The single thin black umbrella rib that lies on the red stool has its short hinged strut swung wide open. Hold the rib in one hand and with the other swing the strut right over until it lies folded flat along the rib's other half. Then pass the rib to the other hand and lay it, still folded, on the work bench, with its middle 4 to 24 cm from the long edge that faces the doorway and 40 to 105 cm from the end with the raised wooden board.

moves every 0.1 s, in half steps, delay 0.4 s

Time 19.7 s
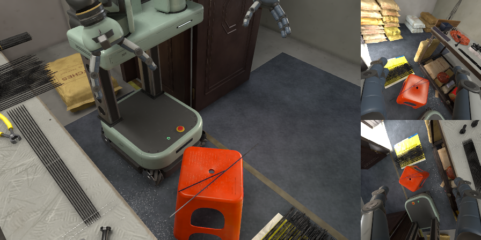C546 R465606386530594487412523459126t500425646i512574647m488574647e443559417 L570614465492549413404472493126t500575645i512426647m488426647e555590532

R500498500 L500498500
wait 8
R502500501t500501500i500499500m500499500 L501500498t500499500i500501500m500501500
R508500502498494501500t500512500i500488500m500488500 L501508488501500496500t500488500i500512500m500512500
R517502505493488504500 L503520474503502490500i500512500m500512500
R528504510488480507500t500511499i500489499m500489499 L502534455505502483500t500489500i500511500m500511500
R538506513485474508500t500507499i500490499m500490499 L503544437504502476500t500493499i500511499m500511499
R546506515481468509500t500506500i500489500m500489500 L498556418507502469500t500494500i500511500m500511500
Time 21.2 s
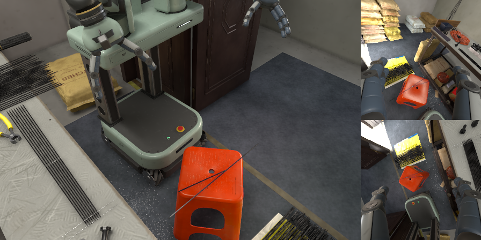C546 R465606387530594487412523459125t500428646i512570647m488570647e443559417 L570614465492549413404473493126t500572646i512429647m488429647e555590532

R550506516478462511500t500506500i500488500m500488500 L492562407508502465500t500494500i500511500m500511500
R553504519478460513500t500506500i500488500m500488500 L486568401509504461500t500494500i500512498m500512498
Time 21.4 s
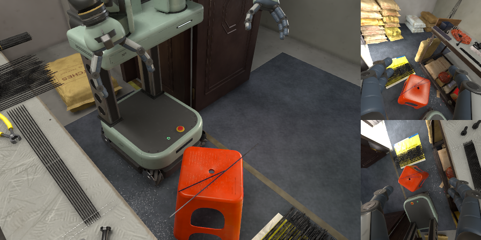C546 R467606387529594486413520454107t500437646i512561647m488561647e445560418 L571616462493550414403477494108t500563646i512438647m488438647e555591529

R552504521478460513500t500507500i500488500m500488500 L480568399509504459500t500493500i500512495m500512495
R554504521478460513500t500508500i500488500m500488500 L473566401509504459500t500492500i500513490m500513490
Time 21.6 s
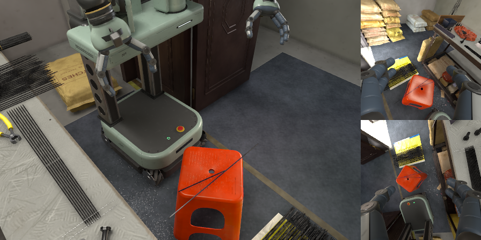C546 R470607388528595484417515446097t500441645i512555646m488555646e449560420 L571621456497552415401484494097t500559646i512445647m488445647e554594524

R552504521476460510500t500509500i500489500m500489500 L467564402509504459500t500491500i500513486m500513486
R554504521476458510500t500509500i500495500m500495500 L460562406509504459500t500491496i500511489m500511489
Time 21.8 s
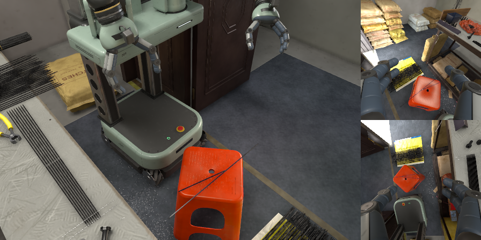C546 R474608389527594481424509436086t500445646i512548647m488548647e452561423 L570626448502554416400495495088t500556646i512451646m488451646e551597516

R554504523478458511500t500509500i500495500m500495500 L455560409510504457500t500491493i500503494m500503494
R554506523478460513500t500509500 L447556413512502458500t500491489i500502498m500502498
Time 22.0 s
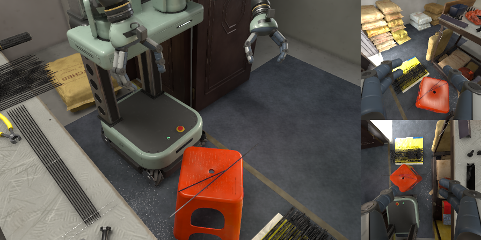C546 R479608391526594478431502428075t500449646i512541647m488541647e456562426 L568632440507556417400507496074t500551646i512461642m488461642e548600509

R553508525478460513500t500502500 L442552416509502459500t500488487i500502499m500502499
R553508525476460512500t500513498i500489498m500489498 L435548420509504459500t500490491i500501499m500501499
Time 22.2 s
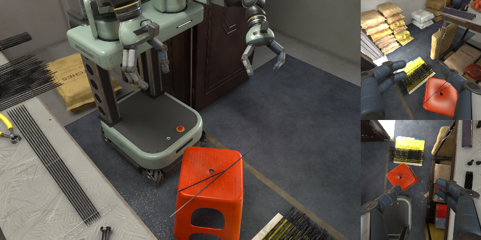C546 R483609393526593475440495420064t500454646i512536647m488536647e460563429 L565638432513557419402518497060t500546645i512469633m488469633e543604501

R555510526476460512500t500504500i500497500m500497500 L429546425509504459500t500493500i500505498m500505498
R555510526476460512500t500515497i500491498m500491498 L423542431509504459500t500505504i500501500m500501500
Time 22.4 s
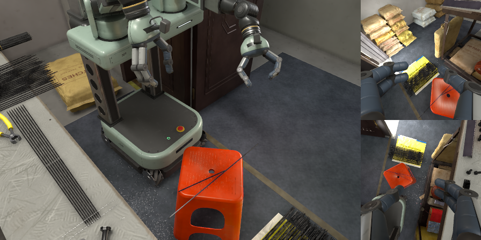C546 R487609394526592472450488414057t500460646i512534647m488534647e463564432 L562643424519558421405530499053t500539639i512470631m488470631e538608494

R555512526478460511500t500499501i500505501m500505501 L418540436509504459500t500501499
R553512527478460511500 L415534441509504459500t500499496
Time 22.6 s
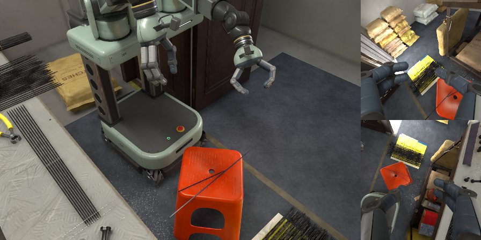C546 R492610396526591469461481410052t500463645i512531646m488531646e466565436 L557647418525557422409541501044t500532631i512471630m488471630e531611488

R554514529478458511500 L409530446510504457500t500496496
R556516530476458512500t500497500 L404526451510504457500
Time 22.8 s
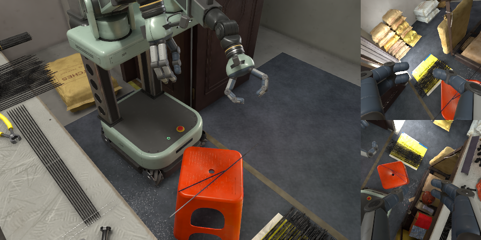C546 R496611398527590466472473408042t500469645i512528646m488528646e470567439 L551651412531557423414551503041t500531634i512473630m488473630e524615482

R556518532478460513500 L400522458510504457500
R556520532478460513500 L394516463509504459500
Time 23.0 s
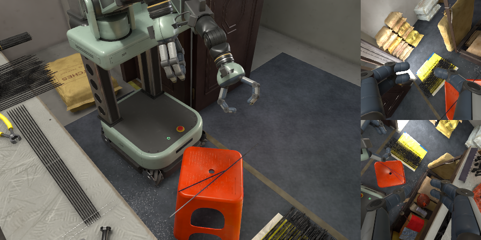C546 R501612400528589463483467407044t500469645i512530646m488530646e472568442 L544654407536555425420560506042t500532631i512472630m488472630e516618477

R555520534478460511500 L392514470509504459500
R554522536476458510500 L387508475509504459500
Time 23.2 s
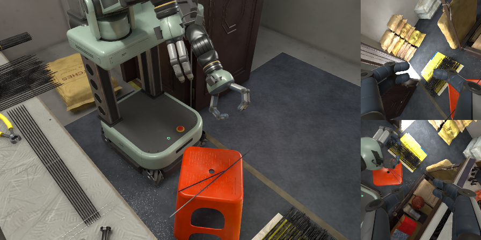C546 R505613402529587461495461408049t500467646i512532647m488532647e475570446 L537656402542552426428569508040t500530630i512472630m488472630e507622472

R554522538476460510500 L383504480509504459500
R553524540476460512500 L379500487509504459500
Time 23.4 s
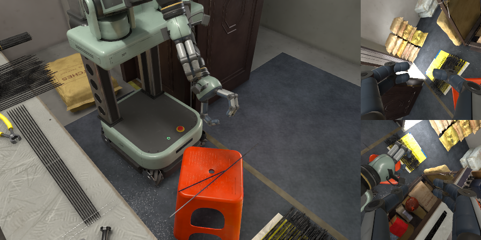C546 R511615406531586459510454412049t500466645i512532647m488532647e478572449 L526658398548548427439579512040t500529630i512472630m488472630e498625469

R553522542478460513500 L378496491509504459500
R549522540478462511500 L385492497508504463500
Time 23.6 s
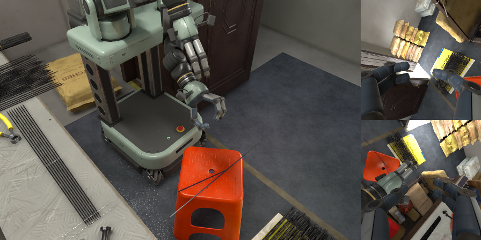C546 R514617408533584457519450416050t500466645i512532647m488532647e480575452 L519659397552545427447583514040t500529630i512472630m488472630e488627466

R546520537481464509500 L398488501509504467500
R537516533485472508500 L420488505507502475500
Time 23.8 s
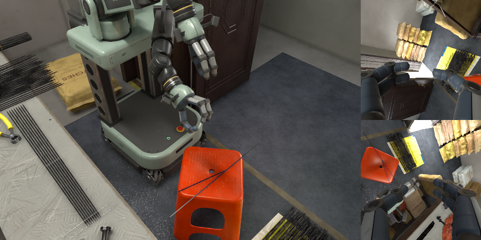C546 R519619411535582455530445422050t500466645i512532647m488532647e482577456 L510659395556541428457589517040t500529630i512472630m488472630e478630464

R526512526488478507500 L441490504505502483500
R517506515 L464494503503500490500
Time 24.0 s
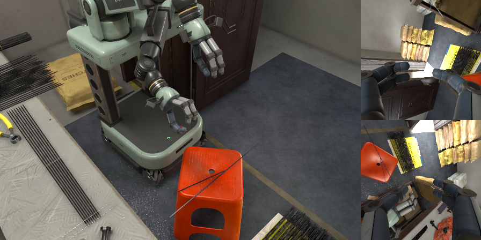C546 R523621414537581454540442429050t500466645i512532647m488532647e484580459 L500659395559536428467592520040t500529630i512472630m488472630e468632463

hold
R503500503
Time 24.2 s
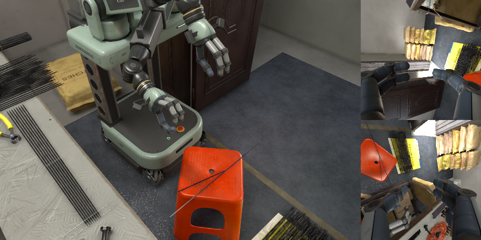C546 R526622417540579454548439436050t500466645i512532647m488532647e485582462 L492658395562533429475594522040t500529630i512472630m488472630e461633463

hold
hold
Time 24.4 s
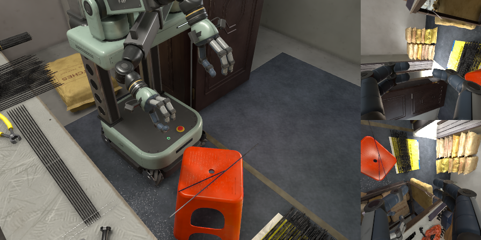C546 R528623418541579454552438441050t500466645i512532647m488532647e486583463 L488657395563531429479595523040t500529630i512472630m488472630e457633463

hold
hold
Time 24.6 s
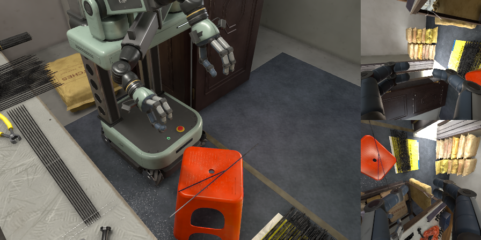C546 R528623419541579454552438441050t500466645i512532647m488532647e486583463 L488657395563531429479595523040t500529630i512472630m488472630e456633462

R502498501 L502496501
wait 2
L502498501
hold
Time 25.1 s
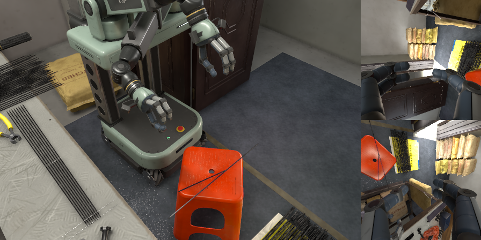C546 R528623419541579454552438441050t500466645i512532647m488532647e486583463 L488657395563531429479595523040t500529630i512472630m488472630e456633462

hold
L502500501
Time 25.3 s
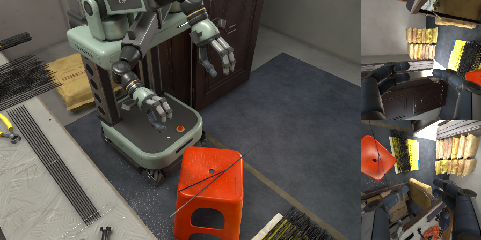C546 R528623419541579454552438441050t500466645i512532647m488532647e486583463 L488657395563531429479595523040t500529630i512472630m488472630e456633462

R502506501e500508500 L502508501e501510502
R502518501e500520500 L502520501e501522502
R502534501e500534500 L502534501e499538502
R500546500e500546500 L500544500e500548500
R500556500e498556499 L500556500e499558502
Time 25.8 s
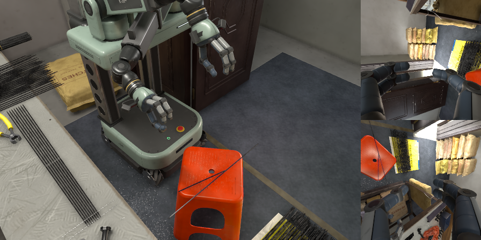C546 R528623419541579454552438441050t500466645i512532647m488532647e486583463 L488657395563531429479595523040t500529630i512472630m488472630e456633462

R500558500e498558499 L500558500e499560502
R502556501e500556500 L500556500e499558502
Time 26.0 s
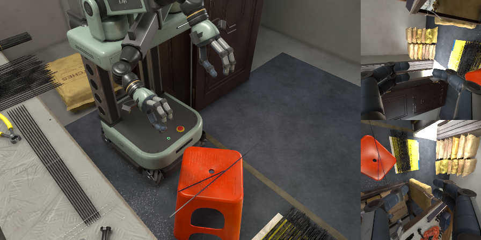C546 R528625419541579454552438441050t500466645i512532647m488532647e486586463 L488659395563531429479595523040t500529630i512472630m488472630e456636462

R501554502e500554500 L501552502e501554502
R501546502e500548500 L501544502e501548502
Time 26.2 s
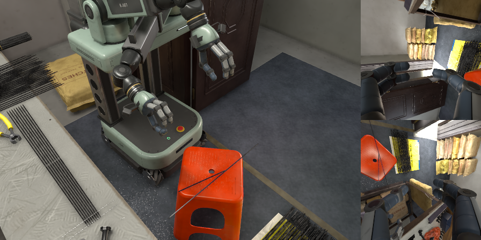C546 R528629419541579454552438441050t500466645i512532647m488532647e486590463 L488663395563531429479595523040t500529630i512472630m488472630e456640462

R499548502e500550500 L502546501e501550502
R500544500e501546498 L500542500e500546500
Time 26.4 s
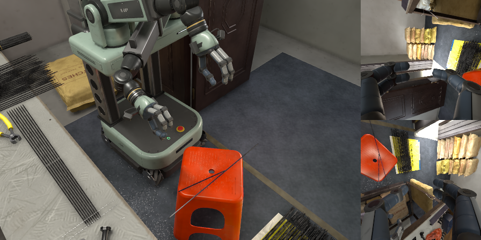C546 R528634419541579454552438441050t500466645i512532647m488532647e486595463 L488668395563531429479595523040t500529630i512472630m488472630e456645462

R500544500e501546498 L500544500e500546500
R502542501e501544498 L500542500e502546501
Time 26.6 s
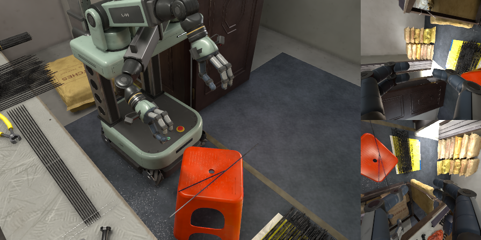C546 R528639419541579454552438441050t500466645i512532647m488532647e486599464 L488672395563531429479595523040t500529630i512472630m488472630e456649462

R502546501e501548498 L500546500e500550500
R502552501e501554498 L502552501e502554501
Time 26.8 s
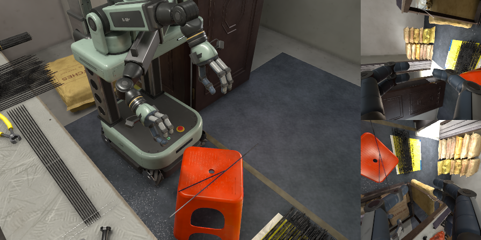C546 R528642419541579454552438441050t500466645i512532647m488532647e486603464 L488676395563531429479595523040t500529630i512472630m488472630e456653462

R500552500e500554500 L502552501e501554502
R500546500e500548500 L502546501e501550502
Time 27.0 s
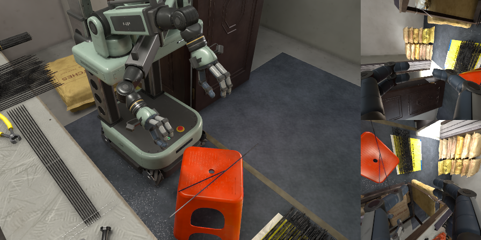C546 R528646419541579454552438441050t500466645i512532647m488532647e486606464 L488680395563531429479595523040t500529630i512472630m488472630e456656462

R500548500e500548500 L500546500e500550500
R502544501e500546500 L500542500e499546502
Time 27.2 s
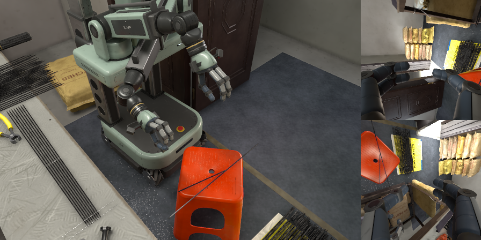C546 R528650419541579454552438441050t500466645i512532647m488532647e486611463 L488684395563531429479595523040t500529630i512472630m488472630e456661462

R502550501e500550500 L500548500e499552502
R501546502e500548500 L500546500e499550502
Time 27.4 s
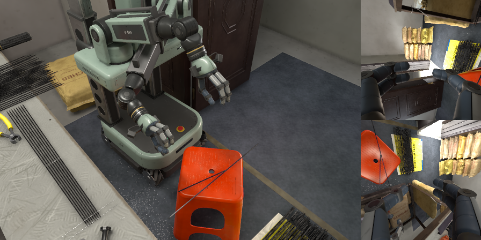C546 R528654419541579454552438441050t500466645i512532647m488532647e486615463 L488688395563531429479595523040t500529630i512472630m488472630e456665462

R499544502e500546500 L501544502e501548502
R500544500e500546500 L501546502e501548502
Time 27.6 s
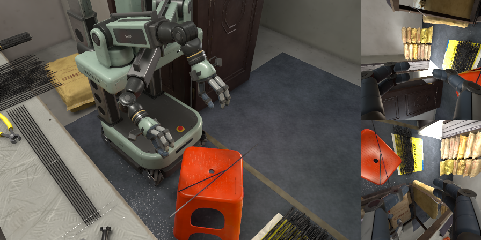C546 R528658419541579454552438441050t500466645i512532647m488532647e486619463 L488692395563531429479595523040t500529630i512472630m488472630e456669462

R500546500e501548498 L502546501e500550500
R502548501e501550498 L500548500e500552500
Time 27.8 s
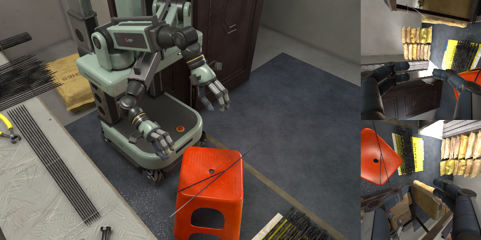C546 R528662419541579454552438441050t500466645i512532647m488532647e486623463 L488696395563531429479595523040t500529630i512472630m488472630e456673462

R502548501e501550498 L500548500e500552500
R502544501e501546498 L500542500e499548502
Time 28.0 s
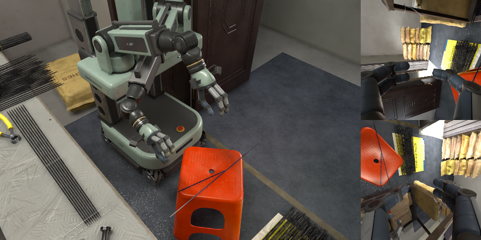C546 R528666419541579454552438441050t500466645i512532647m488532647e486626464 L488700395563531429479595523040t500529630i512472630m488472630e456676462

R500534500e500536500 L500532500e500538500
R500520500 L500520500
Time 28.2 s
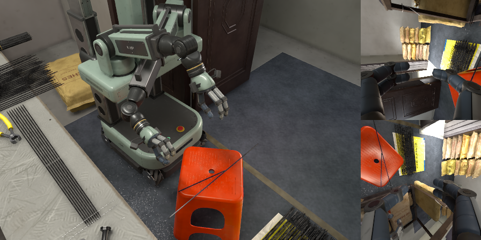C546 R528670419541579454552438441050t500466645i512532647m488532647e486630463 L488704395563531429479595523040t500529630i512472630m488472630e456680462

hold
hold
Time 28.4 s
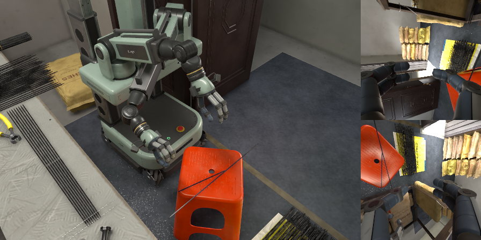C546 R528674419541579454552438441050t500466645i512532647m488532647e486635463 L488708395563531429479595523040t500529630i512472630m488472630e456684462

hold
hold
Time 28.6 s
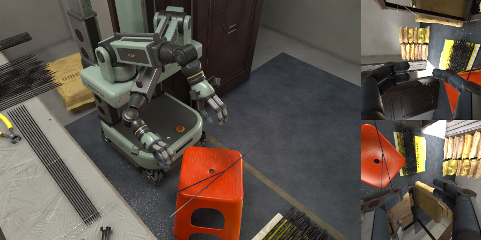C546 R528677419541579454552438441050t500466645i512532647m488532647e486637463 L488710395563531429479595523040t500529630i512472630m488472630e456687462

R502506501e500508500 L502506501e501508502
R502516501e500516500 L502516501e502520501
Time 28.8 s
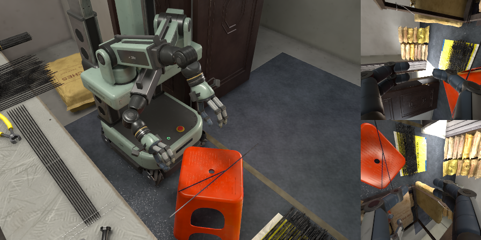C546 R528677419541579454552438441050t500466645i512532647m488532647e486637463 L488711395563531429479595523040t500529630i512472630m488472630e456687462

R502528501e500530500 L502528501e501532502
R499540502e500542500 L500540500e499544502
R499552502e498552499 L500552500e500554500
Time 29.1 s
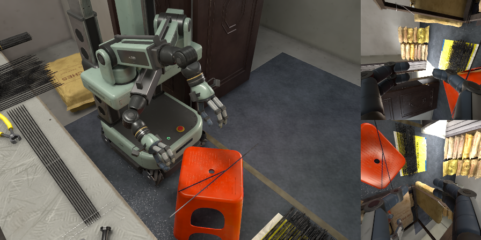C546 R528678419541579454552438441050t500466645i512532647m488532647e486637463 L488711395563531429479595523040t500529630i512472630m488472630e456687462

R500558500e498556499 L500558500e500558500
R502554501e500554500 L500554500e499556502
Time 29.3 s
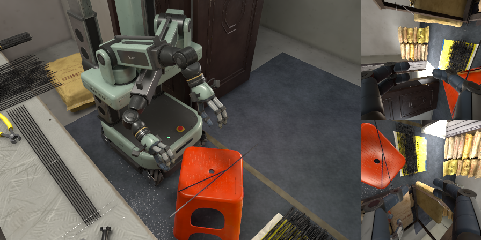C546 R528679419541579454552438441050t500466645i512532647m488532647e486640463 L488713395563531429479595523040t500529630i512472630m488472630e456690462

R502554501e501554498 L502552501e502556501
R500554500e500554500 L502552501e502556501
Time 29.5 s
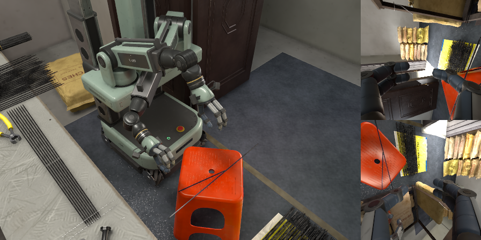C546 R528684419541579454552438441050t500466645i512532647m488532647e486643463 L488717395563531429479595523040t500529630i512472630m488472630e456693462

R500554500e500556500 L502552501e501556502
R500554500e500556500 L500554500e499556502
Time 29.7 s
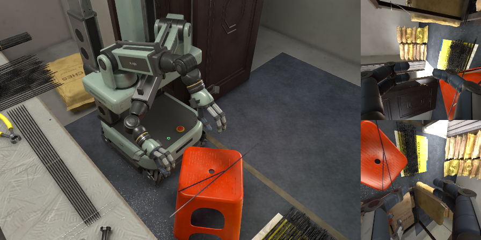C546 R528687419541579454552438441050t500466645i512532647m488532647e486648463 L488721395563531429479595523040t500529630i512472630m488472630e456698462

R502552501e500554500 L500552500e499554502
R502554501e500554500 L500554500e499556502
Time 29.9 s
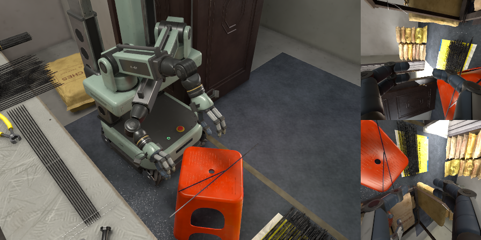C546 R528692419541579454552438441050t500466645i512532647m488532647e486653463 L488726395563531429479595523040t500529630i512472630m488472630e456703462

R502550501e500550500 L500548500e499550502
R499542502e500544500 L500540500e500544500
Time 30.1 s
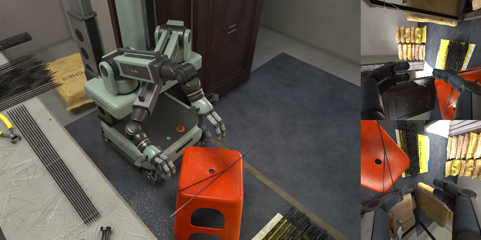C546 R528696419541579454552438441050t500466645i512532647m488532647e486657463 L488730395563531429479595523040t500529630i512472630m488472630e456707462

R499542502e500544500 L499542502e501546502
R499542502e500544500 L501542502e499546502
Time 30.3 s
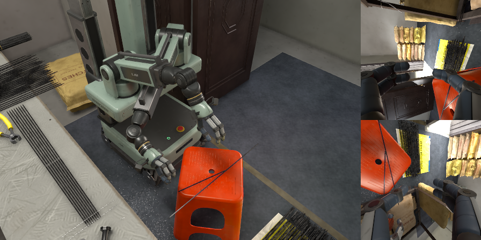C546 R528701419541579454552438441050t500466645i512532647m488532647e486661463 L488735395563531429479595523040t500529630i512472630m488472630e456712462

R500544500e501546498 L502544501e500548500
R500548500e501550498 L500546500e502550501
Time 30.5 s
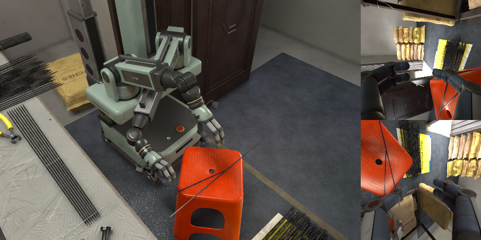C546 R528705419541579454552438441050t500466645i512532647m488532647e486665463 L488739395563531429479595523040t500529630i512472630m488472630e456715462

R500546500e501548498 L500546500e500550500
R502548501e501548498 L500548500e500552500
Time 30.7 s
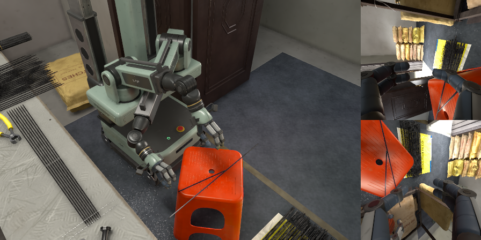C546 R528708419541579454552438441050t500466645i512532647m488532647e486669464 L488742395563531429479595523040t500529630i512472630m488472630e456719462

R502546501e501546498 L500546500e500550500
R502542501e501544498 L500542500e502546501
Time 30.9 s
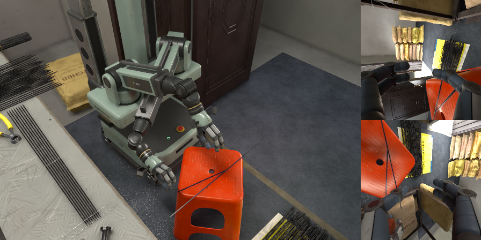C546 R528712419541579454552438441050t500466645i512532647m488532647e486673464 L488746395563531429479595523040t500529630i512472630m488472630e456723462

R500544500e501546498 L500544500e502548501
R500542500e501544498 L502542501e500546500
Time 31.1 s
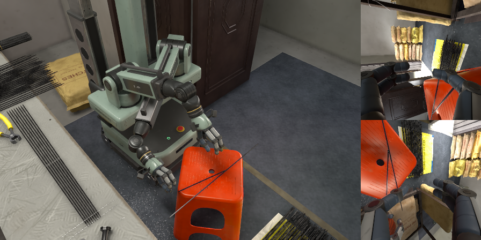C546 R528716419541579454552438441050t500466645i512532647m488532647e486677464 L488750395563531429479595523040t500529630i512472630m488472630e456727462

R500546500e500546500 L502544501e500548500
R500544500e501546498 L502544501e500548500
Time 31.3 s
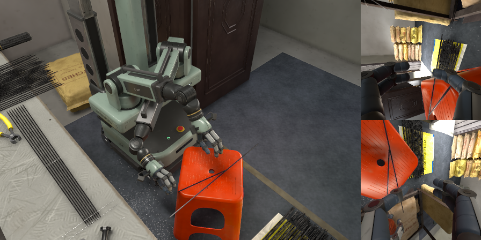C546 R528720419541579454552438441050t500466645i512532647m488532647e486680464 L488754395563531429479595523040t500529630i512472630m488472630e456730462

R500538500e501542498 L500538500e499544502
R500528500e501532498 L500528500e500534500
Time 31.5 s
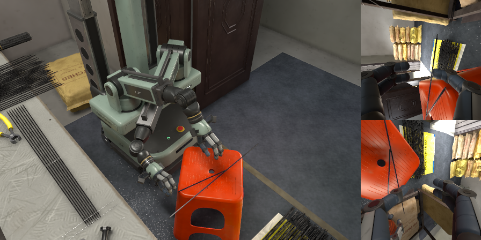C546 R528724419541579454552438441050t500466645i512532647m488532647e486684464 L488758395563531429479595523040t500529630i512472630m488472630e456734462

hold
hold
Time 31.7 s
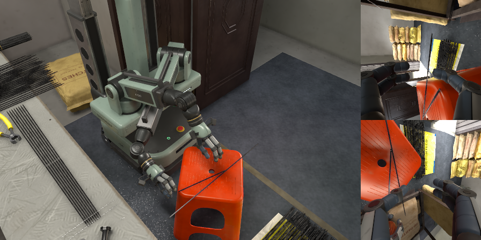C546 R528728419541579454552438441050t500466645i512532647m488532647e486688463 L488761395563531429479595523040t500529630i512472630m488472630e456738462

R502500501
hold
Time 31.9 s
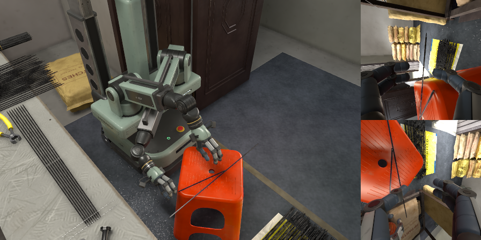C546 R528731419541579454552438441050t500466645i512532647m488532647e486691463 L488765395563531429479595523040t500529630i512472630m488472630e456741462

hold
L504504495497500497500t500490500i500505500m500505500
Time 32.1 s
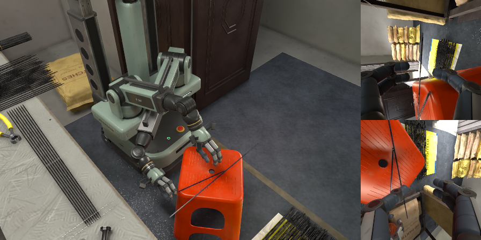C546 R528732419541579454552438441050t500466645i512532647m488532647e486692463 L488766395563531429479595523040t500529630i512472630m488472630e456742462

L509506490491502493500
L515512481487502488500t500496499i500505500m500505500
L521514475481500485500t500500499i500505500m500505500
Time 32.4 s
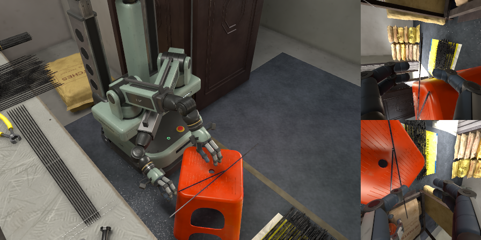C546 R528732419541579454552438441050t500466645i512532647m488532647e486692463 L488766395563531429479595523040t500529630i512472630m488472630e456742462

L525516470480500482500t500501500i500505500m500505500
L525514470480500482500t500499500
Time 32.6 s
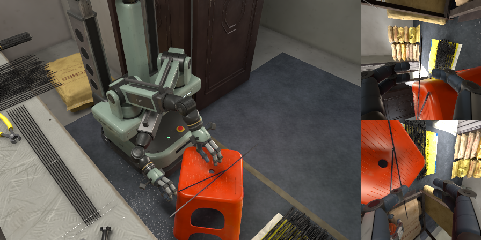C546 R528732419541579454552438441050t500466645i512532647m488532647e486692463 L488766395563529428480596522030t500523630i512475630m488475630e456743462

L524512471481500485500t500497500
L524508473485500488500t500499499
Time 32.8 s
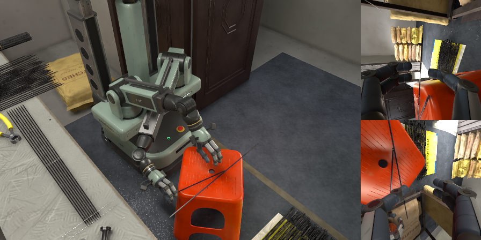C546 R528732419541579454552438441050t500466645i512532647m488532647e486692463 L490767393564524427484597518028t500522629i512478630m488478630e457747461

L523506477487500488500t500495497i500505498m500505498
L518504480490500491500t500499500i500502500m500502500
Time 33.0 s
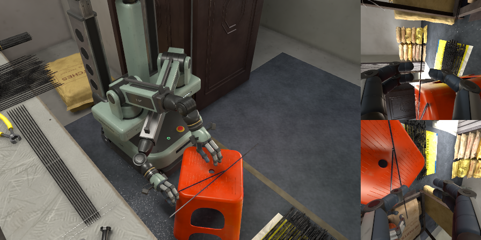C546 R528732419541579454552438441050t500466645i512532647m488532647e486692463 L492768390565516426489599512025t500522630i512481630m488481630e458752459

L512502487493502494500t500495498i500504498m500504498
Lt500501502i500498501m500498501
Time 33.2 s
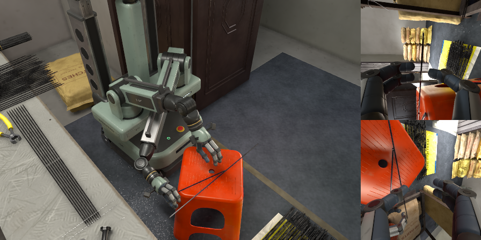C546 R528732419541579454552438441050t500466645i512532647m488532647e486692463 L494769388566510425493600507022t500521629i512481630m488481630e459756457

L502500499
hold
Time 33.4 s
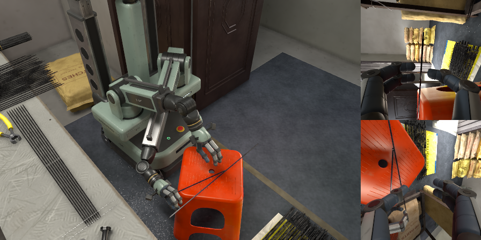C546 R528732419541579454552438441050t500466645i512532647m488532647e486692463 L496770386566505425496600504018t500518628i512484629m488484629e461758455

hold
L503498497500498500500
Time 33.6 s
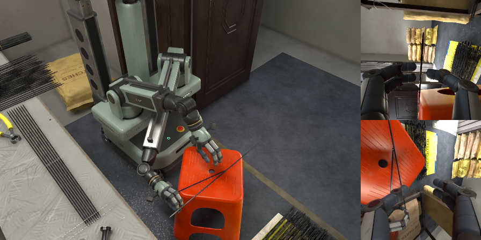C546 R528732419541579454552438441050t500466645i512532647m488532647e486692463 L497770385566504425498600503016t500517628i512485629m488485629e461759454

L505498495t500494500i500505500m500505500
L505496495
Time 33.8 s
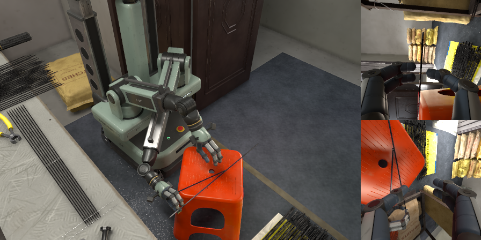C546 R528732419541579454552438441050t500466645i512532647m488532647e486692463 L497770385566504425498600503020t500519630i512483630m488483630e462760455

hold
Lt500496500i500505500m500505500
Li500505500m500505500
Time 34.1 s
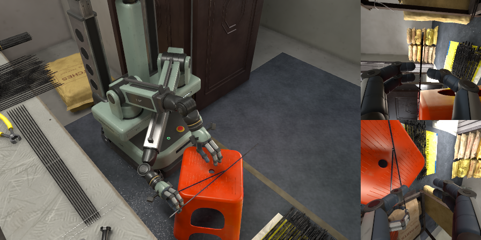C546 R528732419541579454552438441050t500466645i512532647m488532647e486692463 L497770385566504425498600503020t500519630i512482630m488482630e462760454

Lt500497500i500505500m500505500
Lt500496500i500505500m500505500
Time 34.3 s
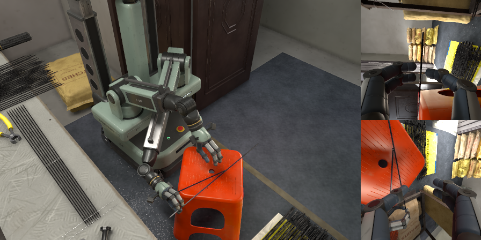C546 R528732419541579454552438441050t500466645i512532647m488532647e486692463 L497770385566504425498600503011t500514630i512486630m488486630e462760454

Li500505500m500505500
Lt500500499i500500499m500500499
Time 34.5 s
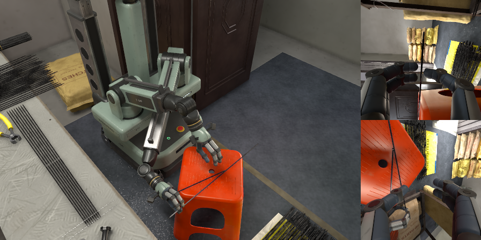C546 R528732419541579454552438441050t500466645i512532647m488532647e486692463 L497769385566504425498600503007t500513630i512488630m488488630e462759454

Lt500496496i500503497m500503497
Lt500491493i500506495m500506495
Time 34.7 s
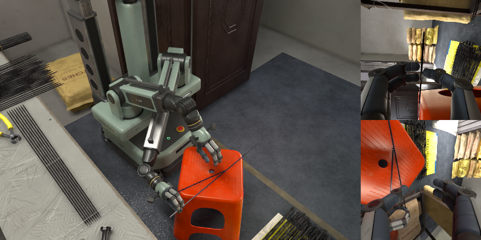C546 R528732419541579454552438441050t500466645i512532647m488532647e486692463 L497769385566504425498600503003t500511630i512491630m488491630e462759454

Lt500489492i500509495m500509495
hold
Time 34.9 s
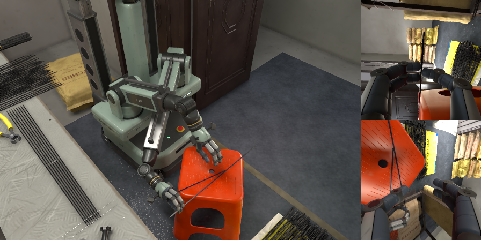C546 R528732419541579454552438441050t500466645i512532647m488532647e486692463 L497769385566504425498600503000t500510630i512493631m488493631e462759454

Lt500490494i500509496m500509496
hold
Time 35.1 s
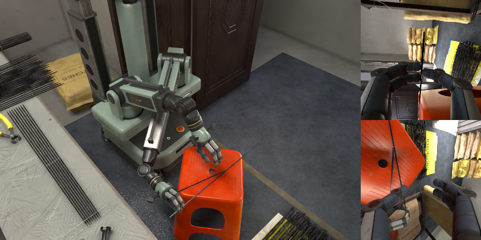C546 R528732419541579454552438441050t500466645i512532647m488532647e486692463 L497769385566504425498600503000t500510629i512493630m488493630e462759454

R497500497502500501500 L500492500
R492502492 L500478500
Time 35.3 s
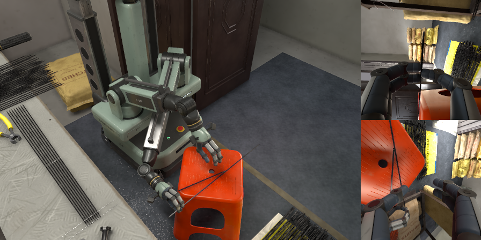C546 R528732419541579454552438441050t500466645i512532647m488532647e486692463 L497769385566504425498600503000t500508628i512494629m488494629e462759454

R484504483504500499500 L500462500499500498500
R478508475507500498500 L500446500500500494500
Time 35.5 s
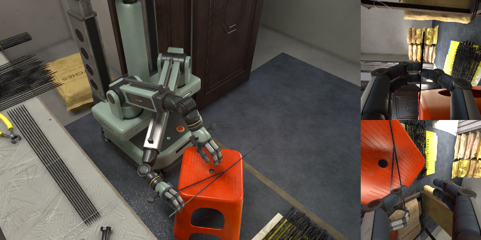C546 R528732419541579454552438441050t500466645i512532647m488532647e486692463 L497769385566504425498600503000t500508628i512494629m488494629e462759454

R473510470509500498500 L500440500501500488500
R470512467511500499500 L502442501501500482500
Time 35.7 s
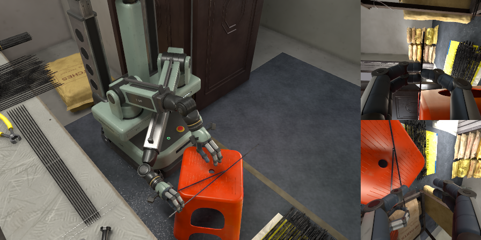C546 R528732418541579454552438441050t500466645i512532647m488532647e486692463 L497769385566504425498600503000t500508628i512494630m488494630e462759454

R471512469511498499500 L502450501501500480500
R478510475 L502460501501500480500
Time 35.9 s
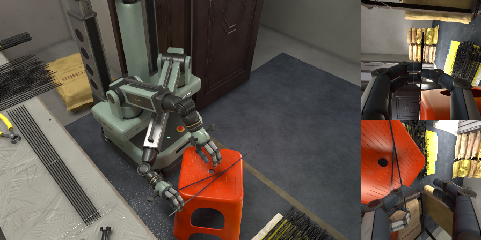C546 R527733417541579455552439440050t500466645i512532647m488532647e484692461 L497766385566503425498600503000t500508628i512494630m488494630e462756454

R484506481504500499500 L500472500
L500486500500500492500
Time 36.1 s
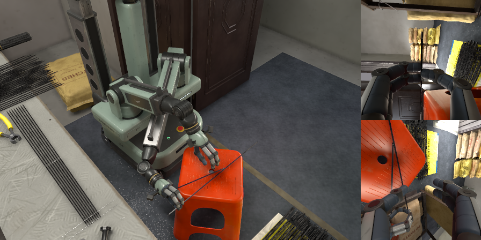C546 R524734415542580457551440439050t500466645i512532647m488532647e483692458 L497761385566501425502600503000t500508628i512494630m488494630e462753454

hold
hold
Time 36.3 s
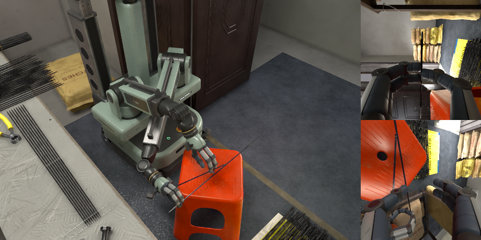C546 R522735412542581460552442437050t500466645i512532647m488532647e481693454 L497757385566497425508600503000t500508628i512494630m488494630e462752454

hold
R504514493505498504500 Lt500490494i500509494m500508495
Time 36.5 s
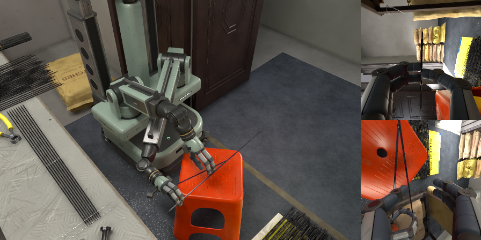C546 R521736411542582461551443436050t500466645i512532647m488532647e480693453 L497755385566495425512599504000t500508628i512494630m488494630e462751454

R506532487511498507500
R509550482514496510500
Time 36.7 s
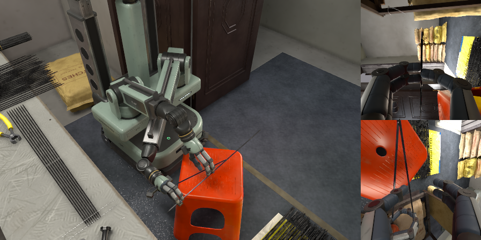C546 R520736410542582461551443436050t500466645i512532647m488532647e480693453 L497755384566494425513599504000t500508628i512494630m488494630e462752454

R510558486516496511500
R515550506515498512500
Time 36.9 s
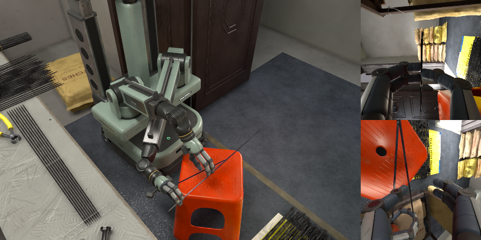C546 R520736410542582461551443436050t500466645i512532647m488532647e480693453 L497755384566494425513599504000t500508628i512494630m488494630e462752454

R519536530515498512500
R524518556515498514500
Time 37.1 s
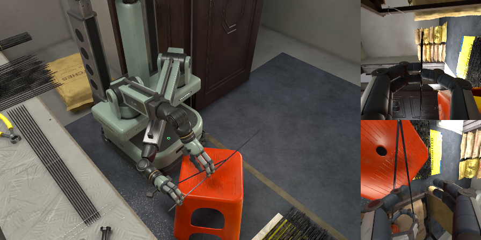C546 R521739409541584464553446435050t500466645i512532647m488532647e482695449 L497755384566494425513599504000t500509628i512494630m488494629e462752454

R530506571517498515500
R538500575519498515500
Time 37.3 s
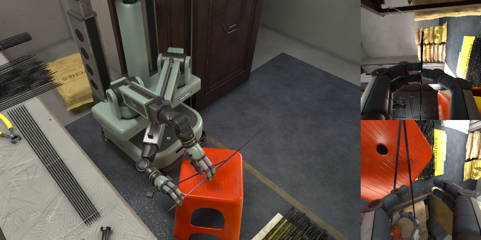C546 R522744408539587468555451433050t500466645i512532647m488532647e484697446 L497755384566494425513599504000t500509628i512494630m488494629e462752454

R546498573518498517500
R554500567518498517500
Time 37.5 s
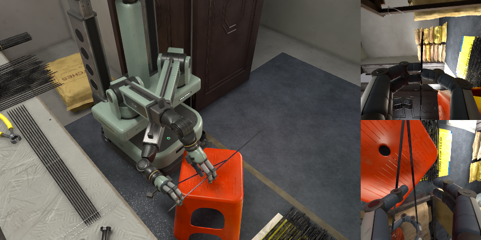C546 R523747411535589472557455431050t500466645i512532647m488532647e487698447 L497755384566494425513599504000t500509628i512494630m488494629e462752454

R560500560520498518500
R564502553520498518500
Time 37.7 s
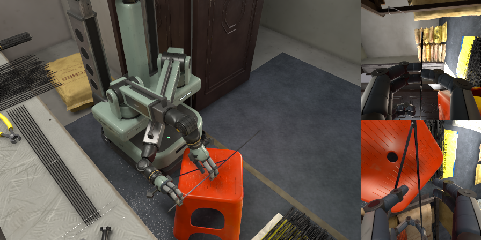C546 R526747417532592476560461430050t500466645i512532647m488532647e491697450 L497755384566494425513599504000t500509628i512494630m488494629e462752454

R565502549520498518500
R563502542520498516500
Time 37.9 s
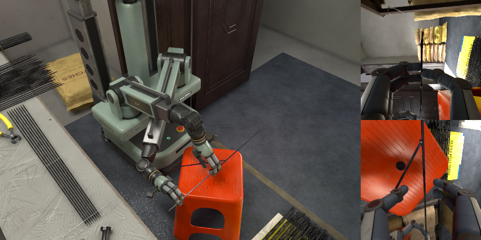C546 R529747423527594481562468428050t500466645i512532647m488532647e497695452 L497755384566494425513599504000t500509628i512494630m488494629e462752454

R558502537519498515500
R554502529517498515500
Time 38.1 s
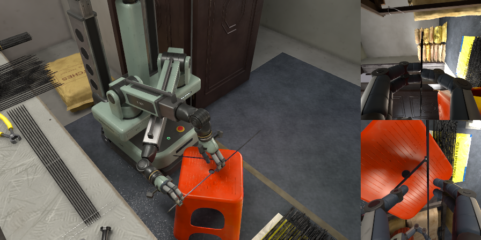C546 R534748428523596486563475427050t500466645i512532647m488532647e504694452 L497755384566494425513599504000t500509628i512494630m488494629e462752454

R549502524515498514500
R548502513513498512500
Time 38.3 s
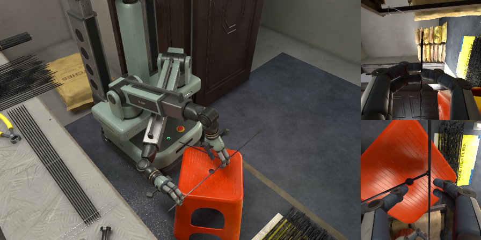C546 R539748432518598492565482426050t500466645i512532647m488532647e511694452 L497755384566494425513599504000t500509628i512494630m488494629e462752454

R545502502512498509500
R539502492 Lt500491495i500510494
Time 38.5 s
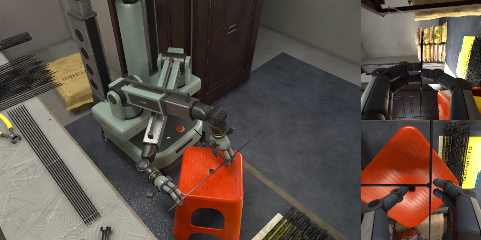C546 R544748435513599497566489426050t500466645i512532647m488532647e518693451 L497755384566494425513599504000t500509628i512494630m488494629e462752454

R533500486
R522500487
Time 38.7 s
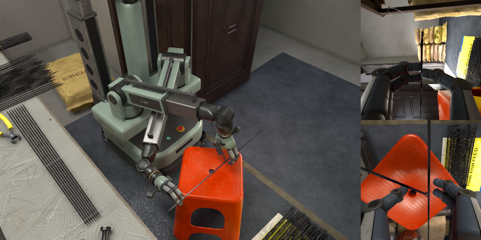C546 R548749437509600501567495426050t500466645i512532647m488532647e524693450 L497755384566494425513599504000t500509628i512494630m488494629e462752454

hold
hold
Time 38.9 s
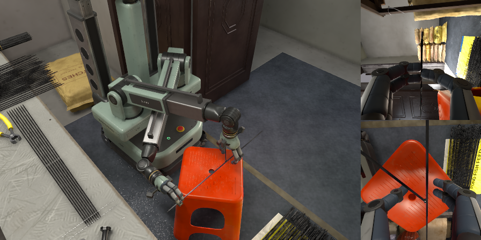C546 R551749437507600504567499426050t500466645i512532647m488532647e528693448 L497755384566494425513599504000t500509628i512494630m488494629e462752454

hold
hold
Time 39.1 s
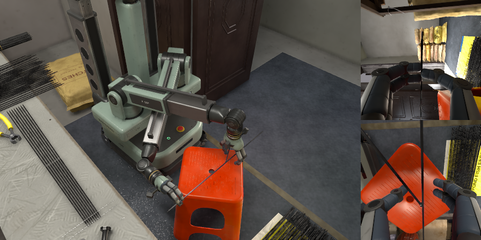C546 R554749436506600505567500426050t500466645i512532647m488532647e531693446 L497755384566494425513599504000t500509629i512494630m488495629e462752454

R499496502t500504500i500495500m500495500
R498494501500502500500t500512500i500488500m500488500
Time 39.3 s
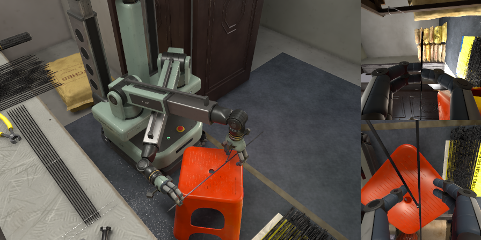C546 R555749435506600505567500426050t500466645i512532647m488532647e531693446 L497755384566494425513599504000t500509629i512494630m488495629e462752454

R498492501i500488500m500488500
R498492501500504500500t500503499i500497499m500497499
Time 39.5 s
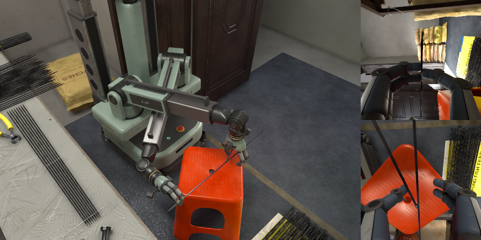C546 R555749435506600505567500426050t500466645i512532647m488532647e531693446 L497755384566494425513599504000t500509629i512494630m488495629e462752454

R498494501t500513496i500489497m500489497
R498494501t500504499i500496499m500496499
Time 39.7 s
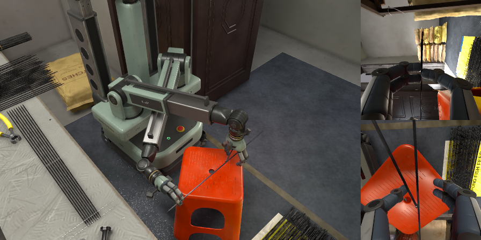C546 R555749435506600505567500426046t500468645i512530647m488530647e531693446 L497755384566494425513599504000t500509629i512494630m488495629e462752454

R498494501502502501500t500515496i500488497m500488497
R498494501t500498502i500502501m500502501
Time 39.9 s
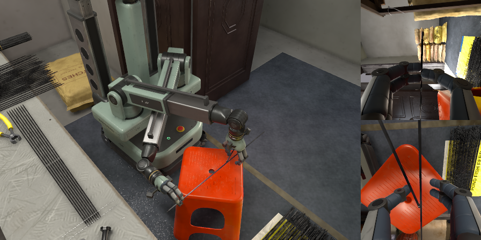C546 R554749435506600505567500425030t500476645i512522647m488522647e531692446 L497755384566494425513599504000t500509629i512494630m488495629e462752454

Rt500505499i500496499m500496499
Rt500493503i500505502m500505502
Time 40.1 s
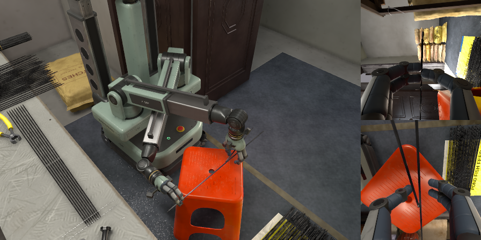C546 R554748435506600505566500425022t500480644i512519645m488519645e530692446 L497755384566494425513599504000t500509629i512494630m488495629e462752454

hold
hold
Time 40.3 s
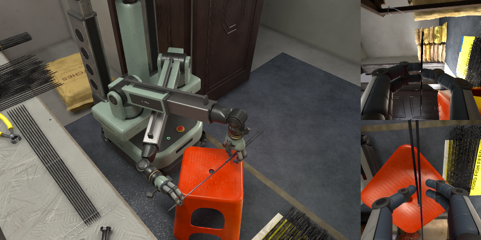C546 R554748435506600506566500424012t500486643i512514644m488514644e530692446 L497755384566494425513599504000t500509629i512494630m488495629e462752454

Rt500503501i500497501m500497501
hold
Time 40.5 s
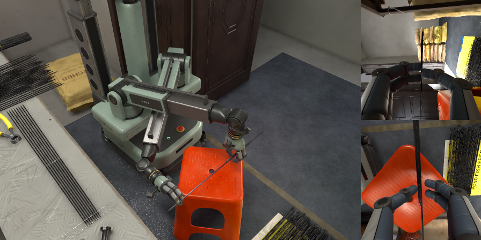C546 R554748435506600506565501424013t500485643i512515645m488515645e530692446 L497755384566494425513599504000t500509629i512494630m488495629e462752454

Rt500505500i500495500m500495500
Rt500506500i500495500m500495500
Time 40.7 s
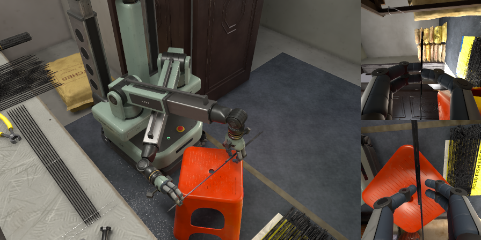C546 R554748435506600506565501424020t500481645i512518646m488518646e530692446 L497755384566494425513599504000t500509629i512494630m488495629e462752454

Rt500506500i500495500m500495500
Rt500505500i500495500m500495500
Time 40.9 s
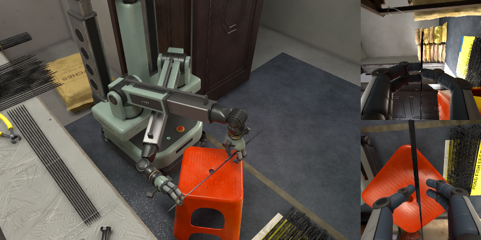C546 R554748435506600506565501424019t500482646i512517647m488517647e530692446 L497755384566494425513599504000t500509629i512494630m488495629e462752454

Rt500506500i500495500m500495500
Rt500502499i500498499m500499499
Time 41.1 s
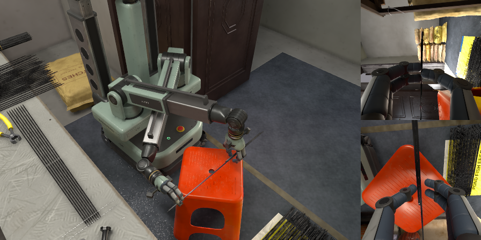C546 R554748435506600506565501424013t500485646i512514647m488514647e530692446 L497755384566494425513599504000t500509629i512494630m488495629e462752454

Rt500506497i500496498m500497498
Rt500508496i500495497m500495497
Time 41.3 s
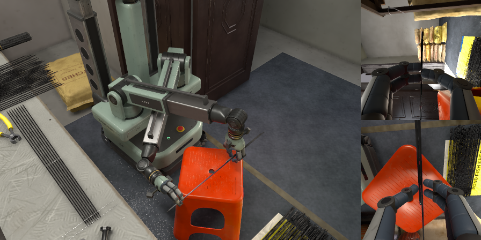C546 R554748435506600506565501424007t500488646i512512647m488512647e530692446 L497755384566494425513599504000t500509629i512494630m488495629e462752454

hold
Ri500494498m500494498
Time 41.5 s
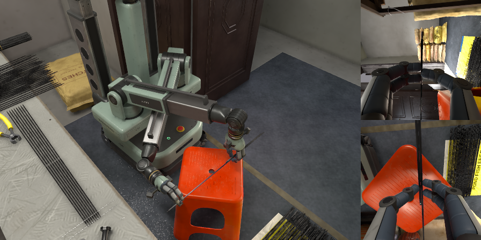C546 R554748435506600506565501424005t500489647i512511648m488511647e530692446 L497755384566494425513599504000t500509629i512494630m488495629e462752454

hold
hold
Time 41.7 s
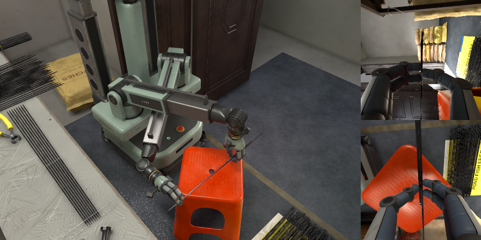C546 R554748435506600506565501424005t500489646i512511647m488511647e530692446 L497755384566494425513599504000t500509629i512494630m488495629e462752454

Lt500495498i500505497m500504498
Lt500500501i500501500m500501500
Lt500502500i500498500m500498500
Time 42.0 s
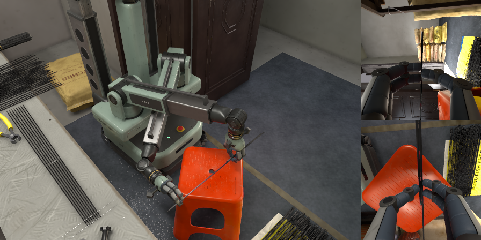C546 R554748435506600506565501424004t500489646i512511647m488510646e530692446 L497755384566494425513599504000t500509629i512494630m488495630e462752454

Lt500504499i500496499m500496499
Lt500507500i500493500m500492500
Lt500507500i500493500m500492500
Lt500503500i500495501
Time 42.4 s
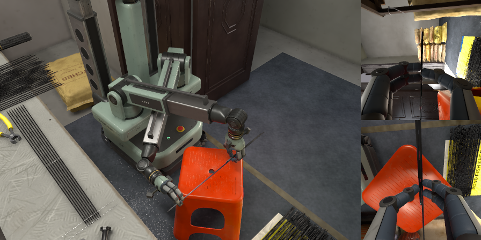C546 R554748435506600506565501424004t500489646i512511647m488510647e530692446 L497755384566494425513599504000t500510630i512493630m488494630e462752454

Lm500498501
L496496507t500509501i500489501m500489501
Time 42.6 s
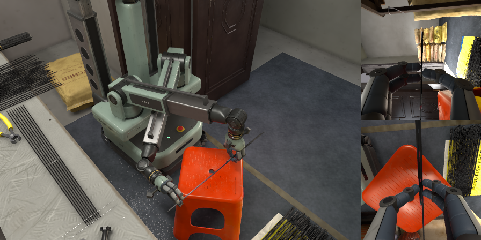C546 R554748435506600506565501424004t500489646i512511647m488510647e530692446 L497755384566494425513599504006t500513629i512490629m488491630e462752454

L488494515t500510501
R499496502498500499500 L476492529i500491500
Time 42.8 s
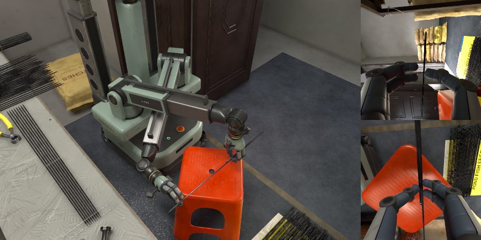C546 R554748435506600506565501424004t500489646i512511647m488510647e530692446 L497755384566494425513599504015t500517629i512486630m488486630e462752454

R499492502496500499500 L464492542
R499486502492502498500 L455490552
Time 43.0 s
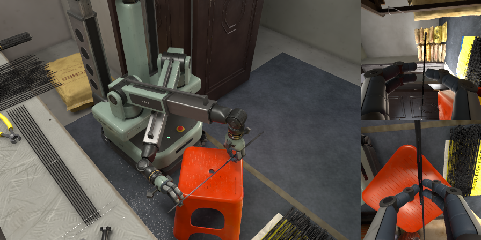C546 R554748435506600506565501424004t500489646i512511647m488510647e530692446 L497755385566494425513599504018t500518629i512483631m488484631e462752454

R499480502487502494500 L452488555
R499470502482502491500 L455488550
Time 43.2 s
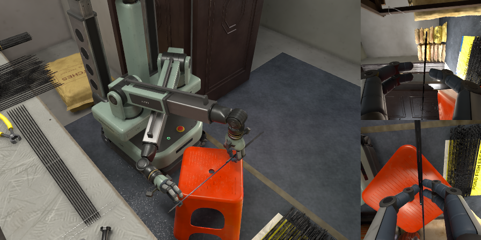C546 R554748435506600506565501424004t500489646i512511647m488510647e530692446 L496754386566494425513599504032t500525630i512476631m488476631e461751456

R499462504477500487500 L464490542
R499454504471502484500 L475494530
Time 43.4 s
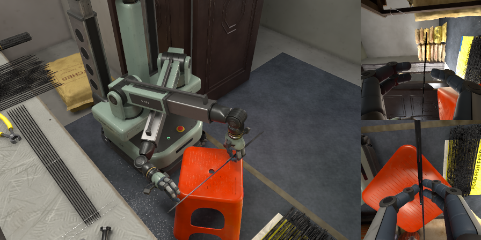C546 R554747436507600504565499424004t500489646i512511647m488510647e530691447 L492754390566494425513599504035t500527630i512475631m488475631e458751460

R497450503469502483500 L487496517
R497450503469502483500
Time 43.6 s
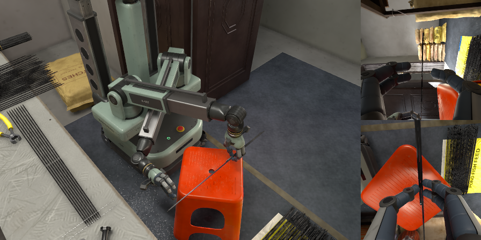C546 R554745436509600500565494424004t500489646i512511647m488510647e528690449 L488753395566494425513599504035t500527630i512475631m488475631e455750464

R499454504471500486500
R499462502475500487500
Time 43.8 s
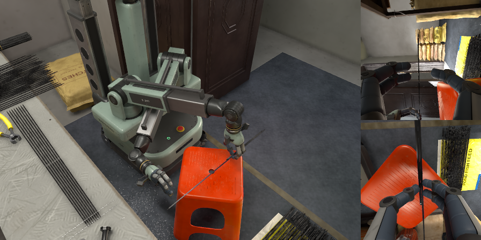C546 R554742436513599493564486425004t500489646i512511647m488510647e526687454 L486752398566494425513599504035t500527630i512475631m488475631e453749467

R501470502480500490500
R499480502488502492500
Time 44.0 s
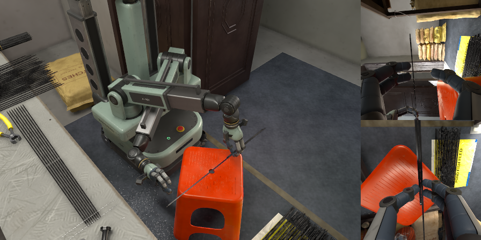C546 R554737436518597484563476426004t500489646i512511647m488510647e523685458 L485752399566494425513599504035t500527630i512475631m488475631e452749467

hold
hold
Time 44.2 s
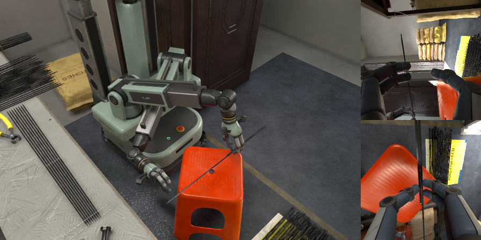C546 R554734436521595476562468428004t500489646i512511647m488510647e520684462 L485752399566494425513599504035t500527630i512475631m488475631e452749467

hold
hold
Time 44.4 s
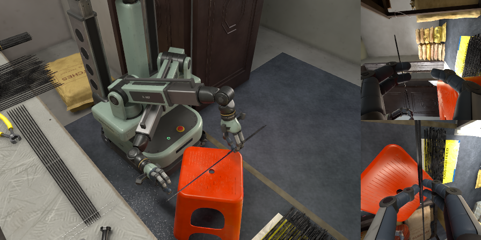C546 R554732436524593472560463429004t500489646i512511647m488510647e519683465 L485752399566494425513599504035t500527630i512475631m488475631e452749467

R500496500 L499494502
R500486500e500486500 L499484502e499486502
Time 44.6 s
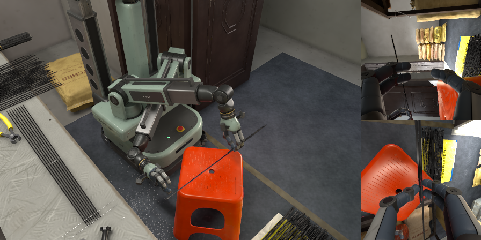C546 R554732436524593471560462429004t500489646i512511647m488510647e518683465 L485752399566494425513599504035t500527630i512475631m488475631e452749467

R500470500e500470500 L500468500e500470500
R500450500e500452500 L500452500e500452500
R502438501e502440501 L500438500e500440500
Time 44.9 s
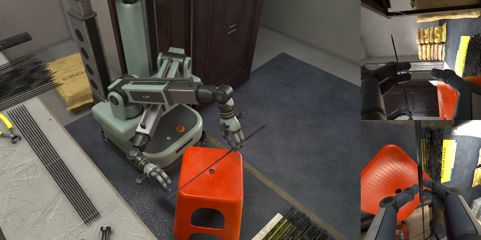C546 R554732436524593471560462429004t500489646i512511647m488510647e518683465 L485752399566494425513599504035t500527630i512475631m488475631e452749467

R500426500e502428499 L500426500e500430500
R500426500e502430501 L500426500e500428500
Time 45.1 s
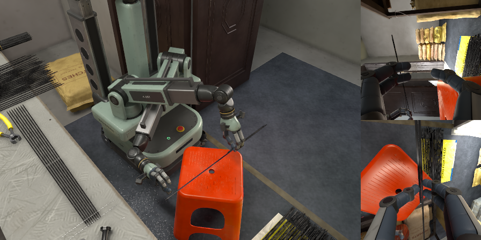C546 R554730436524593471560462429004t500489646i512511647m488510647e518681465 L485751399566494425513599504035t500527630i512475631m488475631e452747467

R500430500e500432500 L500430500e500432500
R500436500e502438501 L500436500e500438500
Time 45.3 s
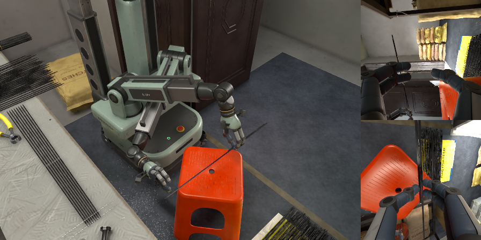C546 R554726436524593471560462429004t500489646i512511647m488510647e518676465 L485747399566494425513599504035t500527630i512475631m488475631e452742467

R502438501e502440501 L500438500e500438500
R502440501e500442500 L500440500e500440500
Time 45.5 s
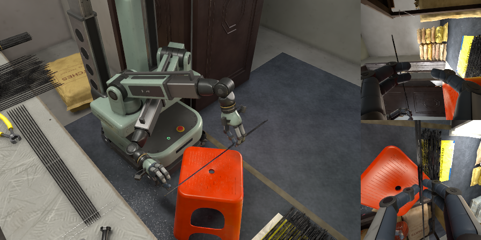C546 R554720436524593471560462429004t500489646i512511647m488510647e518670465 L485741399566494425513599504035t500527630i512475631m488475631e452736467

R502444501e500444500 L502444501e500444500
R500450500e500450500 L502450501e500450500
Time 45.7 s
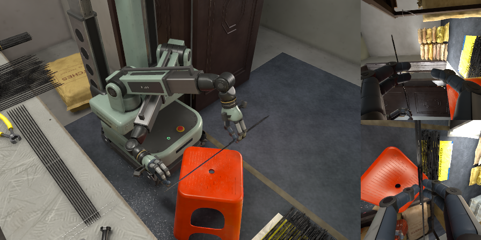C546 R554715436524593471560462429004t500489646i512511647m488510647e518665465 L485735399566494425513599504035t500527630i512475631m488475631e452731467

R500462500e499460502 L502462501e500462500
L500478500
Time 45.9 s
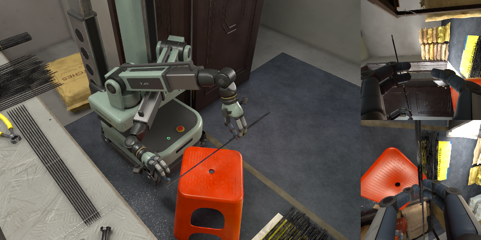C546 R554710436524593471560462429004t500489646i512511647m488510647e519660465 L485730399566494425513599504035t500527630i512475631m488475631e452726467

L500490500
hold
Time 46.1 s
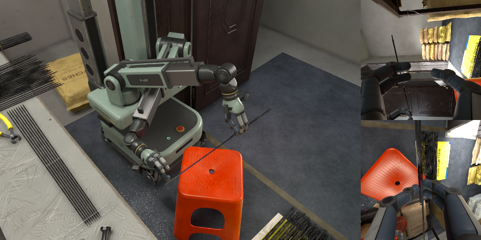C546 R554705436524593471560462429004t500489646i512511647m488510647e519656465 L485726399566494425513599504035t500527630i512475631m488475631e452722467

hold
R488482497496504499500
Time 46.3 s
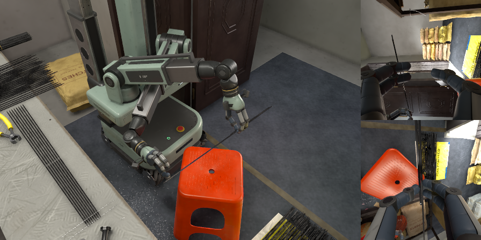C546 R554702436524593471560462429004t500489646i512511647m488510647e518653465 L485723399566494425513599504035t500527630i512475631m488475631e452719467

R474466491492510498500
R453442483487520496500
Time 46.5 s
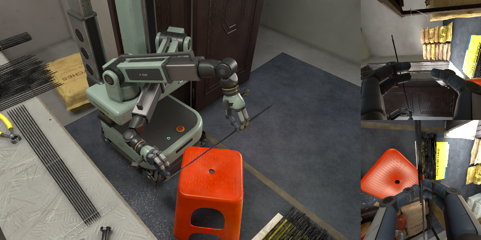C546 R554702436524593471560462429004t500489646i512511647m488510647e518653465 L485722399566494425513599504035t500527630i512475631m488475631e452719467

R434426476483530495500
R421410470479536494500
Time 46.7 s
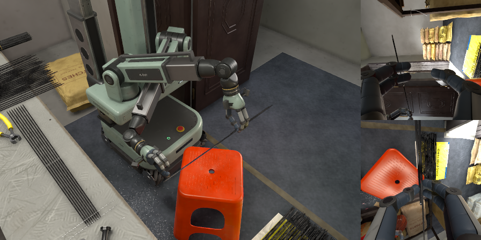C546 R554702436524593471560462429004t500489646i512511647m488510647e518653465 L485722399566494425513599504035t500527630i512475631m488475631e452719467

R410404467477542494500
R402402463477544494500
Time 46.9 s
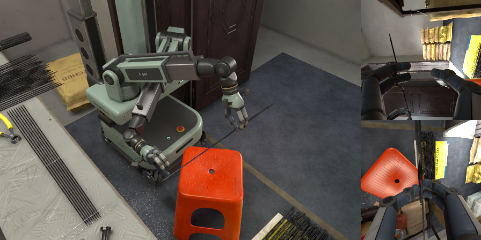C546 R551699435524592468557460428004t500489646i512511647m488510647e516651466 L485722399566494425513599504035t500527630i512475631m488475631e452719467

R397406461477544492500
R393410458479544492500
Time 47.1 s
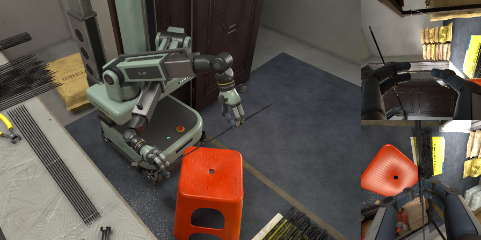C546 R546693433523590462551456426004t500489646i512511647m488510647e511646468 L485722399566494425513599504035t500527630i512475631m488475631e452719467

R389416457483546493500
R386422454485546494500
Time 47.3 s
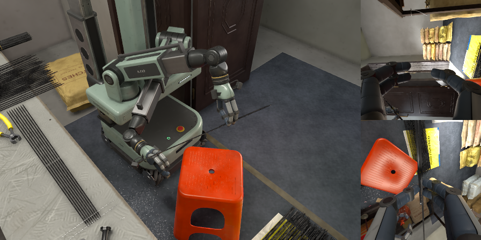C546 R538685429519586454541450424004t500489646i512511647m488510647e506642470 L485722399566494425513599504035t500527630i512475631m488475631e452719467

R382430453489546495500
R377438450491546495500
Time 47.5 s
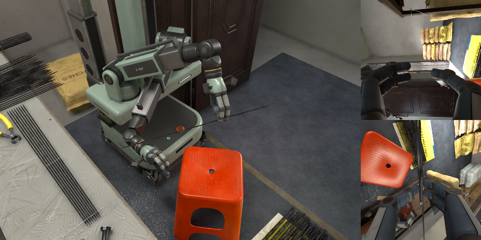C546 R530677426515583446530444422004t500489646i512511647m488510647e501638471 L485722399566494425513599504035t500527630i512475631m488475631e452719467

R375444449493546494500
R372452446497544495500
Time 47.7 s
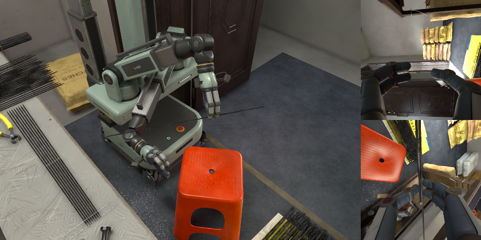C546 R521670422510580441519440422004t500489646i512511647m488510647e496634470 L485722399566494425513599504035t500527630i512475631m488475631e452719467

R370458446500544494500
R368468445504542493500
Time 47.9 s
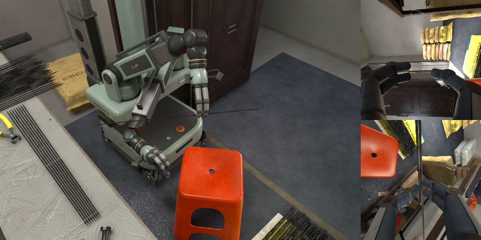C546 R511665418504578438507438422004t500489646i512511647m488510647e491630468 L485722399566494425513599504035t500527630i512475631m488475631e452719467

R368476445506542493500
R366484444510540494500
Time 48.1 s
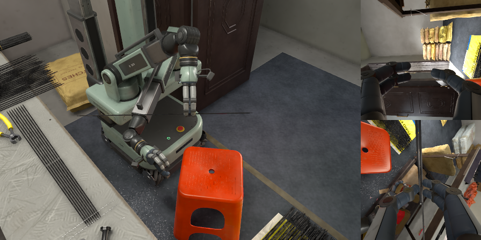C546 R497659413496577436494436423004t500489646i512511647m488510647e486628465 L485722399566494425513599504035t500527630i512475631m488475631e452719467

R366490444512540493500
R365496442515538492500
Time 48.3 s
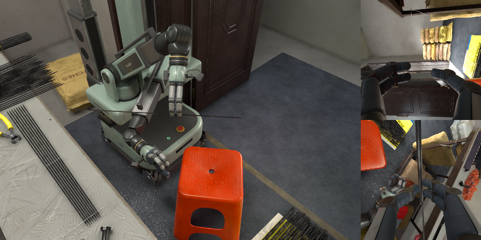C546 R489657409491577437486437424004t500489646i512511647m488510647e480625460 L485722399566494425513599504035t500527630i512475631m488475631e452719467

R365504442517538492500
R365510442519536491500
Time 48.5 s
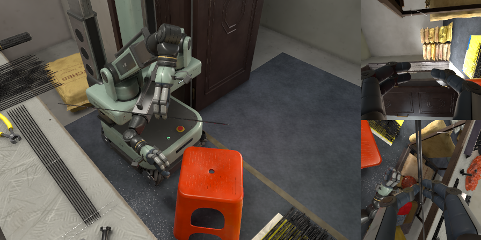C546 R478655405486579440476439425004t500489646i512511647m488510647e474623455 L485722399566494425513599504035t500527630i512475631m488475631e452719467

R366514443519536491500
R366518443520534489500
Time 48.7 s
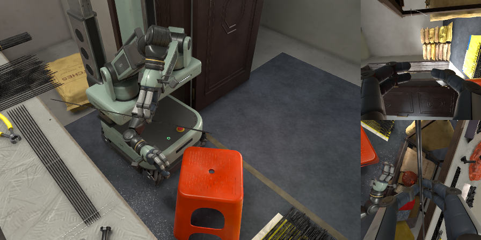C546 R467655400481582445466442426004t500489646i512511647m488510647e467621448 L485722399566494425513599504035t500527630i512475631m488475631e452719467

R366520443521534491500
R370518446519532491500
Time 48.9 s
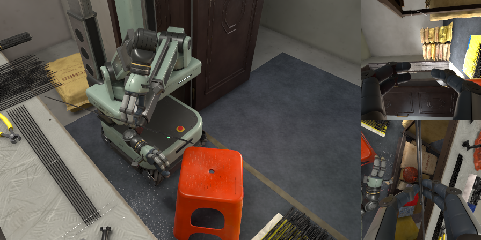C546 R456655395478585452457447427004t500489646i512511647m488510647e460619441 L485722399566494425513599504035t500527630i512475631m488475631e452719467

R381516451519528493500
R403512461514524494500
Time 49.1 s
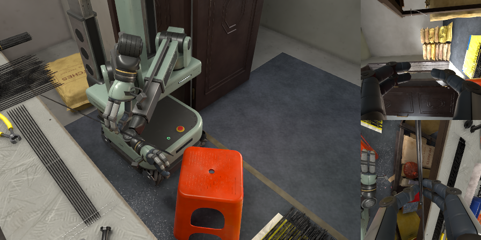C546 R445657391476588459448453429004t500489646i512511647m488510647e452619433 L485722399566494425513599504035t500527630i512475631m488475631e452719467

R429508470512518495500
R459504483
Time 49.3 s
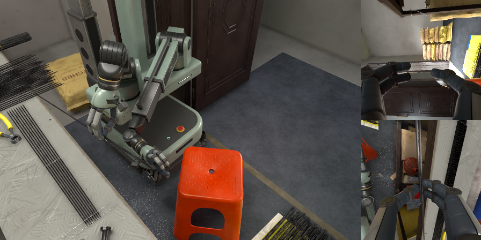C546 R434659386475591467440459432004t500489646i512511647m488510647e443618424 L485722399566494425513599504035t500527630i512475631m488475631e452719467

hold
hold
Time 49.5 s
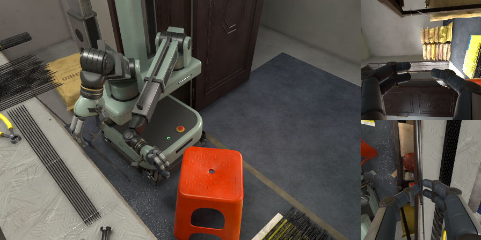C546 R424660382475593474434464435004t500489646i512511647m488510647e436618417 L485722398566494425513599504035t500527630i512475631m488475631e452719467

R500498500
hold
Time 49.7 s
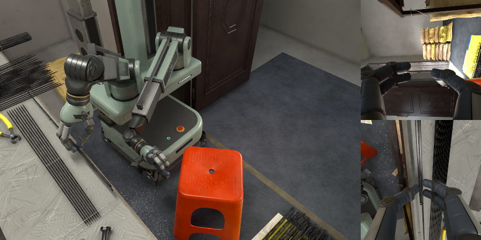C546 R418661380476594478430467437004t500489646i512511647m488510647e432617414 L485722398566494425513599504035t500527630i512475631m488475631e452719467

hold
R500500500
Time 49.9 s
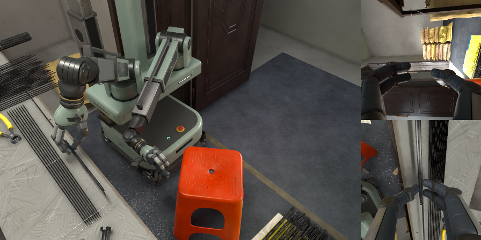C546 R417662379476595479429468437004t500489646i512511647m488510647e431617413 L485722398566494425513599504035t500527630i512475631m488475631e452719467

R501504498501500498500
R499508498503500497500
R497510497
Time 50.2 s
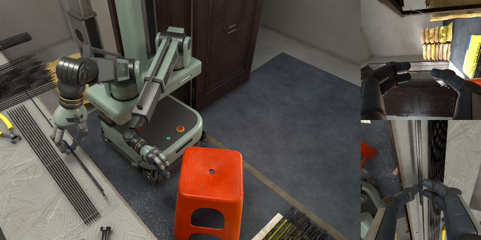C546 R416662379476595479429468437004t500489646i512511647m488510647e431618413 L485722398566494425513599504035t500527630i512475631m488475631e452719467

R495510496503498497500
R495510495503498497500
R495510495504498495500
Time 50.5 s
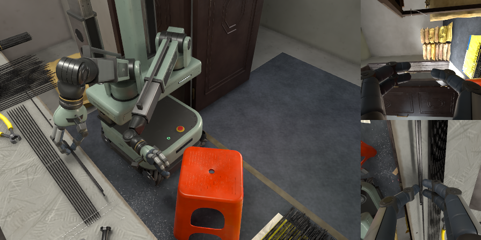C546 R416662379476595479429468437004t500489646i512511647m488510647e431618412 L485722398566494425513599504035t500527630i512475631m488475631e452719467

R497510495
R497512497503500497500
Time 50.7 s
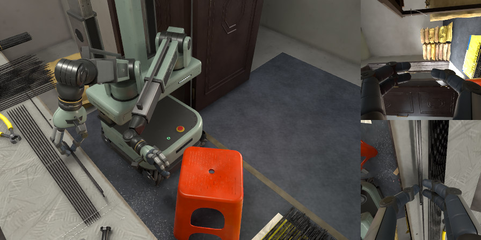C546 R416663379477595480429469437004t500489646i512511647m488510647e430619412 L485722398566494425513599504035t500527630i512475631m488475631e452719467

R499512498
R499512498
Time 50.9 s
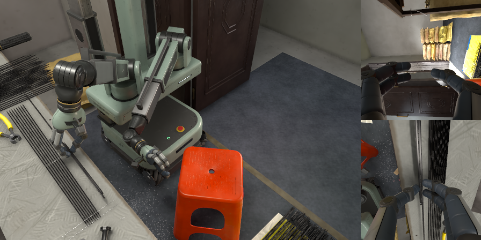C546 R415664378478596481429471436004t500489646i512511647m488510647e429619411 L485722398566494425513599504035t500527630i512475631m488475631e452719467

R501512498501500498500
R500512500
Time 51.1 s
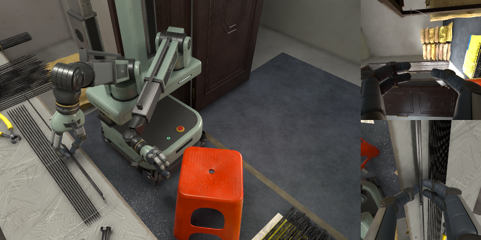C546 R415665378479596481428472436004t500489646i512511647m488510647e428620410 L485722398566494425513599504035t500527630i512475631m488475631e452719467

R502512501
R501512502i500494497m500495498
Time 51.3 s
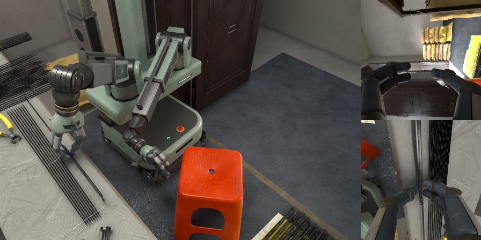C546 R415667377480596482428473436004t500489646i512511647m488510647e428621410 L485722398566494425513599504035t500527630i512475631m488475631e452719467

R502496501
R500496500
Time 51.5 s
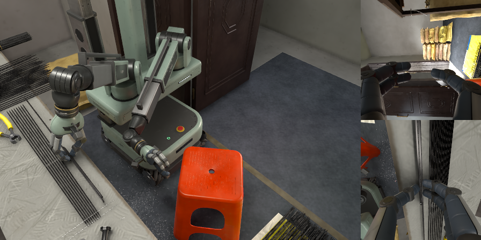C546 R415668377480596482428474436004t500489646i512511647m488510647e427622409 L485722398566494425513599504035t500527630i512475631m488475631e452719467

hold
hold
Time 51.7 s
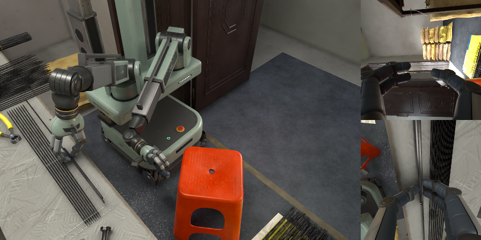C546 R415668377481597482428474436004t500490645i512511647m488511647e427622410 L485722399566494425513599504035t500527630i512475631m488475631e452719467

hold
hold
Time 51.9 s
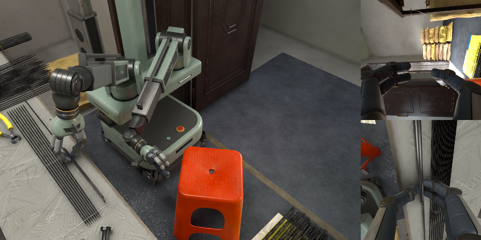C546 R415669377481597482428474436004t500490645i512511647m488511647e427622409 L485722399566494425513599504035t500527630i512475631m488475631e452719467

hold
Rt500503499i500497499m500497499
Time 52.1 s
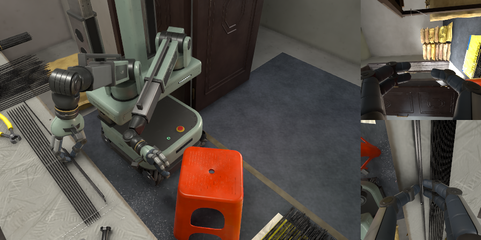C546 R415668377481597482428474436004t500490645i512511646m488511647e427622410 L485722398566494425513599504035t500527630i512475631m488475631e452719467

Rt500501500i500500501m500500501
Rt500498500i500502500m500502500
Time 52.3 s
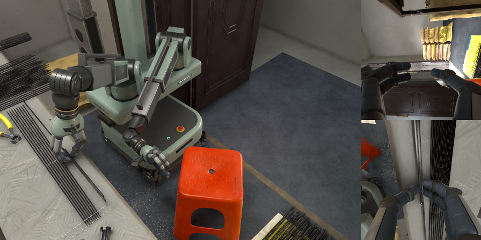C546 R415668377481597482428474436004t500490645i512511646m488511647e427622410 L485722398566494425513599504035t500527630i512475631m488475631e452719467

Rt500496500i500504500m500504500
Rt500493500i500505499m500505499
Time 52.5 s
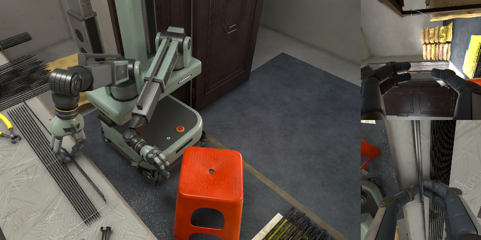C546 R415668377481597482428474436004t500490645i512511646m488511647e427622410 L485722398566494425513599504035t500527630i512475631m488475631e452719467

Rt500492500
Rt500492500i500502500m500502500
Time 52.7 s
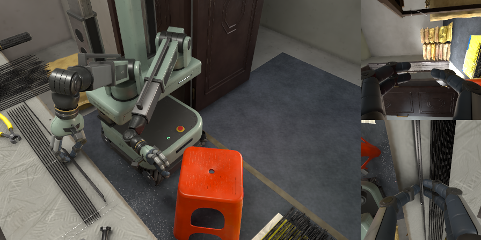C546 R415668377481597482428474436006t500489646i512512647m488513648e427622410 L485722398566494425513599504035t500527630i512475631m488475631e452719467

hold
R502490501t500494501
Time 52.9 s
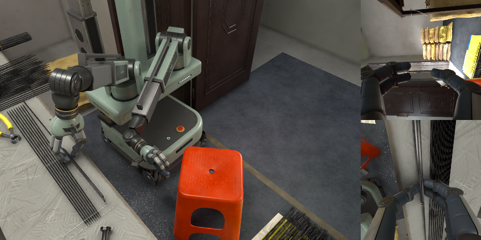C546 R415668377481597482428474436011t500487645i512515647m488515647e427622410 L485722398566494425513599504035t500527630i512475631m488475631e452719467

R502474501
R509454507496500505500t500486501i500509500m500508500
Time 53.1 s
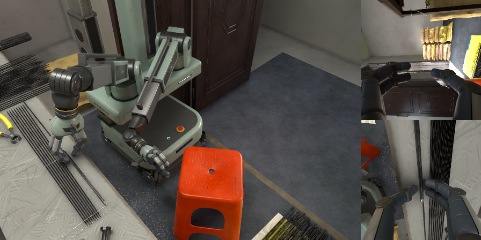C546 R415668377481597482428474436016t500484645i512517646m488517647e427622410 L485722399566494425513599504035t500527630i512475631m488475631e452719467

R520434518491500512500t500493500
R535426530484500520500t500497500
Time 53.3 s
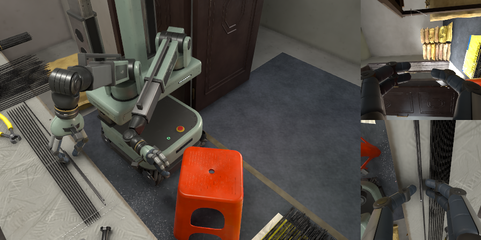C546 R415668377481597482428474436019t500481645i512517647m488517647e427622410 L485722399566494425513599504035t500527630i512475631m488475631e452719467

R548426542478500527500i500503500
R553434548475500530500
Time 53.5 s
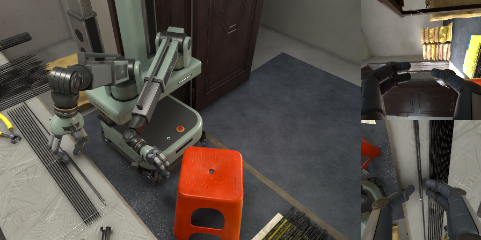C546 R415665377480596482428473436025t500476645i512518647m488518647e427619410 L485722398566494425513599504035t500527630i512475631m488475631e452719467

R555440548473502530500
R548450542476502527500
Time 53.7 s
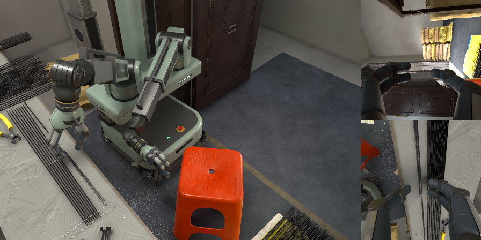C546 R417659379476595479429468437035t500472645i512525647m488524647e431616413 L485722398566494425513599504035t500527630i512475631m488475631e452719467

R539460533482500520500
R525472521488500513500
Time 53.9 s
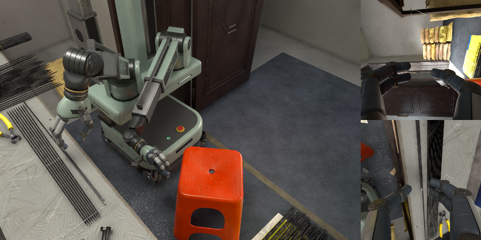C546 R421654383468591472433458439035t500473645i512525647m488525647e439613420 L485722398566494425513599504035t500527630i512475631m488475631e452719467

R513484512
hold
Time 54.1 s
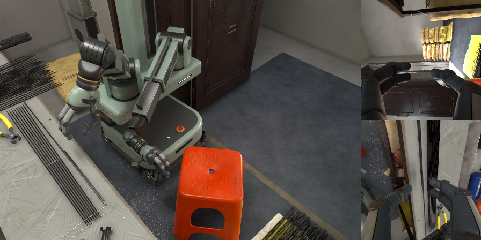C546 R425649386461585466436448443035t500473645i512525647m488525647e446613426 L485722399566494425513599504035t500527630i512475631m488475631e452719467

hold
hold
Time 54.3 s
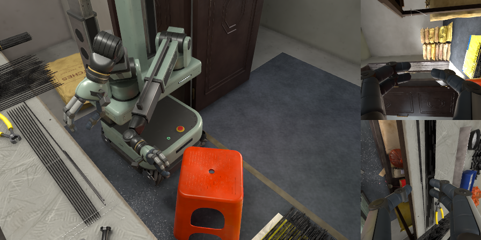C546 R427647388457582462439443445035t500473645i512525647m488525647e449612430 L485722399566494425513599504035t500527630i512475631m488475631e452719467

hold
hold
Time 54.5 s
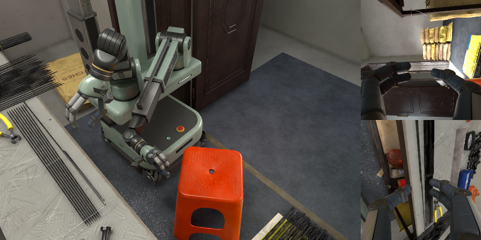C546 R428646389456581461439441446035t500473645i512525647m488525647e450612431 L485722399566494425513599504035t500527630i512475631m488475631e452719467

hold
hold
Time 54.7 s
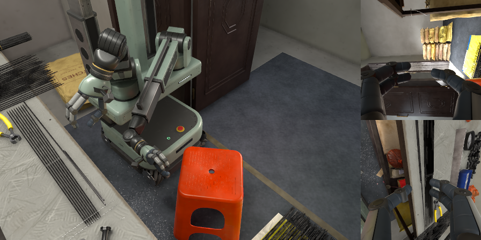C546 R428646389456581461439441446035t500473645i512525647m488525647e450612431 L485722399566494425513599504035t500527630i512475631m488475631e452719467

hold
hold
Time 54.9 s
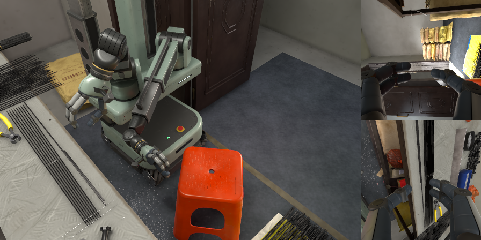C546 R428646389456581461439441446035t500473645i512525647m488525647e450612431 L485722399566494425513599504035t500527630i512475631m488475631e452719467

hold
hold
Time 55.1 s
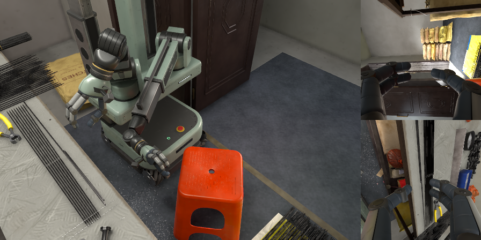C546 R428646389456581461439442446035t500473645i512525647m488525647e450612431 L485722399566494425513599504035t500527630i512475631m488475631e452719467

hold
hold
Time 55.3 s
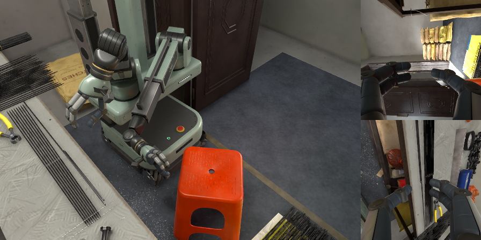C546 R428646389456581461439442446035t500473645i512525647m488525647e450612431 L485722399566494425513599504035t500527630i512475631m488475631e452719467

done
